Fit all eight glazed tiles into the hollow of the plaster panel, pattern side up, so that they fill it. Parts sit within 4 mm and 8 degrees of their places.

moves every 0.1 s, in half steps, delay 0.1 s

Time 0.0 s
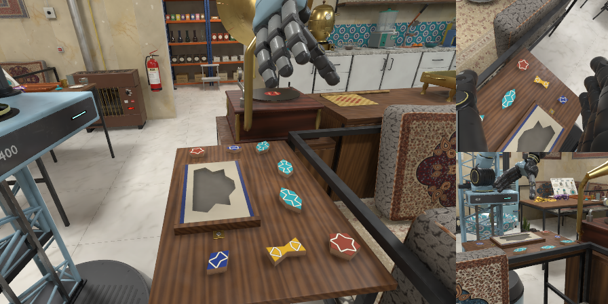C527 R538518363535573442431478431152t500408676i530590678m500590678r470590678e428395376

hold
R509508492501496504500t500503500i500497500m500497500r500497500
R521520481502490510500t500507500i500493500m500493500r500493500
R534536468504484518500t500510500i500490500m500490500r500490500
R543548462505478525500t500510499i500490499m500490499r500490499
R544554458508476527500t500509499i500490499m500490499r500490499
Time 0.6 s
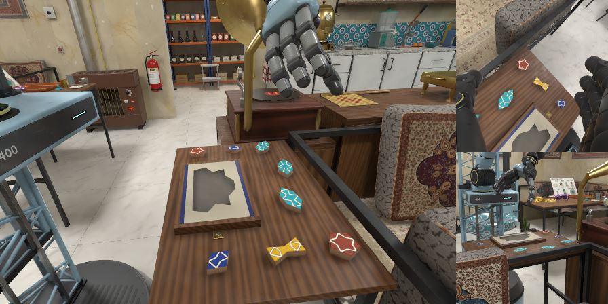C527 R543523359533577445439473426142t500416677i530581679m500581679r470581679e432396374

R544556456510474527500t500508500i500490500m500490500r500490500
R535556456512474526500t500507500i500490500m500490500r500490500
R530558457514474526500t500507500i500489500m500489500r500489500
R526558460515474523500t500507500i500489500m500489500r500489500
R522560460515472523500t500507499i500489500m500489500r500489500
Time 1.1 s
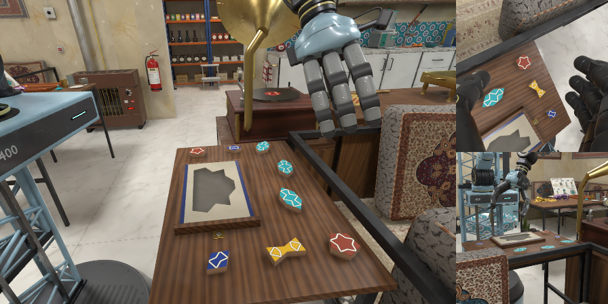C527 R552538349523588458465468412114t500428676i530565678m500565678r470565678e446403364

R518562461517472523500t500508499i500489500m500489500r500489500
R515566464519474522500t500509499i500488500m500488500r500488500
R509568465521474520500t500509500i500495500m500495500r500495500e543540425
R505572466521474520500t500510500i500495500m500495500r500495500
R501580469523474520500t500511500
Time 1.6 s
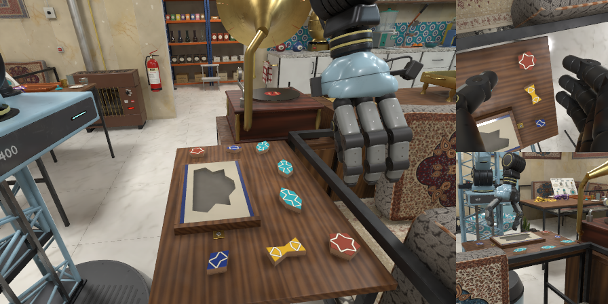C527 R556554341513596476492477403089t500439676i530551678m500551678r470551678e458412347

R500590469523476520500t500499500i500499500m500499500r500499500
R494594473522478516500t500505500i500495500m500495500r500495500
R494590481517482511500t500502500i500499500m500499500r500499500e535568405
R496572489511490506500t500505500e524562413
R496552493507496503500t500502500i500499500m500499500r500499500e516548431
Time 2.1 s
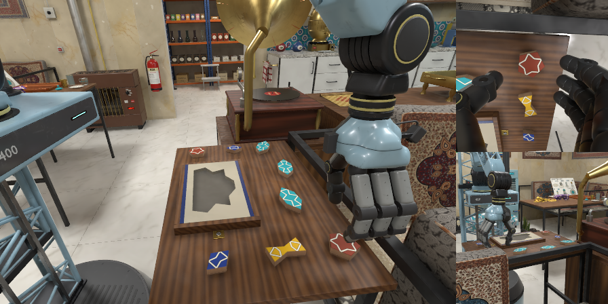C527 R556576335502600493513493401078t500446676i530547678m500547678r470547678e470428325

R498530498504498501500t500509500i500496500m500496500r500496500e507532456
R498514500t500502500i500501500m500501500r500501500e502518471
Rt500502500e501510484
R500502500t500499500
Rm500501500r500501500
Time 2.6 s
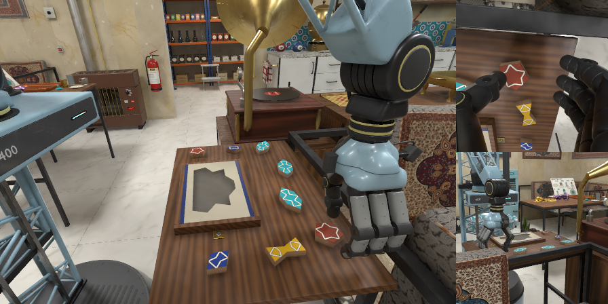C527 R555582334501600496515496401073t500451676i530547678m500547678r470547678e472435313

hold
hold
R498492502
R495486507500504500500
R483488524500510500500
R472496543500518498500
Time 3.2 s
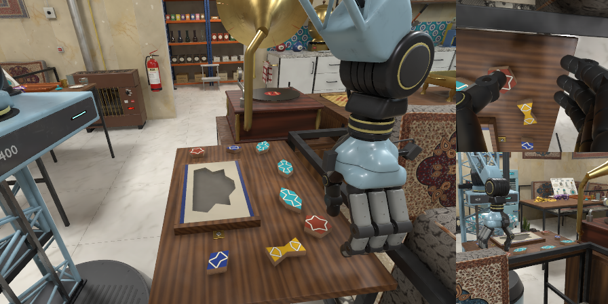C527 R555581335501600496514496401074t500450676i530548678m500548678r470548678e471435314

R466502552500520500500
R468502550500520500500
R475506538500516502500
R485508526500510502500
R493508514
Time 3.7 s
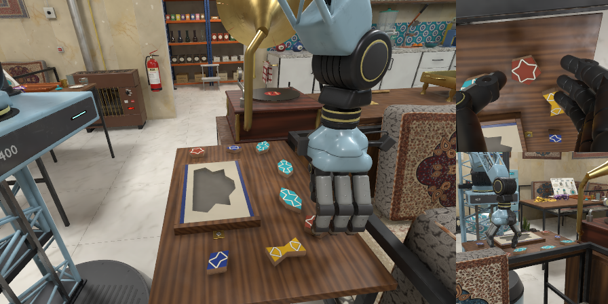C527 R548581346500600496498496400074t500450676i530548678m500548678r470548678e470430321

R497504505500502500500
R498502500
hold
hold
hold
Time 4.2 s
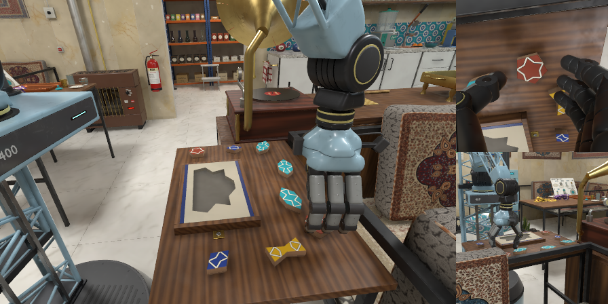C527 R547582347500600496496496400074t500450676i530548678m500548678r470548678e471430322

R502520498t500502500i500498500m500498500r500498500e510510506
R503540495t500505500i500495500m500495500r500495500e520522506
R502546498
R500532498t500505500i500495500m500495500r500495500
R498516500t500505500i500495500m500495500r500495500
R500506500t500505500i500495500m500495500r500495500
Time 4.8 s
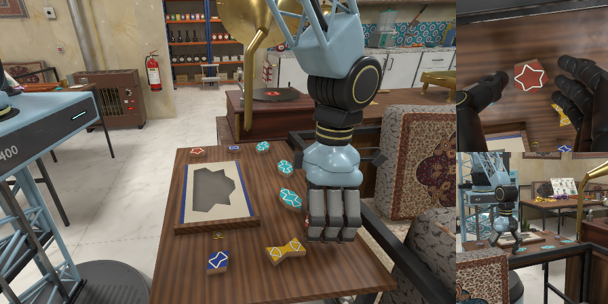C527 R547589347499600496496496400065t500455676i530543678m500543678r470543678e475434323

Rt500505500i500495500m500495500r500495500
Rt500505500i500495500m500495500r500495500
Rt500505500i500495500m500495500r500495500
Rt500505500i500495500m500495500r500495500
Rt500501500i500495500m500501500r500495500
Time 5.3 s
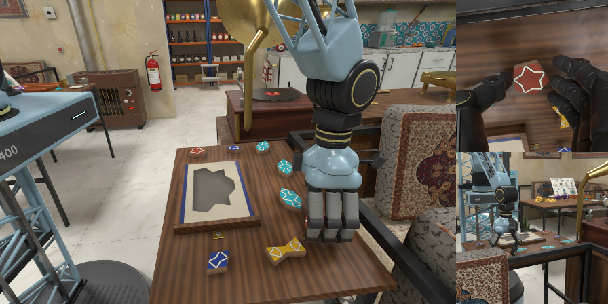C527 R547590347500600496496496400052t500461676i530536678m500536678r470536678e475435323

Ri500495500m500501500r500495500
Ri500495500r500495500
Ri500495500m500499500r500495500
Ri500495500r500495500
Ri500495500r500495500
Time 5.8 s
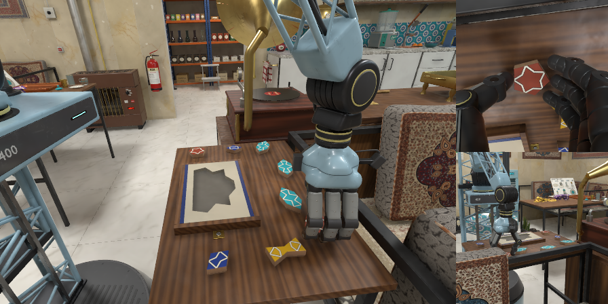C527 R547590347500600496496496400053t500461676i530529678m500537678r470528678e475435323

Ri500495500r500495500
Ri500495500r500495500
Ri500495500r500495500
Ri500495500r500495500
Ri500495500r500495500
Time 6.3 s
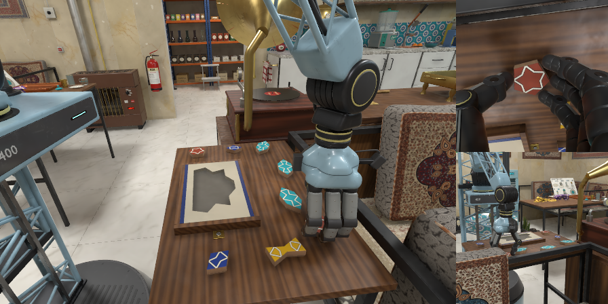C527 R547590347500600496496496400052t500461676i530521678m500537678r470521678e475435323

Ri500495500r500495500
Ri500495500r500495500
Ri500495500r500500499
Rt500504499i500499499m500498499r500499499
Rt500508498i500498498m500496499r500497498
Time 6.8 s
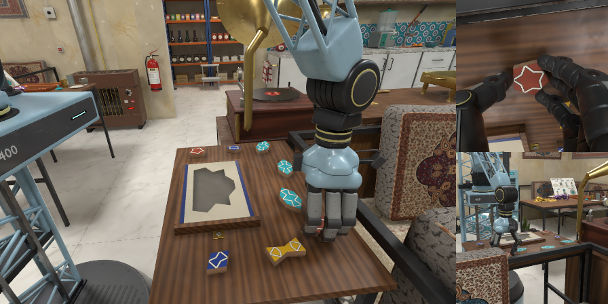C527 R547590347500600495496495400052t500461676i530515679m500537678r470517678e475435323

Rt500509498r500496499
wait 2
Rt500507499i500497499
hold
R500496500
R500488500
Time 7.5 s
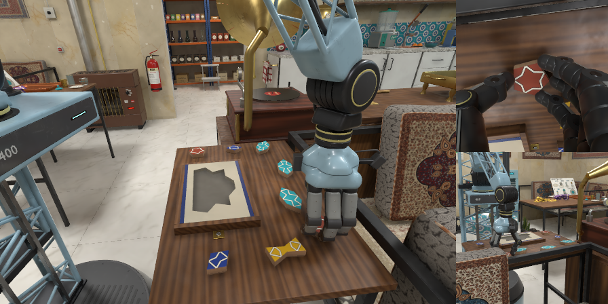C527 R547590347500600496496496400050t500463676i530516678m500536678r470516678e475435323

R492476502500502500500
R475460507500508500500
R450454513500518500500e461452498
R419464522500528500500m500496499e454446506
R398484528500536500500t500509498i500496499m500495499r500495498
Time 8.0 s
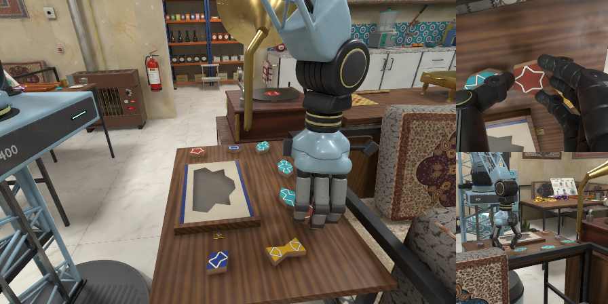C527 R540582348500600495487495401050t500463676i530516678m500536678r470517678e470428323

R389496534500540500500
R388498532500540500500
R386500529500540502500t500510498i500495499m500494499e461456529
R386500531500540502500e463460528
R388498532500538502500e463462537
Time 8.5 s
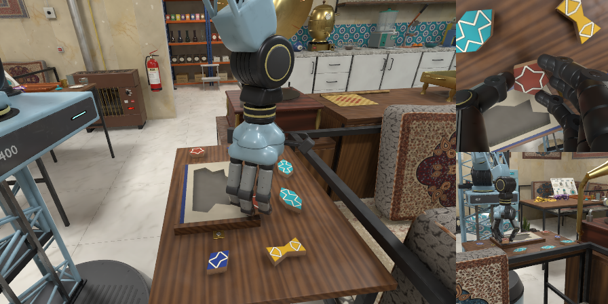C527 R512582356499600496454496411049t500463676i530516678m500536678r470516678e459415331

R392498531500538502500e465464546
R402500527500534502500e471470545
R419504522500528502500e480480529
R442506517500520502500e490490512
R463506510500512502500e497498505
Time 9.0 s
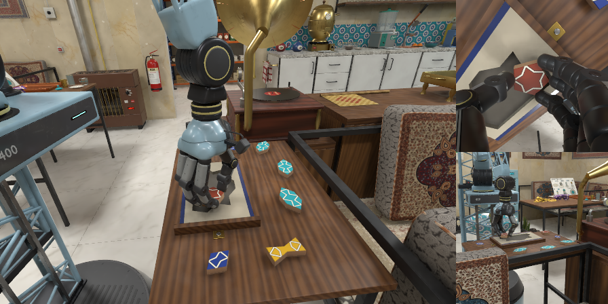C527 R487582362498600497430496428049t500463676i530516678m500535678r470516678e451406341

R483506506500506500500e501500504
R492504502e502502502
Re502502500
R500500498500500502500
R500500500
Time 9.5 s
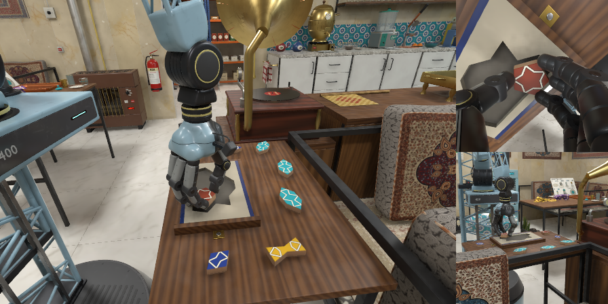C527 R484583363498600497428496431049t500463676i530516678m500535678r470516678e450406343

hold
hold
R500502500498500502500t500506499i500496499m500496500r500495500
R502506500497500505500t500497502i500502501m500501501r500503502
R502512500497500503500t500499502i500499501m500499501r500501502
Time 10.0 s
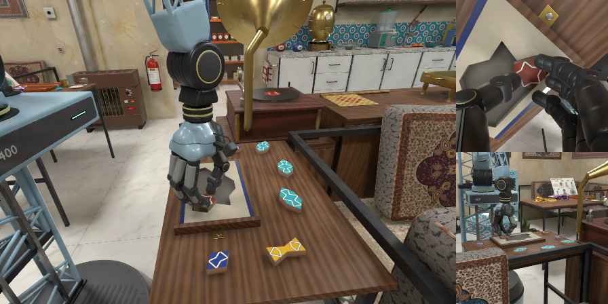C527 R484583363496600496427494431033t500473674i530510677m500529677r470511676e451406342

R500516500t500501502i500498501m500497501r500498501
R499512496498500500500m500496500
R496510489t500504500i500499500m500495500r500495500
Rt500504500i500501500m500495500r500500499
R498512490m500500501
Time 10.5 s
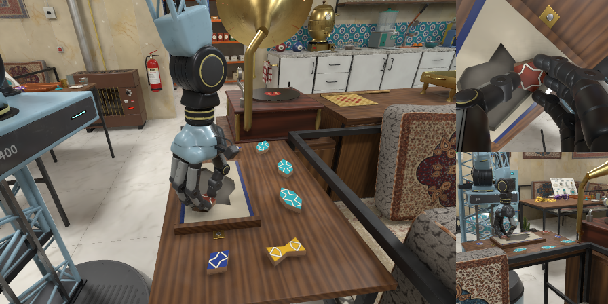C527 R484585363496600495428494431032t500472676i530510678m500527678r470511679e453408343

Rm500501500r500501499
Rt500504501
R497512495t500501500i500498499m500497499r500499500
Rt500504499i500496499m500494499r500496499
hold
R497508495t500504499i500499499r500498499
R497500495t500497500i500510500m500502499r500509500
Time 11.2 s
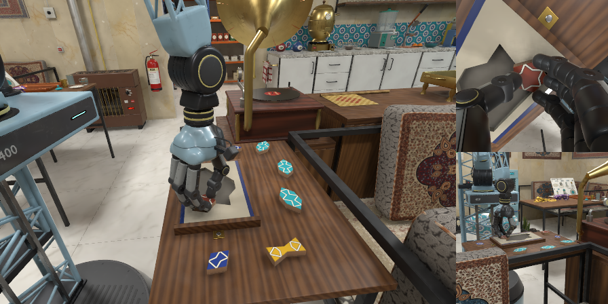C527 R484585362496600496428494431030t500474675i530509678m500527679r470512678e453408343

R497494497t500487501i500523501m500511499r500518500
R496494501t500482501i500530501r500524501
R497494505t500483501m500514500
R495496507t500490500i500515500r500516500
R495496505t500496500
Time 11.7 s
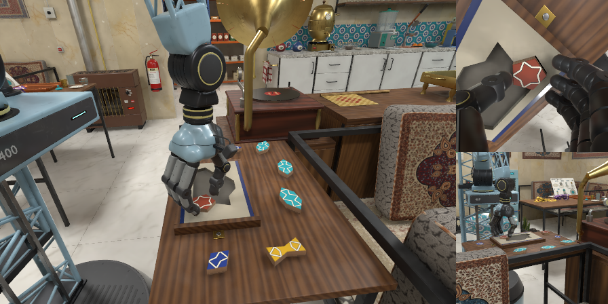C527 R483584362495600495428493431058t500458676i530538678m500539678r470535679e452407343

R493496506
R495498505
hold
R498500500
hold
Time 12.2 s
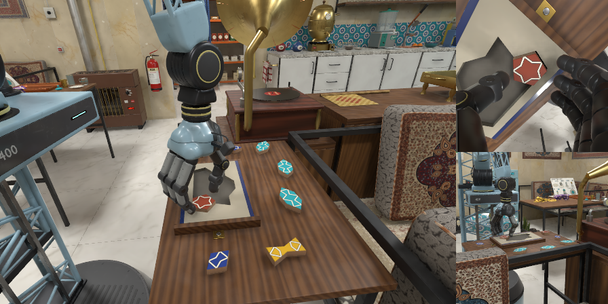C527 R482583364495600494428492431064t500456676i530543678m500542678r470543678e451406344

hold
R498508500
R498516500
R498518498
R500514498
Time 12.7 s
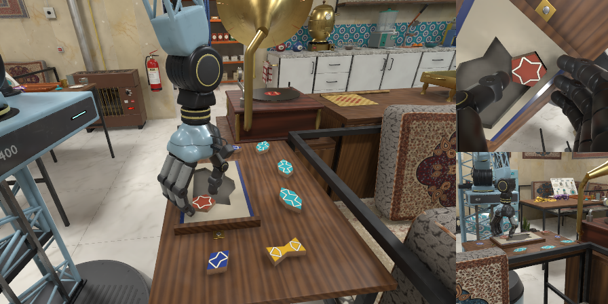C527 R481585364495600494428492431064t500456676i530543678m500542678r470543678e452407344

R498508498
R497504497
R497500495
R499500494
hold
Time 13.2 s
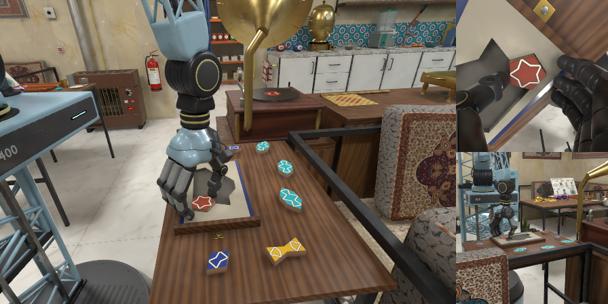C527 R481587363495600495428492431064t500455676i530543678m500542678r470543678e454408345

hold
hold
R502498500t500498500i500502500m500502500r500501500
R502496502t500494500i500505500m500505500r500505500
R502484502m500505500
R499474506502500498500
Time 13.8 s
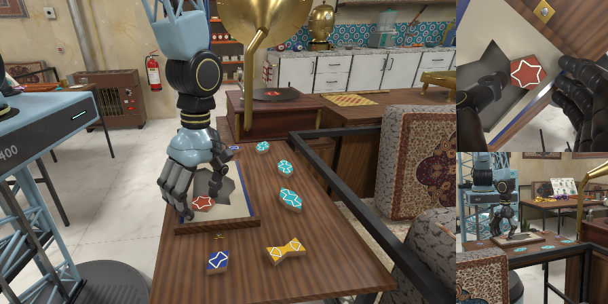C527 R481586363495600494428492431069t500453676i530545678m500545678r470545678e454408344

R496468528503508493500t500498500
R491472553502516489500
R489480572503522487500
R486492577507524484500e478484560
R488496566507522486500e484490548
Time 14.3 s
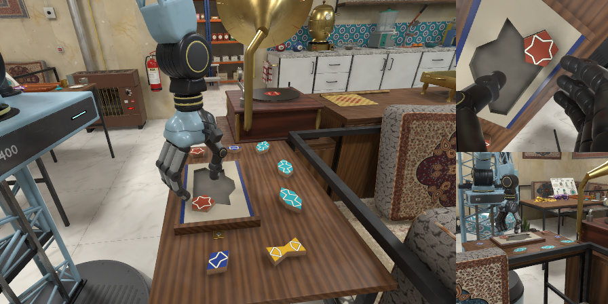C527 R480580374502600497420500440074t500450676i530547678m500547678r470547678e446403351

R491498553508518488500e486492540
R493496544508514490500e486492538
R492496541509512492500e485492542
R492494541507512492500e480492551
R493496542507514492500e478494558
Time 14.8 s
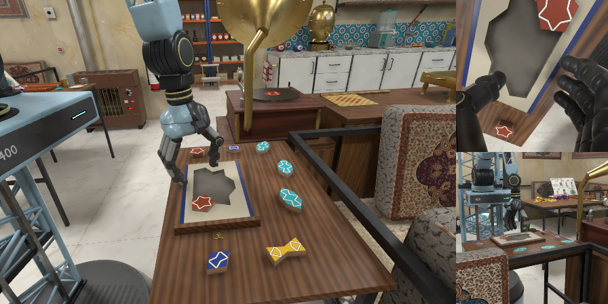C527 R478579386511599503412511453074t500450676i530547678m500547678r470547678e442400363

R493496544507514494500e476496560
R494496546509514494500e474496561
R494496548509514494500
R487496564512520497500
R486496587513526501500
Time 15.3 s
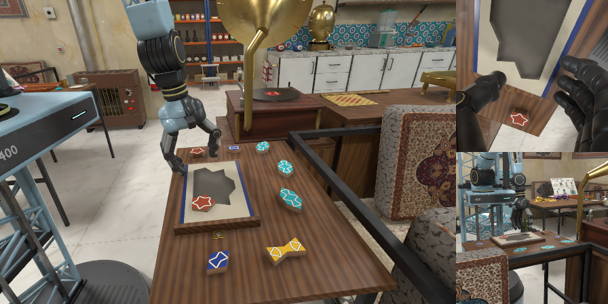C527 R476578398517598508408518465074t500450676i530547678m500547678r470547678e436399377

R488498595510530506500e505508515
R489502592505528513500e529514494
R490508586500526518500e550524483
R491512584495524524500e567536479
R493512579493524524500e572542484
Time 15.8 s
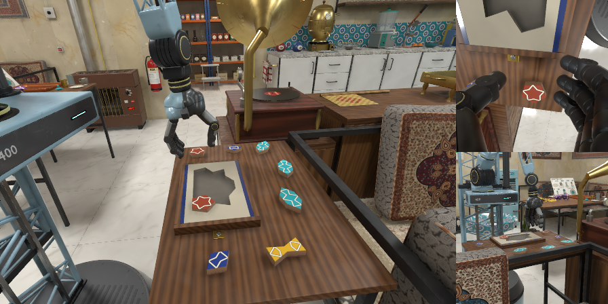C527 R472579421510599508401510490074t500450676i530547678m500547678r470547678e438401382

R493510571490522521500e570542491
R492510557491518516500e555538500
R495512542494512510500e537532510
R497512525497508505500e523520509
R499508513e515512503
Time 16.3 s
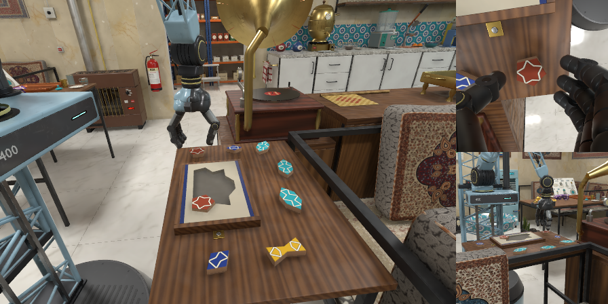C527 R470581436497600500400497506074t500450676i530547678m500547678r470547678e452411382

hold
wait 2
R500500500
hold
R500504500t500502500i500498500m500498500r500498500
R500520500t500505500i500495500m500495500r500495500
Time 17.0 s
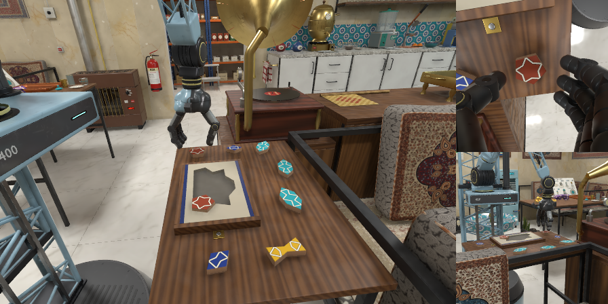C527 R470582437496600500400496507074t500450676i530547678m500547678r470547678e454413382

R500538498
R500542500t500505500i500495500m500495500r500495500
R500534500t500505500i500495500m500495500r500495500
R500516500t500505500i500495500m500495500r500495500
R500506498t500505500i500495500m500495500r500495500
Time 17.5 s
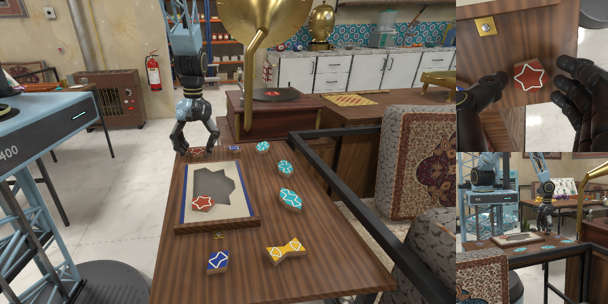C527 R470590437496600500400496507063t500455676i530541678m500541678r470541678e458417387

Rt500505500i500494500m500495500r500495500
Rt500505500i500494500m500495500r500494500
Rt500505500i500494500m500495500r500494500
Rt500501500i500494500m500501500r500494500
Ri500494500m500501500r500494500
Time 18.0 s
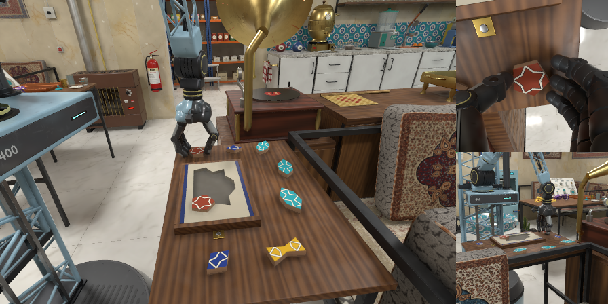C527 R470591437496600500400496507051t500461676i530533678m500536678r470533678e458418388

Rt500499500i500494500r500494500
Ri500494500m500499500r500494500
Ri500494500r500494500
Ri500494500r500494500
Ri500494500r500494500
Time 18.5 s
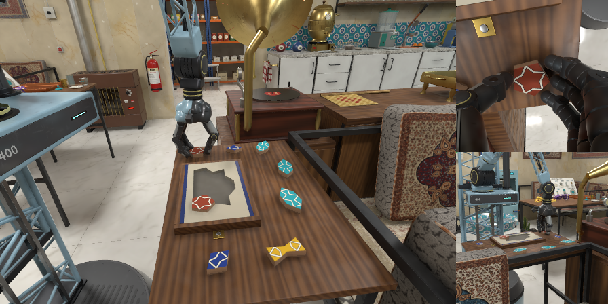C527 R470591437496600500400496507053t500461676i530524678m500537678r470525678e458418388

Ri500494500r500494500
Ri500494500r500494500
Ri500494500r500494500
Ri500494500r500494500
Rt500502499i500499499r500499499
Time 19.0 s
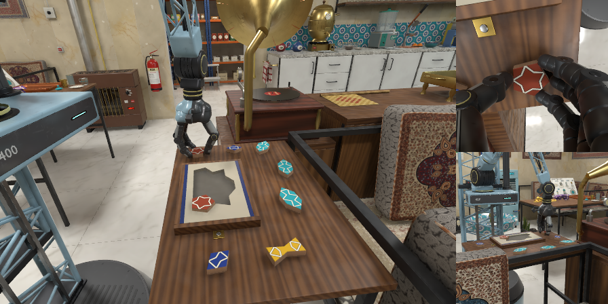C527 R470591437496600500400496507053t500460676i530516679m500537678r470516679e458418388

Rt500507499i500498499m500497500r500498499
Rt500511498i500497498m500495499r500497498
Rt500511498i500495498m500495499r500495498
Rt500511498i500494498m500494499r500494498
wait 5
R500492500
R500482500
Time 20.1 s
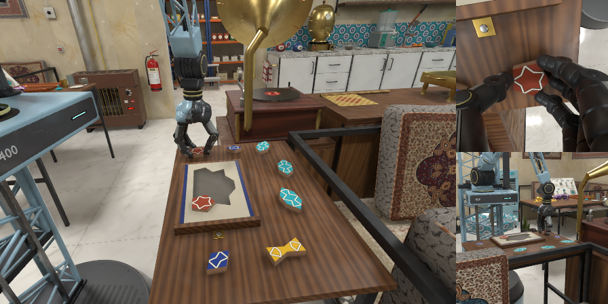C527 R470591437496600500400496507050t500462676i530515678m500535678r470515678e458418388

R504464489500504500500
R506446472500510502500
R514448442500518502500
R519468408500528500500
R525488388500534500500
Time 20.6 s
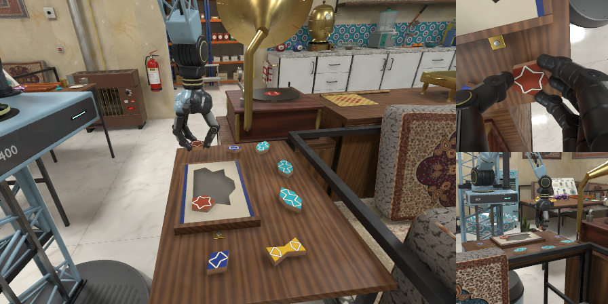C527 R472581429496600500401496516050t500462676i530515678m500535678r470515678e454411378

R526496382500536500500
R523502391500534500500
R522506403500530500500e505496438
R515512429500522500500e510504453
R512516450500514500500e513508475
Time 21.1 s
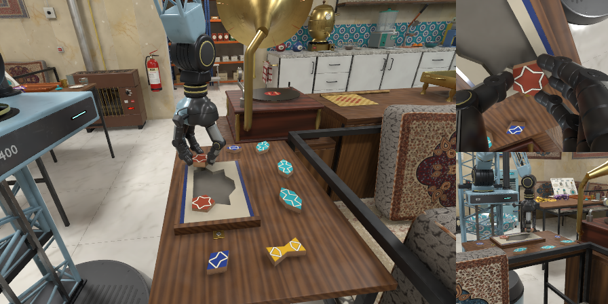C527 R478581402496600502410496543050t500462676i530515678m500535678r470515678e452407362

R505516476498508500500e510508498
R502510491e505504505
hold
hold
hold
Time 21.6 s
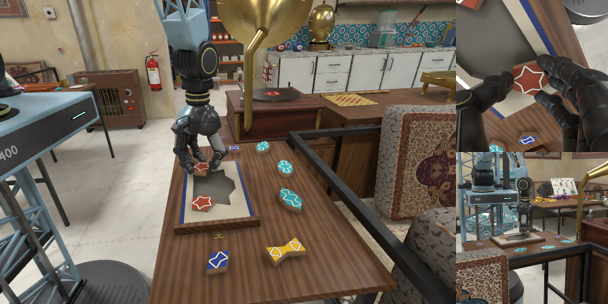C527 R479584398496600502412496548050t500462676i530515678m500535678r470515678e454408359

R498502500
R498506498500498500500
R498510498
R498510500
R497508505
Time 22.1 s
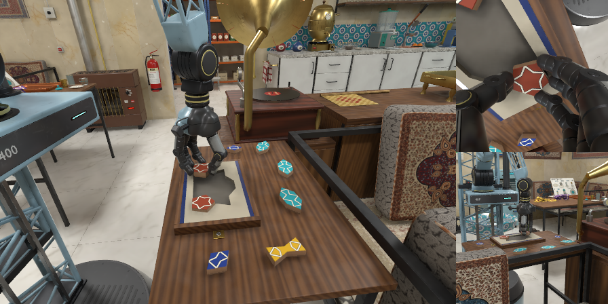C527 R479585397496600502412496547050t500462676i530515678m500535678r470515678e455409360

R495506507
R497504507
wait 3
Rt500505499i500497499m500497499r500497499
R500498500t500499500i500499500m500499500r500499500
Ri500501500m500501500r500501500
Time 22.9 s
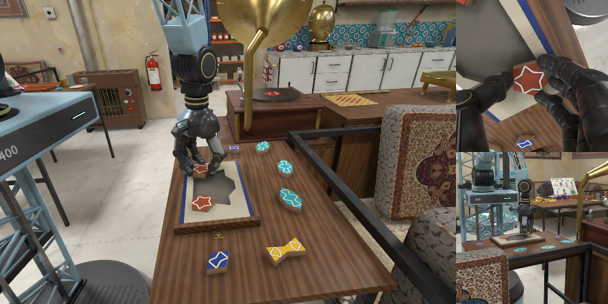C527 R478586399496600502412496547051t500461676i530515678m500535678r470515678e456410362

hold
Rt500500499i500502500m500502500r500502500
R500496500t500499500m500502500
R502482502t500495500i500505500m500505500r500506500
R505468505t500492500i500511500m500508500r500512500
R518462517t500490500i500517500m500510500r500517500e488488466
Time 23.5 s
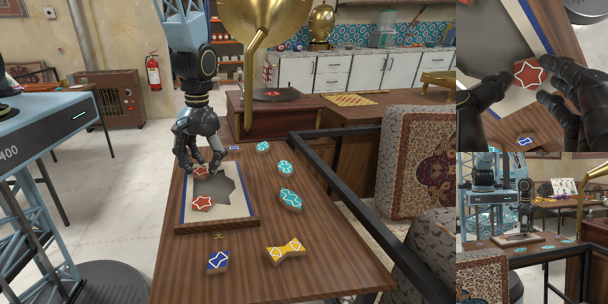C527 R479584399496600502412496547058t500458676i530519679m500539678r470520678e455409361

R530464526t500489500i500518500m500511500r500518500e499498465
R527478521t500493500i500519500m500507500r500518500e504502479
Rm500502500e503502493
Rt500499500m500499500
Rt500501500m500498500
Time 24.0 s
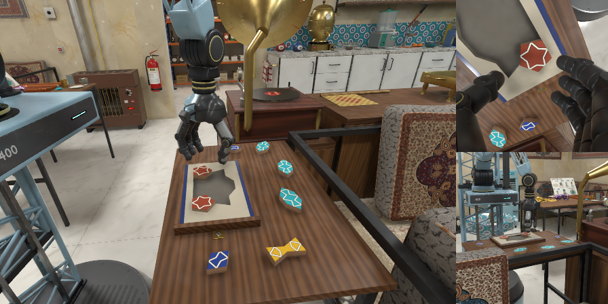C527 R483578403496600501412496547079t500447676i530543679m500550678r470544679e453408355

Rt500502500m500497500
Rt500500501i500505500m500500501r500505500
Rt500491503i500525501m500511502r500519501
Rt500478504i500553495m500524503r500553494
Rt500467501i500561486m500535500r500562486
R500498500t500468497i500546484m500531497r500550484
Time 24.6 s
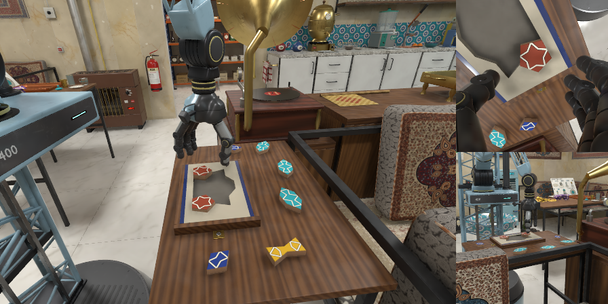C527 R483578403496600502412496547107t500435679i530582679m500565682r470580679e454408355

Rt500478496i500525486r500527486
Rt500490498i500514490r500513491
Rt500495498i500510492m500503499r500507494
Rt500498499r500506495
R503500503502500500500t500502499m500496500r500507493
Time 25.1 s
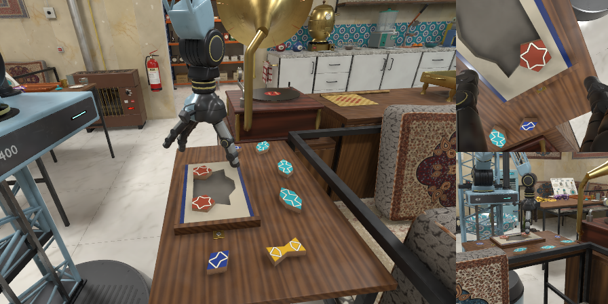C527 R483578403496600502412496547152t500409676i530623658m500590678r470619662e453408355

R510500508502500498500t500506500m500493500
R520500518505498493500t500509500m500490500
R529498529507496486500t500510500m500490500
R538492533510496481500t500510500m500490500
R543484536512496479500t500508500m500490500
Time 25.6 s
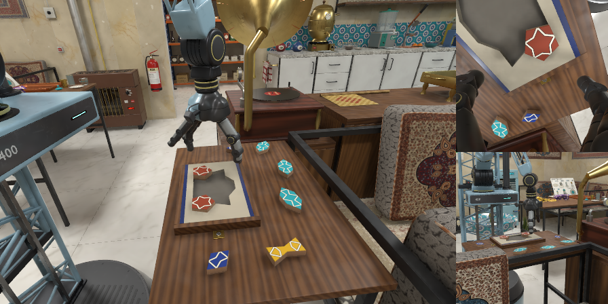C527 R488578407502600505411500545135t500419676i530625657m500577678r470619662e453408357

R545480539513496477500t500507500m500489500
R548478543513496477500t500506500m500489500
R551482546512494479500t500507499m500489500
R556486549509494484500t500507499m500489500
R558494551504494491500t500508499m500489500
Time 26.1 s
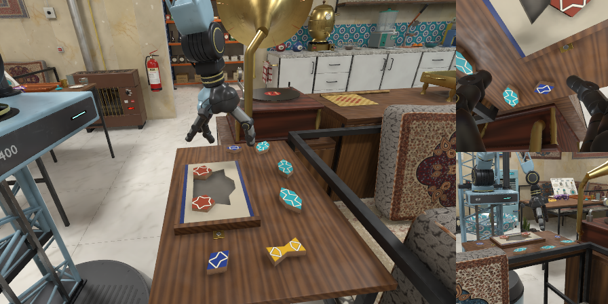C527 R500573419519597517410511542108t500430676i530625657m500561678r470619662e449405365

R560500550502494500500t500508500m500488500
R560510550497494507500t500509500m500488496
R562518548493496514500t500509500m500488491
R556522549490496521500t500510500m500489487
R551524544489496523500t500509500m500496493
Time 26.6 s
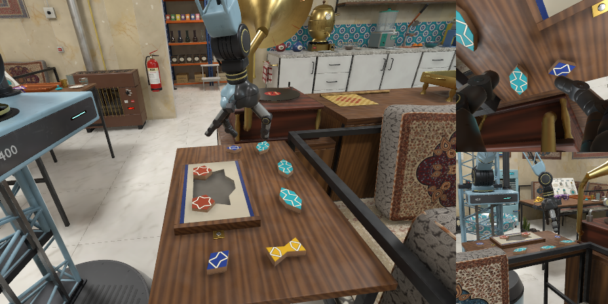C527 R515575432514598515408507538077t500441676i530625657m500541672r470619662e461414364

R547524539489496523500t500509499m500496492
R545522539489496523500t500510495m500497494
R543526536490496521500t500511490
R535536529493498516500t500511486e547570529
R523540522494498511500t500510491m500498499
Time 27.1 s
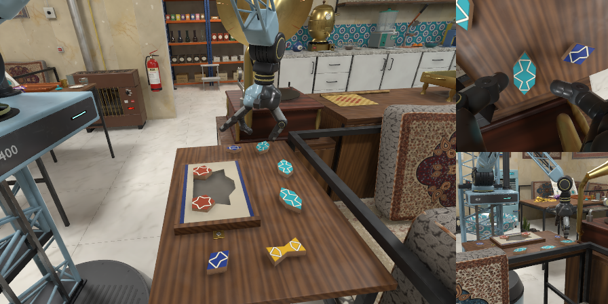C527 R526581441494600505406492534055t500456670i530625657m500535661r470619662e479435364

R513532514t500507500i500498502m500491497r500503497
R505520505t500498500i500500499m500501500r500506495
R500510502t500499495
Rt500499495i500502498m500505501r500505496
Ri500503497r500503497
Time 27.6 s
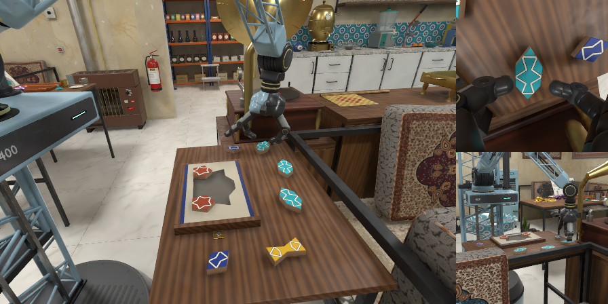C527 R528587444490599503406490534047t500463661i530621661m500534660r470623658e485444369

Rt500499499i500503497r500501499
Rt500500499i500505496
hold
R500502500t500501500i500504496m500498500
R502514500t500505500m500495500
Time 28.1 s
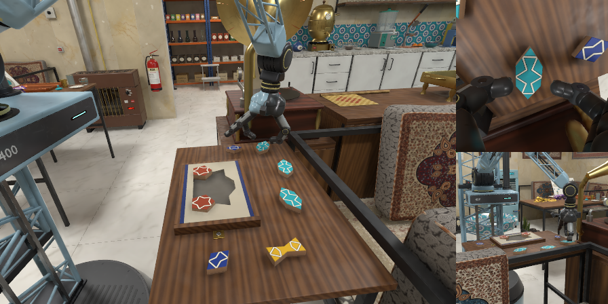C527 R528587444490599503406490534048t500463658i530623659m500535660r470625657e485444369

R502528500i500502498
R502532500m500495500
R500524500t500503500m500495500
Rt500506500m500495500
R500504500m500495500
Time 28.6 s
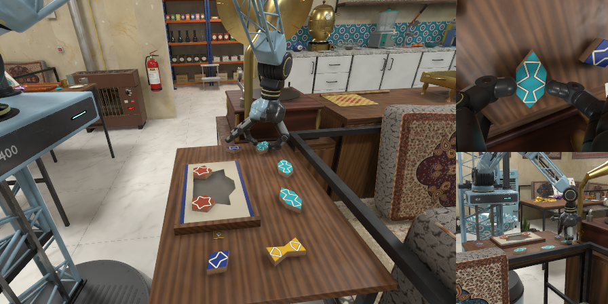C527 R528593444490599503406490534036t500468658i530621660m500528660r470625657e487447370

Rt500500499m500499500
Rt500500499i500502498m500496498r500497502
Ri500498502m500495498r500494505
Rt500502499i500496503m500495498r500493506
R500502500t500503499i500496503r500492506
R500498500i500496503r500492506
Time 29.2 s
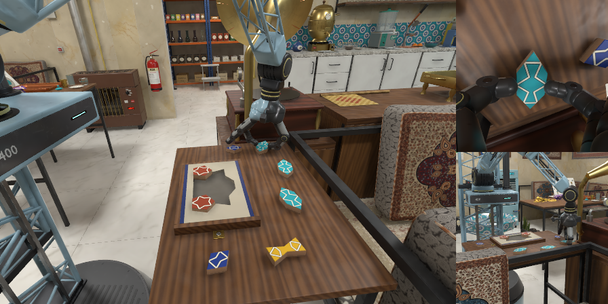C527 R528593444490599503406490534034t500469658i530618663m500526660r470619662e487448370

R500490500i500494504r500492506
R496472493500498500500i500494504r500492505
R490452482500496500500
R479448460500490500500i500495503
R465460434500484498500i500495503r500498501
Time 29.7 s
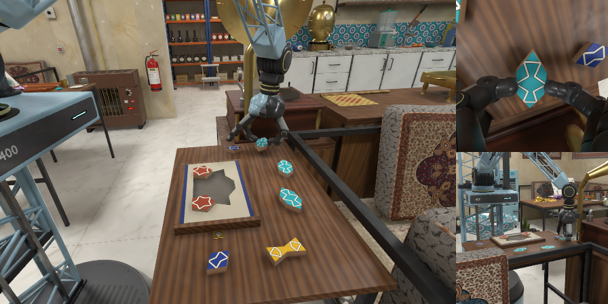C527 R527587442491600503406490532033t500469658i530611668m500526660r470607670e485444368

R453478414500482498500
R449490405500480498500
R448496403500478498500
R449500405498478500500e468460448
R449498405498480500500
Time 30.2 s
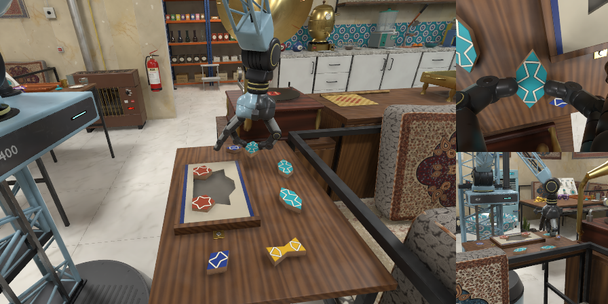C527 R516583419493600502401493515033t500469658i530606670m500526660r470606671e477431353

R449500405498480498500
R450500402500478498500
R449500405500478498500
R452500410500480500500
R456502419500482500500
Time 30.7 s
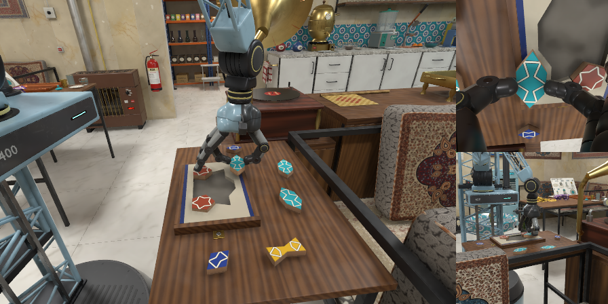C527 R503583395495600500400495496033t500469658i530606670m500526660r470606671e468422340

R466508436500486500500
R476512456500492498500
R487510476498496500500
R496508489498498500500
R499504494
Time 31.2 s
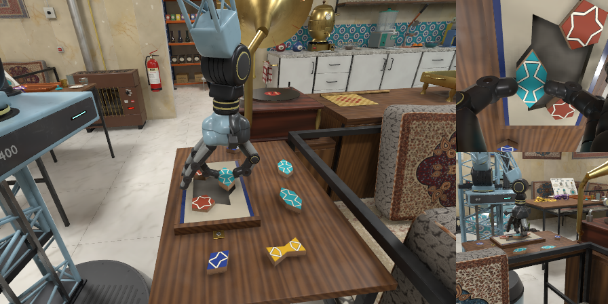C527 R497585383496600499401496487033t500469658i530606670m500526660r470606671e463418333

hold
hold
hold
R500504502
R500508502500500502500
R500514502
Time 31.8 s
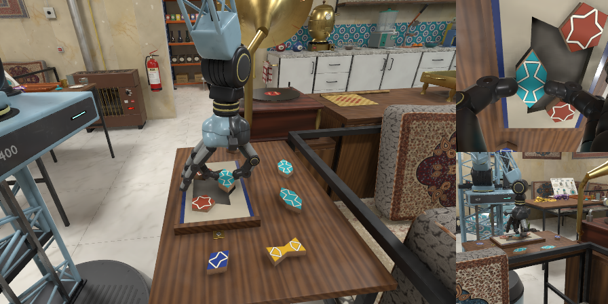C527 R497586382496600499401496487033t500469658i530606670m500526660r470606671e464419333

R502516500
R502512502
R504508501
hold
hold
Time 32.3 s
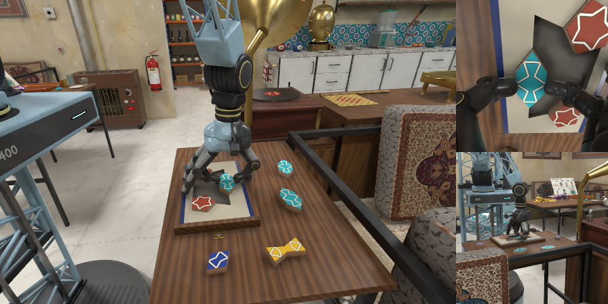C527 R498589383495600499401495487033t500469658i530606670m500526660r470606671e466422333

hold
Rm500497499
R500496500t500501500m500499500
R502486498t500499500m500501500
R507474496500500498500
R525468491502496489500t500498500i500504497m500503500r500504497
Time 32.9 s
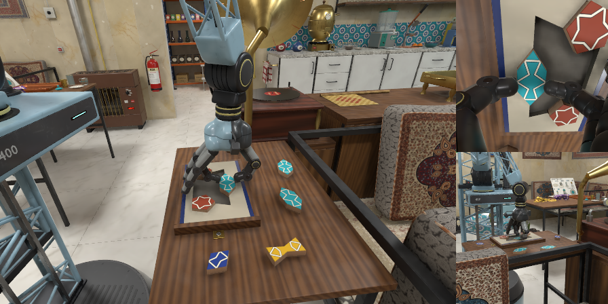C527 R498588382495600499401495487033t500469658i530606670m500526660r470606671e466421333

R546466484504492481500t500495500i500511493m500506500r500511493
R564462476504490472500t500494501i500513491m500508501r500515490
R576464471502490471500t500495500i500512491m500506500r500513491
R585478469500488480500i500508493r500508494
R593496468497488495500r500504496e522528471
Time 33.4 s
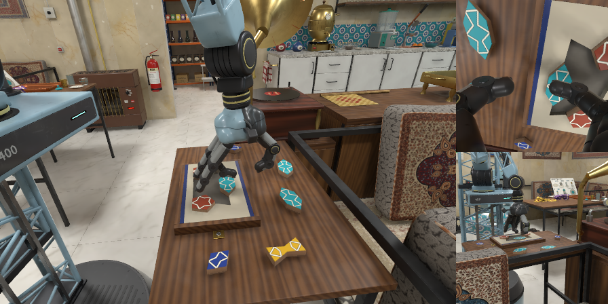C527 R512579377513599502403513480047t500464658i530620661m500534660r470621660e458414333

R589518468494490511500i500503497r500502498e552560456
R578530475493490524500r500502498e568582453
R563532480494492528500r500503497
R555526482496494528500r500505496
R540520487498494519500
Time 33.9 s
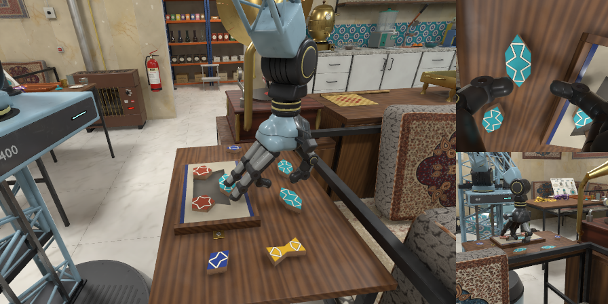C527 R532584371498600498404498471048t500463658i530624657m500535660r470621660e470429322

R529522492499496513500r500503497
R515518495
R506510499
hold
R500500500
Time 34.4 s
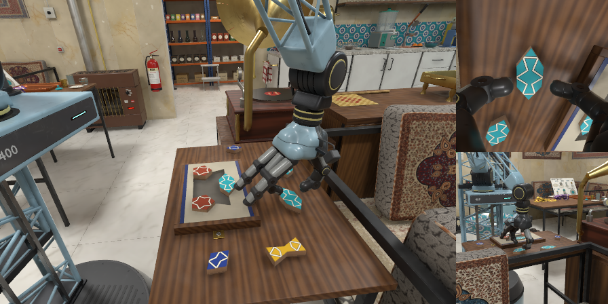C527 R537588369490599497406490469048t500463658i530624657m500535660r470625657e477440319

hold
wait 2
R500514502t500503500m500497500
R500528502t500505500m500495500
R500532502m500495500
R500522500500498500500m500495500
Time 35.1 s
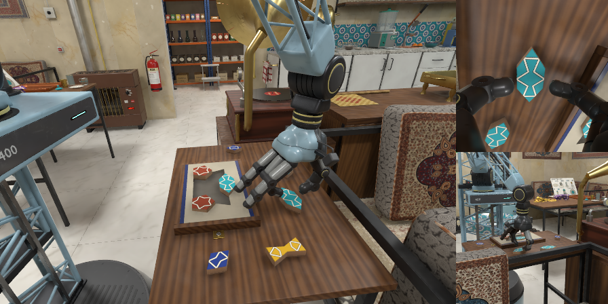C527 R537591370490599497405490469044t500465658i530624657m500532660r470625657e479442320

R498512500t500504500m500495500
Rt500505500m500495500
Rt500500499m500495500
Rt500501499i500499501m500497499r500499501
Ri500496504m500496498r500493506
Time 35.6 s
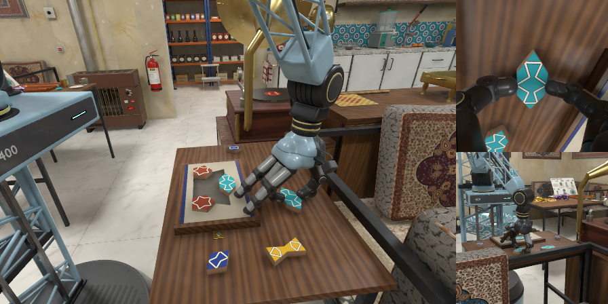C527 R537594370490599497406490468035t500469658i530624657m500527661r470625657e480443320

Rt500502499i500494505
Rt500503499i500492506m500496498r500492506
R502496500i500492506r500492506
R502488500i500492505r500492506
R494472501t500503499i500493505r500492505
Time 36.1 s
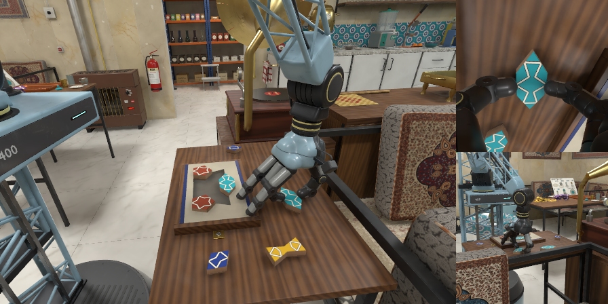C527 R537593370490599497406490468034t500469658i530617663m500526660r470617663e480443320

R482454502500496500500i500494504r500493505
R459448501500488498500i500496503r500494503
R429458501500480498500t500503499i500495503m500496499r500496502
R406476502502474498500
R396490504502472498500
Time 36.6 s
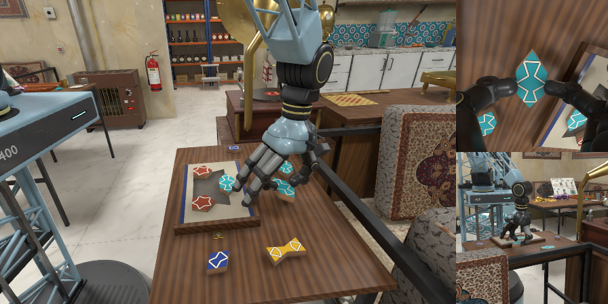C527 R530584370492600496408491461033t500469658i530608669m500526660r470606670e473434319

R396498504502472498500
R396498504502472498500
R400498503504474499500
R410500501504476499500e467466509
R429502501502480500500e476474511
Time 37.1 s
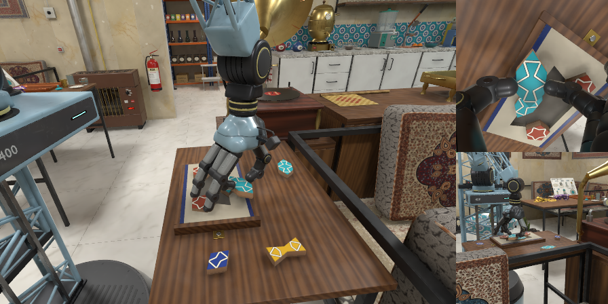C527 R504583370496600496420495440033t500469658i530605670m500526660r470605671e462422319

R451504502500486500500
R470502502500492502500
R485502499500496502500
R494502499
hold
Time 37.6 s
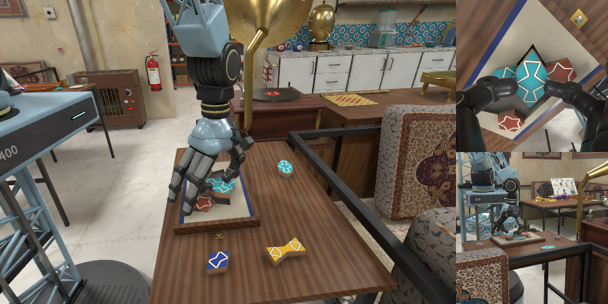C527 R492584370497600497428495431033t500469658i530605670m500526660r470605671e458417321

hold
hold
hold
R498502502
R498506502
R498514502500502500500
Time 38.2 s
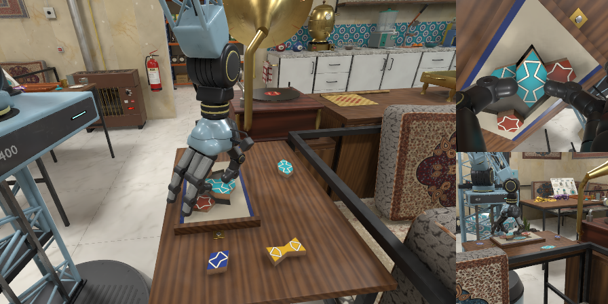C527 R492584370497600497428495431033t500469658i530605670m500526660r470605671e459418321

R500518500
R500518500
R500514498
R502508498
R503504495
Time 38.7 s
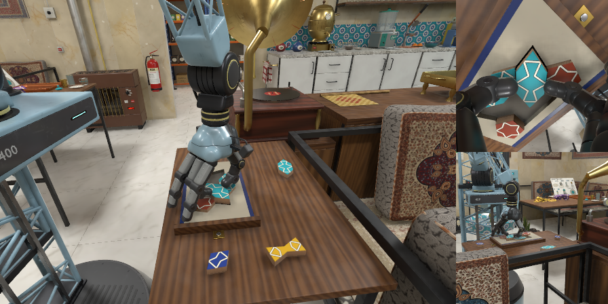C527 R492588371496600497427495432033t500469658i530605670m500526660r470605671e462420322

R503502495
hold
hold
Rm500497499
R500498500t500501500m500499500
R500486498t500499500m500501500
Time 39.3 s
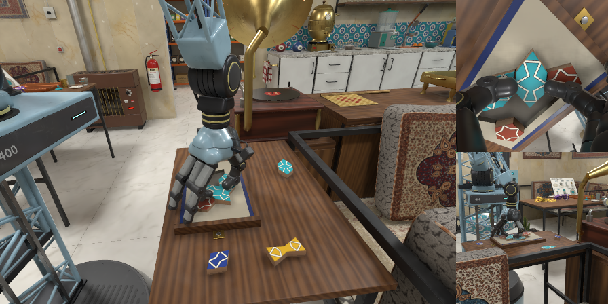C527 R492589370497600497427495432033t500469658i530605670m500526660r470605671e462421322

R499476494500502498500
R500472480502510491500t500498500i500504497m500503500r500505497
R499474465503520485500t500497500i500511493m500505500r500511493
R500474455502526481500t500498500i500512492r500512492
R500472451501526477500i500510493r500511492
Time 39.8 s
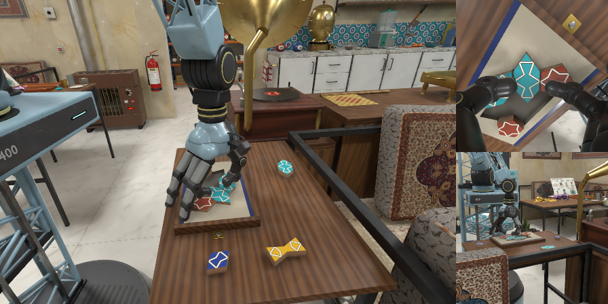C527 R492584366502600498422500437037t500468658i530609668m500528660r470610668e455415322

R499472449503528477500i500508494r500509493
R499472447503528477500i500507495r500507495
R498478445504530481500i500505496r500505496
R500484445503532487500
R501494438503534495500
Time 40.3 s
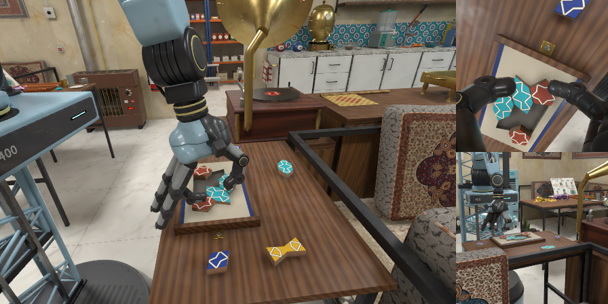C527 R493577353520598498411518458041t500467658i530624657m500531660r470625657e442402333

R504502434505534503500r500503498
R505510440504532509500i500503497
R506516450503528514500i500503497r500502498e509524428
R504520454504526518500e513532419
R504526454507526521500i500503497e515542411
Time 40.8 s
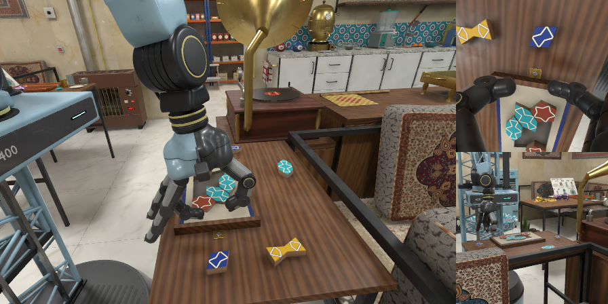C527 R494578338516599496402516485041t500467658i530619662m500531660r470625657e441404324

R504528452507526523500i500503497
R503528456507524521500i500503497
R503522465505520515500i500503497
R500522473502514510500
R501518484501508506500i500505496
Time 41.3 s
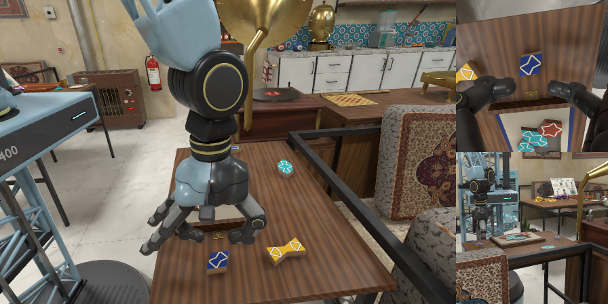C527 R494585328498600500400498507041t500467658i530616664m500531660r470625657e444414304

R501512494i500506495
R501506496
Ri500505496
Ri500505496
Ri500505496
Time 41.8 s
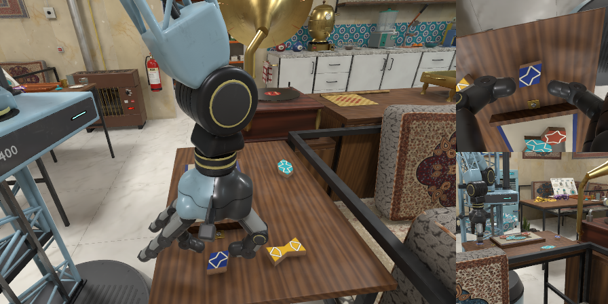C527 R494588325496600501401496510041t500467658i530619662m500531660r470625657e446417301

Ri500503497
Rt500502500m500498500
R500512500t500506500m500495500
R502526500m500495500
R502530500500502500500m500495500
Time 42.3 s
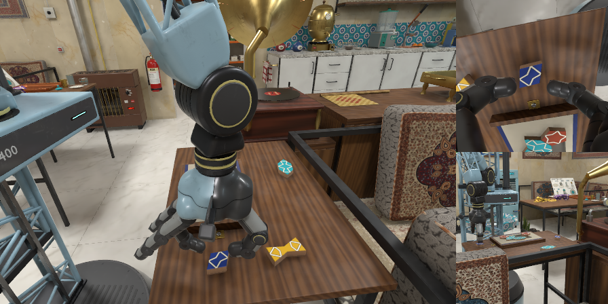C527 R494588325496600500401496510038t500468658i530624657m500529660r470625657e447418301

R500524500t500503500m500495500
R498512500m500495500
Rt500503500m500495500
Rt500503500m500495500
Rt500499499m500499499
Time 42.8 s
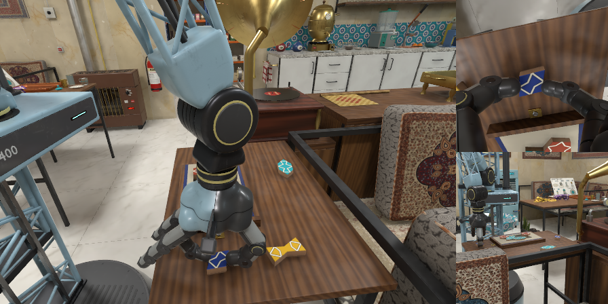C527 R495593325496600501401496511026t500473658i530625657m500522660r470625657e451421301

Rt500501499i500496503m500497498r500496503
R500502500i500493506r500493506
Rt500502499i500492506m500496499r500493506
R500496500i500493505r500492506
R500488500i500493505r500493505
R497474507500498500500i500495504
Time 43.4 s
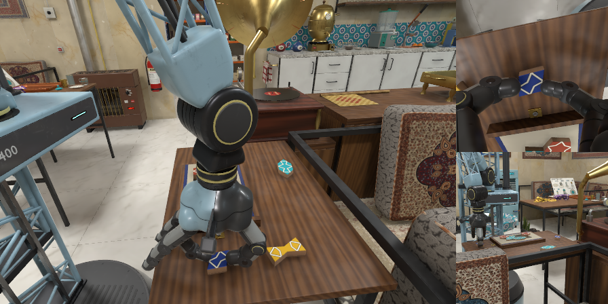C527 R495593325496600501401496511025t500473658i530616664m500521660r470617663e451421301

R494454520500496500500i500496503r500496503
R487448542500494500500
R481458572500490500500
R474478598500486500500
R472492606500484500500i500499501r500499501
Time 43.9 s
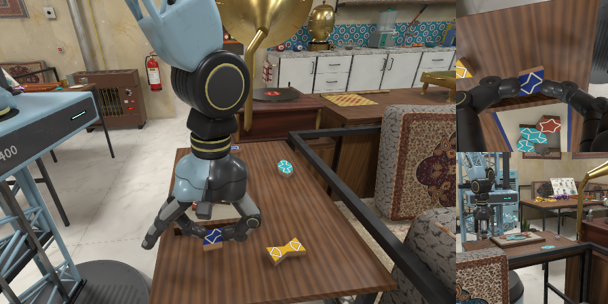C527 R492583333496600500400496507025t500473658i530611668m500521661r470611668e445413306

R468498607500484502500
R468500607500484502500
R471502602500486500500m500496498r500501499
R473502594500486500500
R479502574502488500500
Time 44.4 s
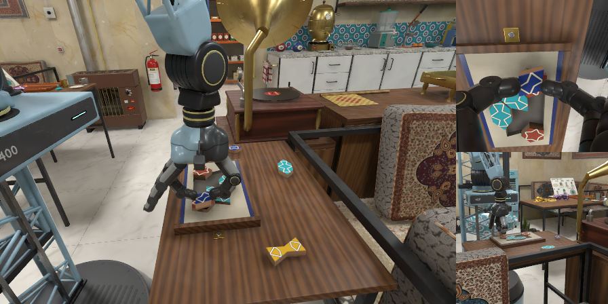C527 R484583360496600499400496494025t500473658i530610668m500521661r470610669e450410324

R485504552502492502500r500499500
R491506533
R496504517500498500500
R497502507
hold
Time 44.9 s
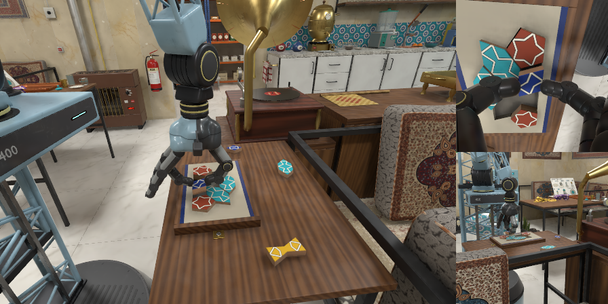C527 R481584372496600499401496487025t500473658i530610668m500521660r470609668e454410332

hold
hold
hold
R500504500502500502500
R500510500503502503500
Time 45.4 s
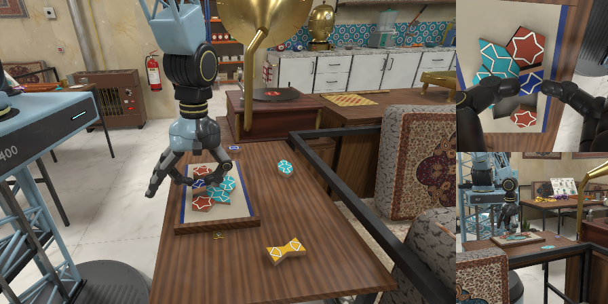C527 R480584373496600499401496487025t500473658i530610668m500521660r470609668e454410332

R500516498
R500518500
R498516500
R500514500
R500510498
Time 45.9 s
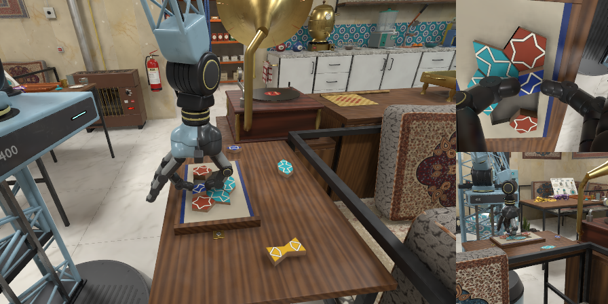C527 R480588373495600500401495488025t500473658i530610668m500521660r470609668e457413332

R500506498
R500502498
hold
R500502500
hold
R500500500
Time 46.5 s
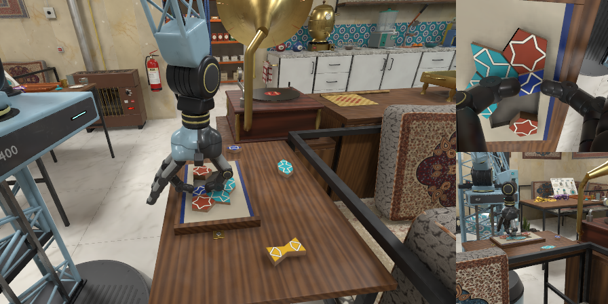C527 R480589372495600500401495488025t500473658i530610668m500521660r470609668e458414332

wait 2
Rt500501500m500498499
R500496500t500500499m500499500
R502486502t500499500m500501500
R507476505
R528470516502502491500t500498500i500503498m500504500r500503498
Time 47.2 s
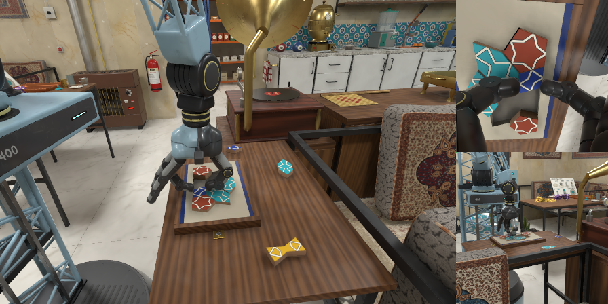C527 R481587372495600500401495488026t500472658i530610668m500521661r470609668e457414332

R551470530504506481500t500495500i500509494m500507500r500509494
R572466540506506472500t500492501i500511492m500510500r500511493
R580462546507506468500t500491503i500510492m500510500r500510492
R586462547509506467500t500494501r500507495
R587468551511506473500i500505496r500504496e487484562
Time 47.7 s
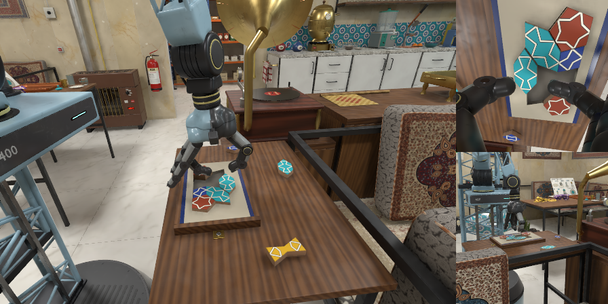C527 R496579381514599505401514493045t500465659i530620661m500532661r470620660e451407341

R591480552509506484500t500499499e517510511
R594492547505508493500r500502499e544534476
R592508546501506504500e566558455
R585518545499506513500
R578524540496506521500
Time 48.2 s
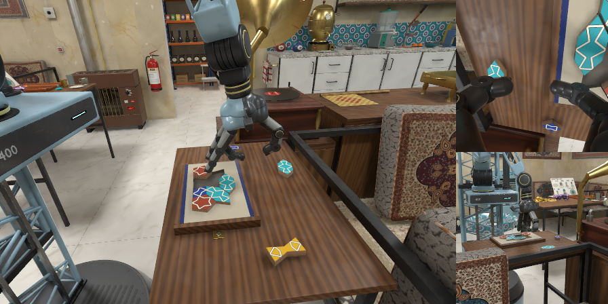C527 R519576394521598508402521499048t500463658i530624657m500535661r470625657e457411343

R572528540495506524500
R568532539495504526500
R567532537493504526500
R564528533493504524500
R547526527495504515500
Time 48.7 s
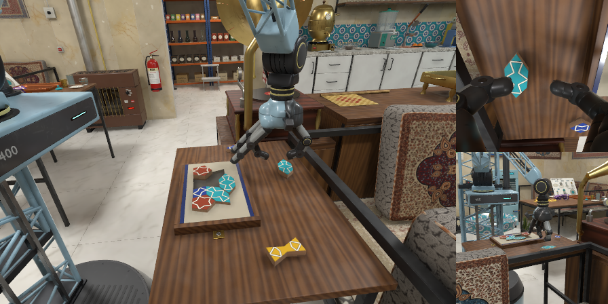C527 R536584404499600502400499503048t500463658i530625657m500535661r470625657e479435336

R528524516498502509500
R512516508
R505508503
R500504502
hold
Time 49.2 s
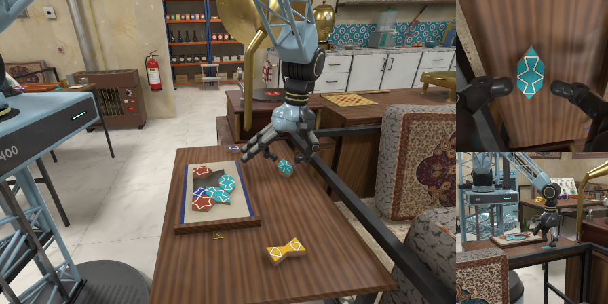C527 R541588407492600500400492504048t500463658i530625657m500535661r470625657e486447340

hold
R500512498t500503499m500497499
R500524498t500505499m500495499
R500530500
R500522500t500503500m500495500
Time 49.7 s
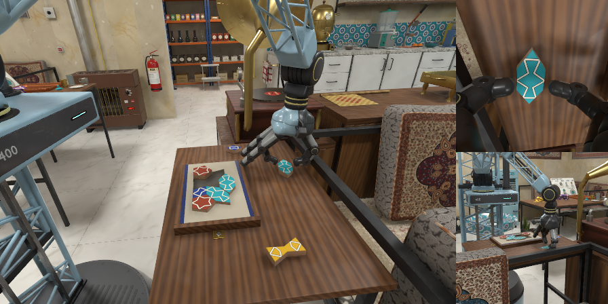C527 R541591407493600500400493504043t500466658i530625657m500532660r470625657e487448340

R500512500t500504500m500495500
Rt500506500m500495500
R500500500t500505500m500495500
Rt500500499m500498500
Rt500501499i500496503m500496498r500496503
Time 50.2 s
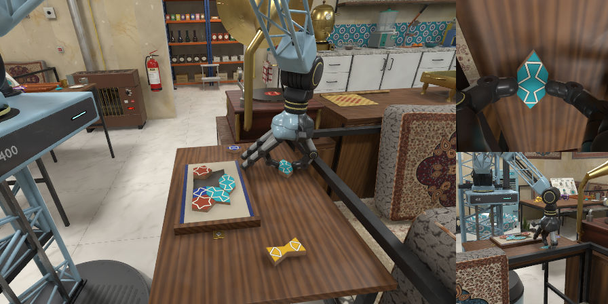C527 R541593407493600500400493504034t500470658i530625657m500527661r470625657e488450340

Ri500493506r500493506
Rt500502499i500493506m500495498r500493506
R500496500i500492506r500492506
R500486500i500492506r500492506
R491470498500504500500i500493505
R476448493500506498500t500503499i500493505r500494504
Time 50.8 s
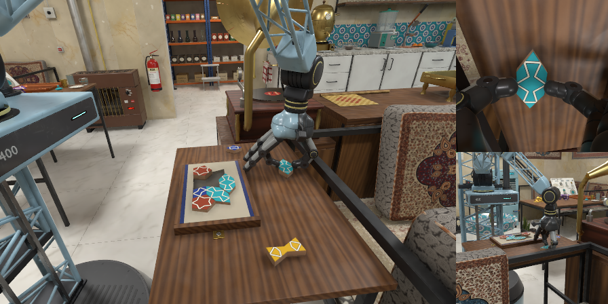C527 R541592407493600500400493504033t500469658i530615665m500526660r470614666e488449340

R448444485500512498500
R415460477500520498500
R392482472500528500500i500498501r500497502
R383494470500530500500
R381496468500528500500
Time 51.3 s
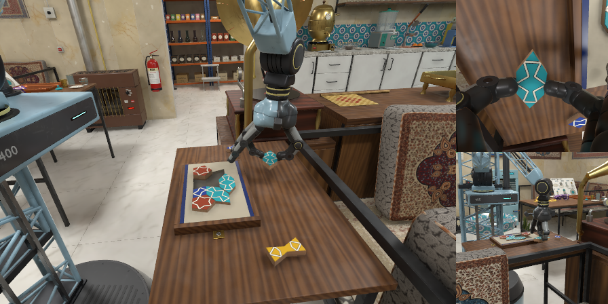C527 R526583403495600501402495518033t500469658i530608670m500526660r470608670e477433338

R381498468500528500500i500498501
R387498471500528500500
R400500473500524500500
R422502478498518500500
R443504484498514502500
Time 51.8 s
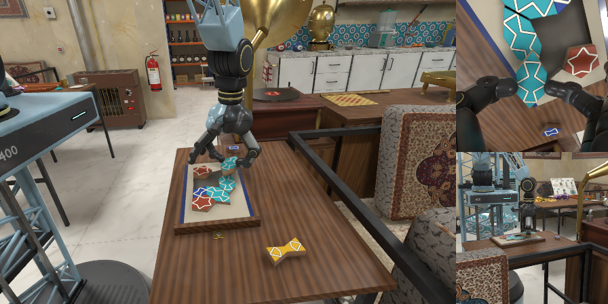C527 R498583395497600502409496541033t500469658i530605671m500526660r470606671e463417341

R465504491498508502500
R483504496500504502500
hold
hold
hold
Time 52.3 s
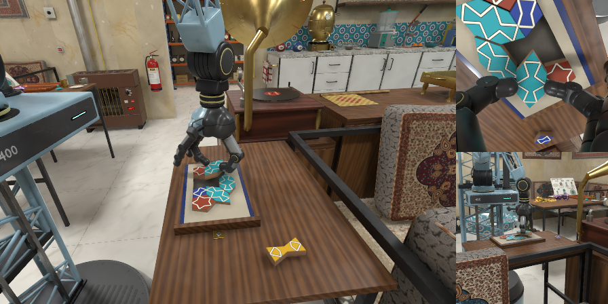C527 R489584393496600502412496548033t500469658i530605671m500526660r470606671e460414343

hold
R500504500
R500508500
R500516500
R500518500
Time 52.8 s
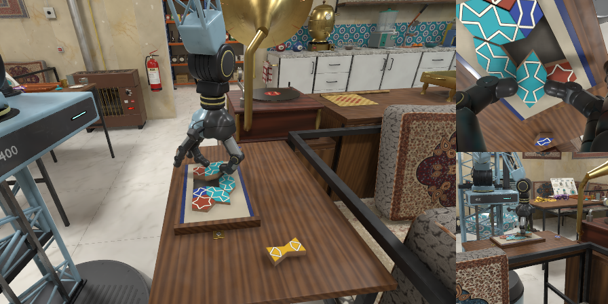C527 R489585393496600502412496548033t500469658i530605671m500526660r470606671e461415344

R500516500
R500510500
R500508502
R503506503
hold
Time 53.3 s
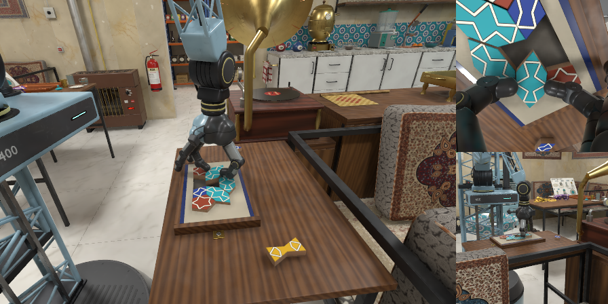C527 R489589393496600502412496548033t500469658i530605671m500526660r470606671e464417345

hold
R500500500
hold
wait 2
Rt500501499m500498499
R500496502t500501500m500499500
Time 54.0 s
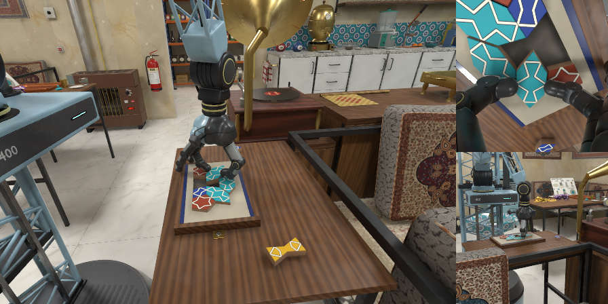C527 R489589393496600502412496548033t500470658i530605671m500526660r470606671e464417346

R501484504500502500500t500499500m500501500
R503474512502504498500
R507470533504508489500t500497500i500505497m500504500r500504497
R515472558508512482500i500512492m500505500r500511492
R517476568510512479500i500515490m500504500r500514490
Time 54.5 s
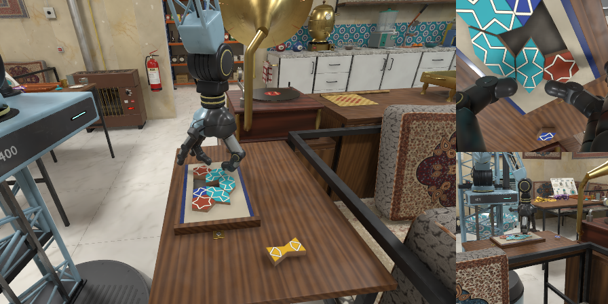C527 R491584398501600504414499551037t500468658i530608670m500528660r470608670e461414347

R515482560512512481500i500512491r500513491e471476566
R514486554512512481500i500508493r500508493e471480566
R517490570513514485500r500504496e479488572
R524496593512518491500i500503497r500503497e492502577
R532506600507520503500r500503497e525526550
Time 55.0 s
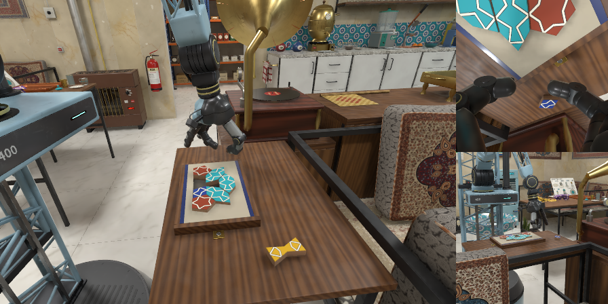C527 R495580415516598513421505561041t500466658i530623658m500531660r470620661e453408364

R530516592497518515500r500503497e561552509
R526520580491516523500r500503497e583570484
R521518571489514525500i500501500r500503497e582578482
R517518562489512523500r500503497e569572495
R514520544491508516500e549556510
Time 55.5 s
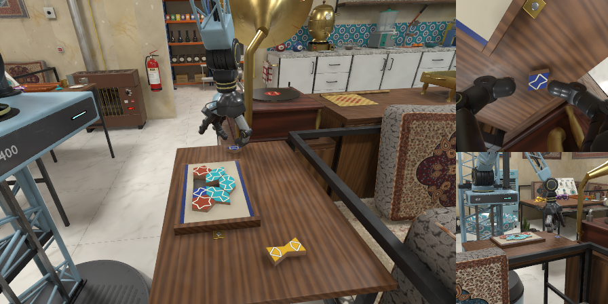C527 R501584436503600506432498573042t500466658i530625657m500531660r470618663e467421368

R510520527496506509500r500503497e530538516
R504514511
R501508504r500505496
R500504500500500500500
R500500500
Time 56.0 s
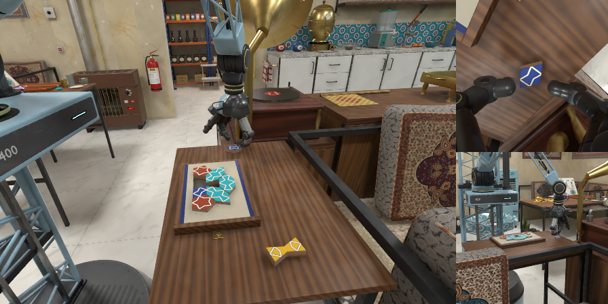C527 R502588442498600503434496575042t500466658i530625657m500531660r470617664e475430371

Rr500505496
Rr500505496
Rt500502500m500499500
R500510500t500505500m500496500
R500522500t500506500m500495500
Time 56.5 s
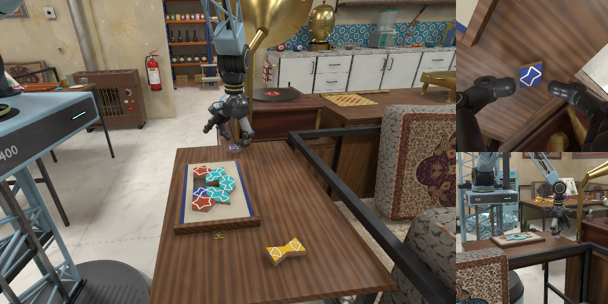C527 R503588442497600503434496575040t500467658i530625657m500531660r470624658e475430371

R500528500m500495500
R500524500t500503500m500495500
R500512500t500502500m500495500
Rt500503500m500495500
R500500500t500503500m500495500
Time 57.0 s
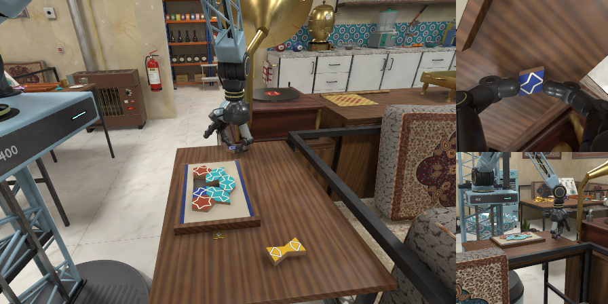C527 R503593442497600503434496575027t500473658i530625657m500523660r470625657e477433373

R500500498t500504500m500495500
Rt500500499i500499501m500498499r500499501
Ri500496504m500497498r500495504
Rt500501498i500494505r500493506
Rt500503499i500494505m500496498r500493506
R500500500i500496503r500492506
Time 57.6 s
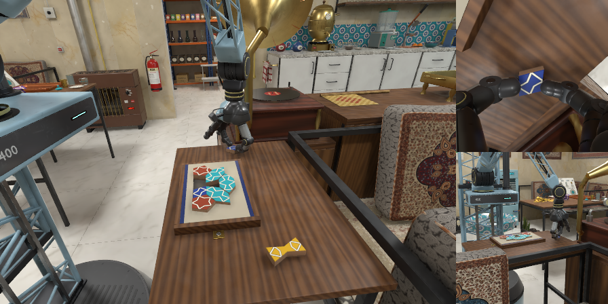C527 R503593441497600503434496575025t500473658i530621660m500521660r470621660e477433373

R500494500
R500486500
R496466491500504500500i500503498r500496503
R489448478500510500500
R481448457500520500500
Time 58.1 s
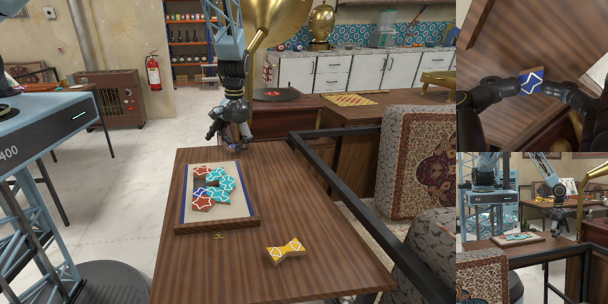C527 R502590441497600503435496576025t500473658i530613667m500521660r470612667e475431372

R470466437500532500500
R465486422500538502500
R462494418500540502500
R462498418500538500500
R460498421500538500500
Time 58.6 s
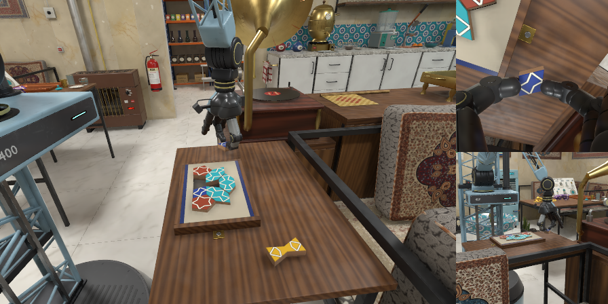C527 R495583425498600504457496590025t500473658i530615665m500521660r470610669e465418364

R462498418500538500500
R463500416498540502500
R462500418498538502500
R462500420498538500500
R465500424498536500500
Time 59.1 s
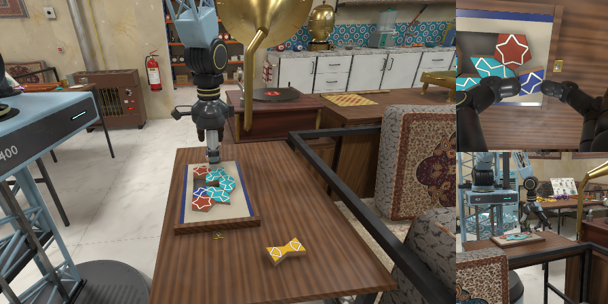C527 R486583405499600504490496599025t500473658i530615665m500521660r470610669e456410360

R467502433500532500500
R476502448500524500500
R484504465498518500500
R492504481498510500500
R496504491
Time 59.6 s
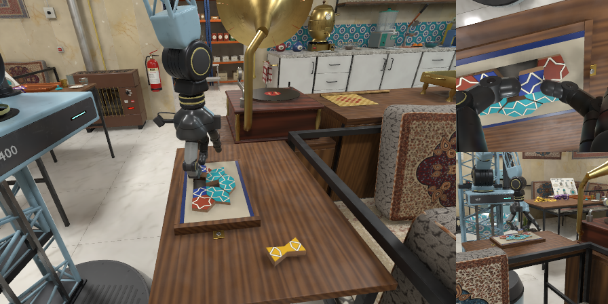C527 R479583389501600504516496599025t500473658i530615665m500521660r470610669e450406358

R497502495500502500500
hold
hold
hold
R500504502498500500500
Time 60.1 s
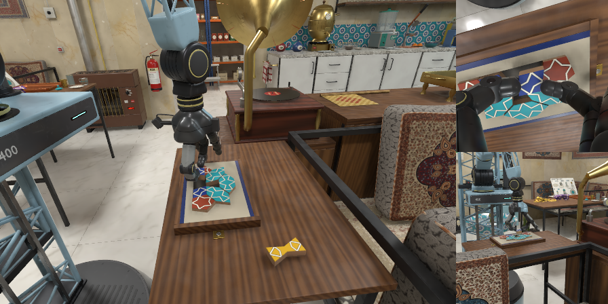C527 R479584388501600504518496598025t500473658i530615665m500521660r470610669e450406358

R500508502496502501500
R500516502
R500518500
R500520500
R500516500
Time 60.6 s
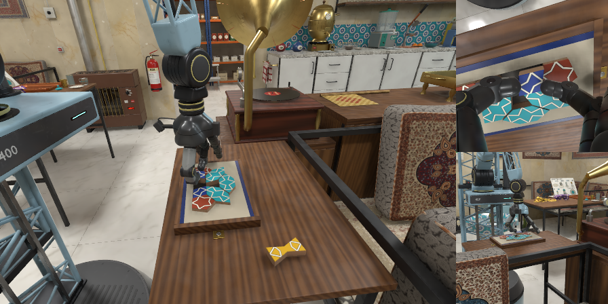C527 R479587388500600502519498598025t500473658i530615665m500521660r470610669e452407362

R500510502
R500506500
hold
R500502500
hold
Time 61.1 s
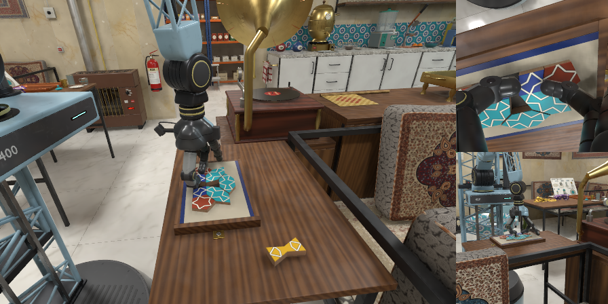C527 R479589388500600502519498598025t500473658i530615665m500521660r470610669e455409364

hold
Rt500501499m500498499
R500496500t500500499i500501500m500499500
R502486498t500499500m500501500
R505474493502498498500t500499500
R520470471503492495500t500498500i500502499m500504500r500503498
R540472448504486491500t500498500i500505496m500505500r500508494
R556484427505480485500t500499500i500507495r500511492
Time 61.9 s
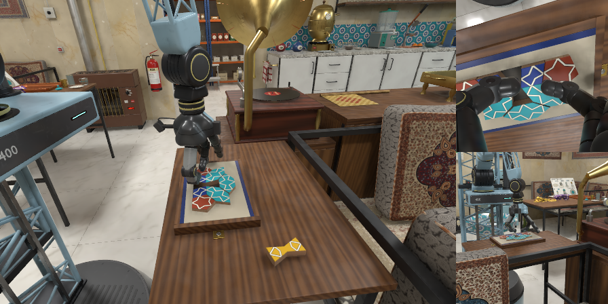C527 R480585387502600503517497599027t500472658i530616664m500523660r470610668e451406359

R564492419504476479500i500506495m500502500r500510492
R565498414501476477500i500504496r500507494
R567500414499476478500i500502498r500504496
R565500414496476482500i500503497
R564500419496478489500r500502498
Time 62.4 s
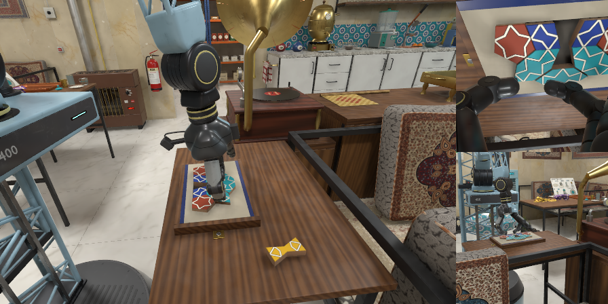C527 R497583367517598508496493600032t500471658i530621660m500526660r470623659e450406347

R552500436495484495500
R539502453496488501500i500504496
R530500467497490503500i500504496
R526500468498492502500
R526498468498492502500
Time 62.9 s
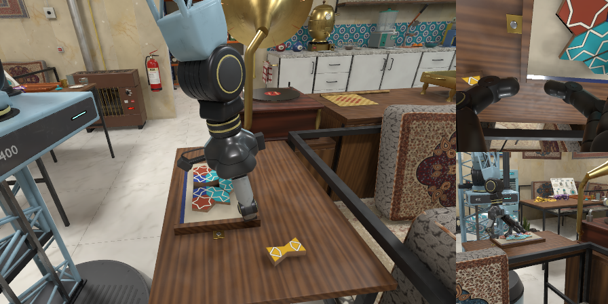C527 R509583352519598507481497598032t500471658i530622660m500526660r470624657e452410328

R528500467499492506500
R531500463498490511500
R534500458501490512500
R536500459501488514500
R538504457501488516500
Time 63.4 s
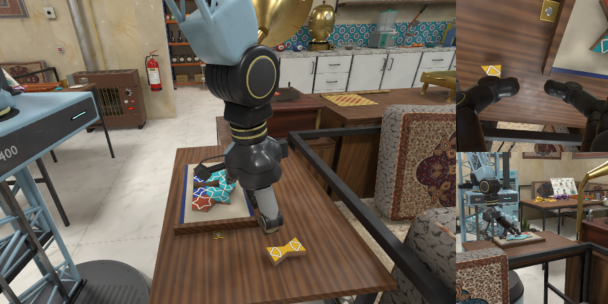C527 R516583343512599507473496596032t500471658i530622660m500526660r470624657e452418308

R542510450502486518500
R541516452504488518500
R531522465503490514500
R518520480
R507512494
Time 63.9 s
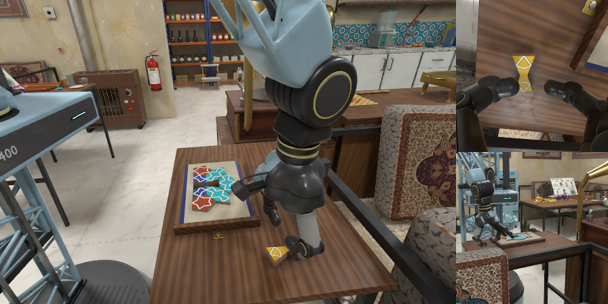C527 R526586332497599510464490593032t500471658i530622660m500526660r470624657e456433291

R503504497
hold
R500502500
hold
hold
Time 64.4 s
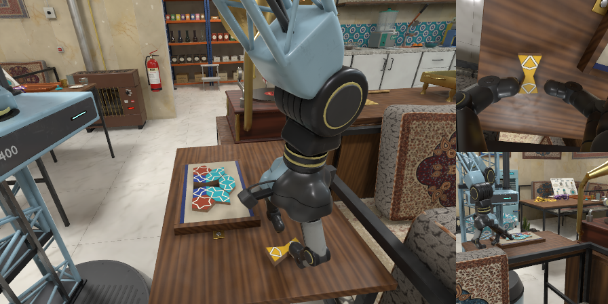C527 R527588331496599510464490593032t500471658i530622660m500526660r470624657e457435290

R500512498500498500500t500502500i500503497m500498500
R499524496t500505500m500495500
R499530496m500495500
R500522498t500504500m500495500
R498512500t500503500m500495500
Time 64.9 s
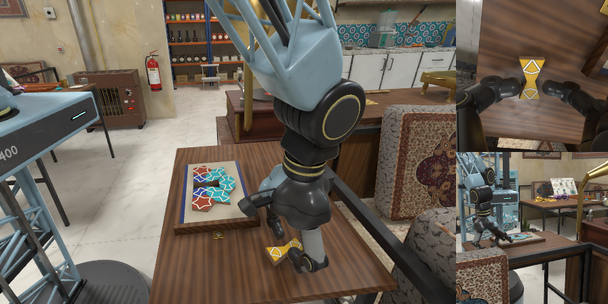C527 R527592331496599509463490592025t500474658i530621660m500523660r470624657e459437290

Rt500503500m500495500
Rt500503500m500495500
Rt500504500m500495500
Rt500504500m500495500
Rt500505500m500495500
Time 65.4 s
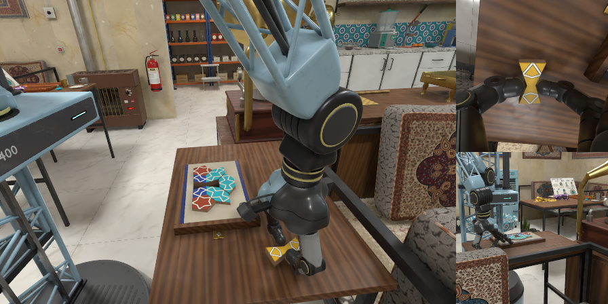C527 R526593331496599509463490592014t500478659i530621660m500516660r470624657e460438290

Rt500505499m500494499
Rt500501498i500503497m500497498r500499501
Ri500500499m500496497r500495505
Rt500501498i500498501r500493506
Rt500503499i500498501m500495498r500493506
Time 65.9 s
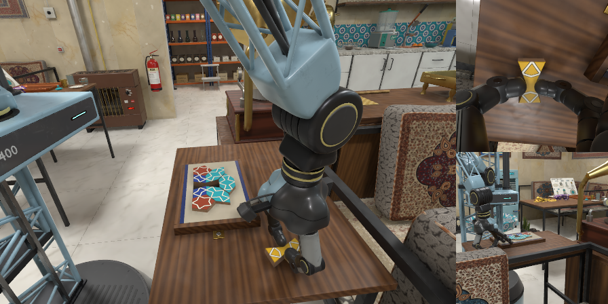C527 R526593331496599509463490592010t500480658i530620662m500513661r470624658e460438290

Rr500495504
R502492500i500501499r500495504
R500484500
R492466510
R481448525500502500500
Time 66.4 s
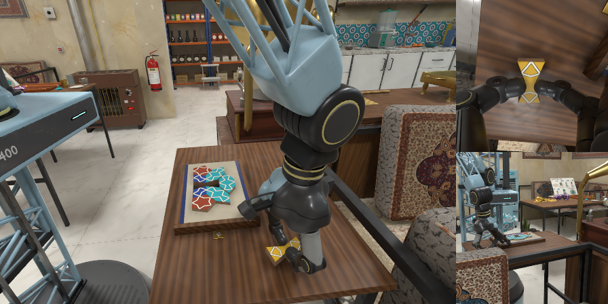C527 R527592331496599510463490592009t500480659i530613667m500513661r470614665e459437290

R462448549498506500500
R440466572498510498500
R427484589496512499500
R424494592496514501500
R424498592498514500500
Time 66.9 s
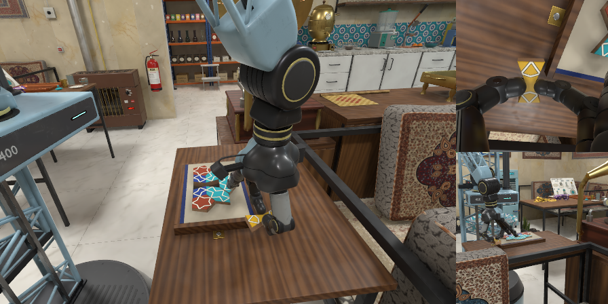C527 R515582344498600508469492595009t500480659i530612667m500513661r470613666e454424301

R424500592498512500500
R424498592498512500500
R424498592498512500500
R429500587498512500500
R437500577498510500500
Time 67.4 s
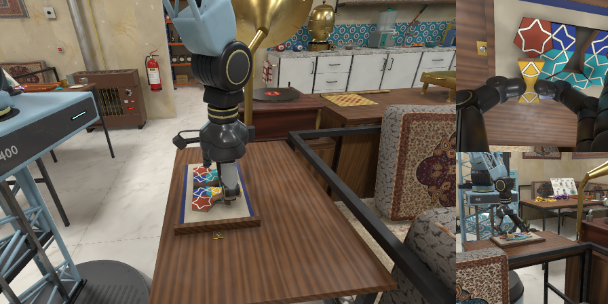C527 R496582367499600506480494598009t500480659i530612667m500513661r470613666e454413324

R451502560498508500500
R466504540498506500500
R480506523
R492506510
hold
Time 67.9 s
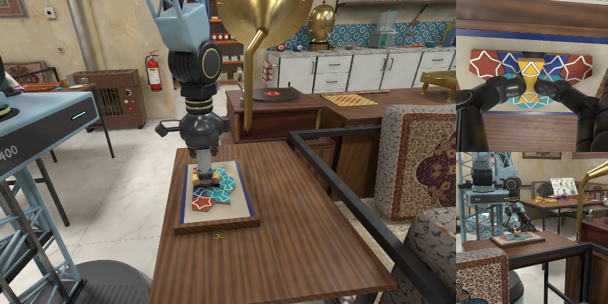C527 R484583381500600504487496599009t500480659i530612667m500513661r470613666e453409341

R498500500
hold
hold
R502504500502502502500
R502510502504502501500
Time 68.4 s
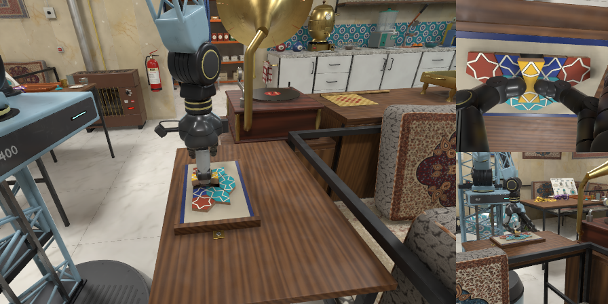C527 R484584381499600504487496599009t500480659i530612667m500513661r470613666e454409341

R500516502
R500518502
R498516500
R500512498
R500508500
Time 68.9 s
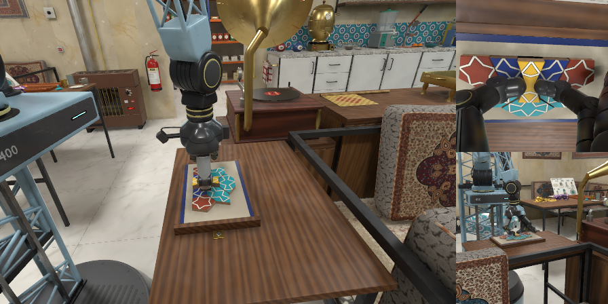C527 R484588381499600506487494599009t500480659i530612667m500513661r470613666e457412342

R500506500
hold
hold
R500500500
hold
hold
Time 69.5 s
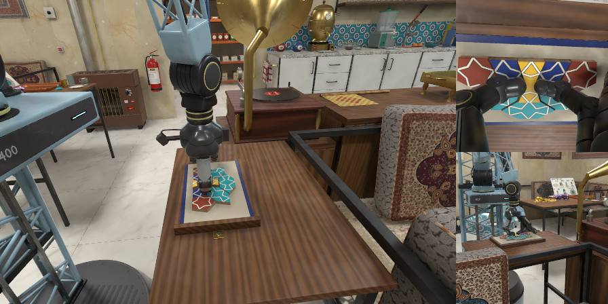C527 R484589381499600506487494599009t500480659i530612667m500513661r470613666e458412343

Rt500502499i500502498m500498499
R500496500t500500499i500501500m500499500
R500488500t500499500m500501500
R500478500
R500454500502500498500t500498500i500502498m500503500r500501499
R500430500501500496500t500495500i500507495m500507500r500506495
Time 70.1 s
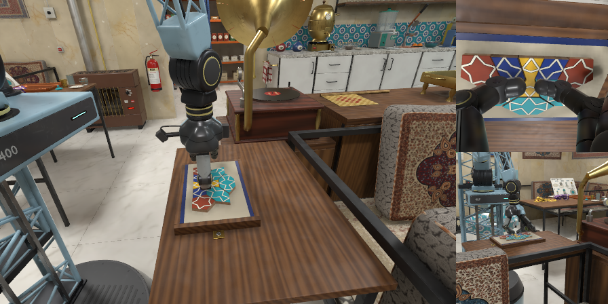C527 R484586381499600506487494599011t500480659i530612667m500514661r470613666e456411341

R498404498504500489500t500493499i500509493m500509499r500508493
R496394499504500483500t500491499i500509493m500511499r500508493
R496400499507500476500t500491500i500505495m500510499r500506495
R496412499507500474500t500494501i500505496r500504497
R498434500507500474500t500498500i500504496e397456514
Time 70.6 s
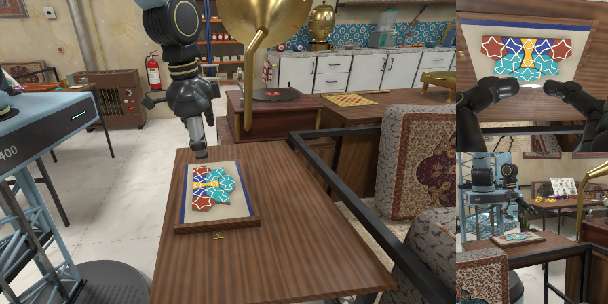C527 R483562381514599509487492599033t500470658i530621661m500527660r470623658e431396337

R498454500506500478500
R498478500505500487500i500505496
hold
R500498500i500503497
hold
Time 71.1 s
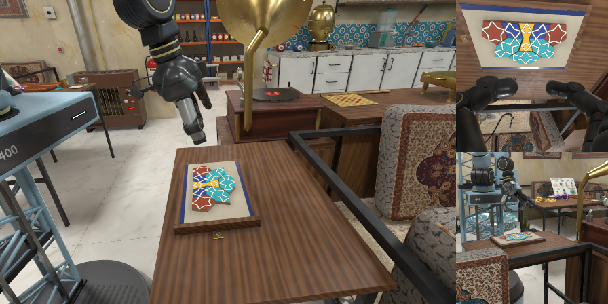C527 R483554381526596513486491599037t500469658i530625657m500529660r470624657e414389341

hold
hold
hold
hold
hold
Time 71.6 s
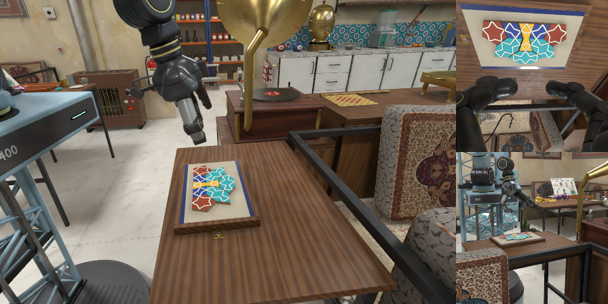C527 R483554381526596513486491599037t500469658i530625657m500529660r470624657e414389340

hold
hold
hold
hold
hold
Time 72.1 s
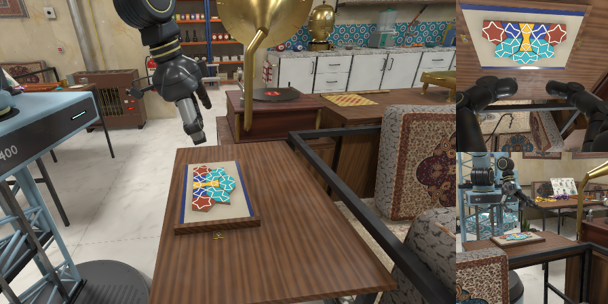C527 R483554381526596513486491599037t500469658i530625657m500529660r470624657e414389340

done
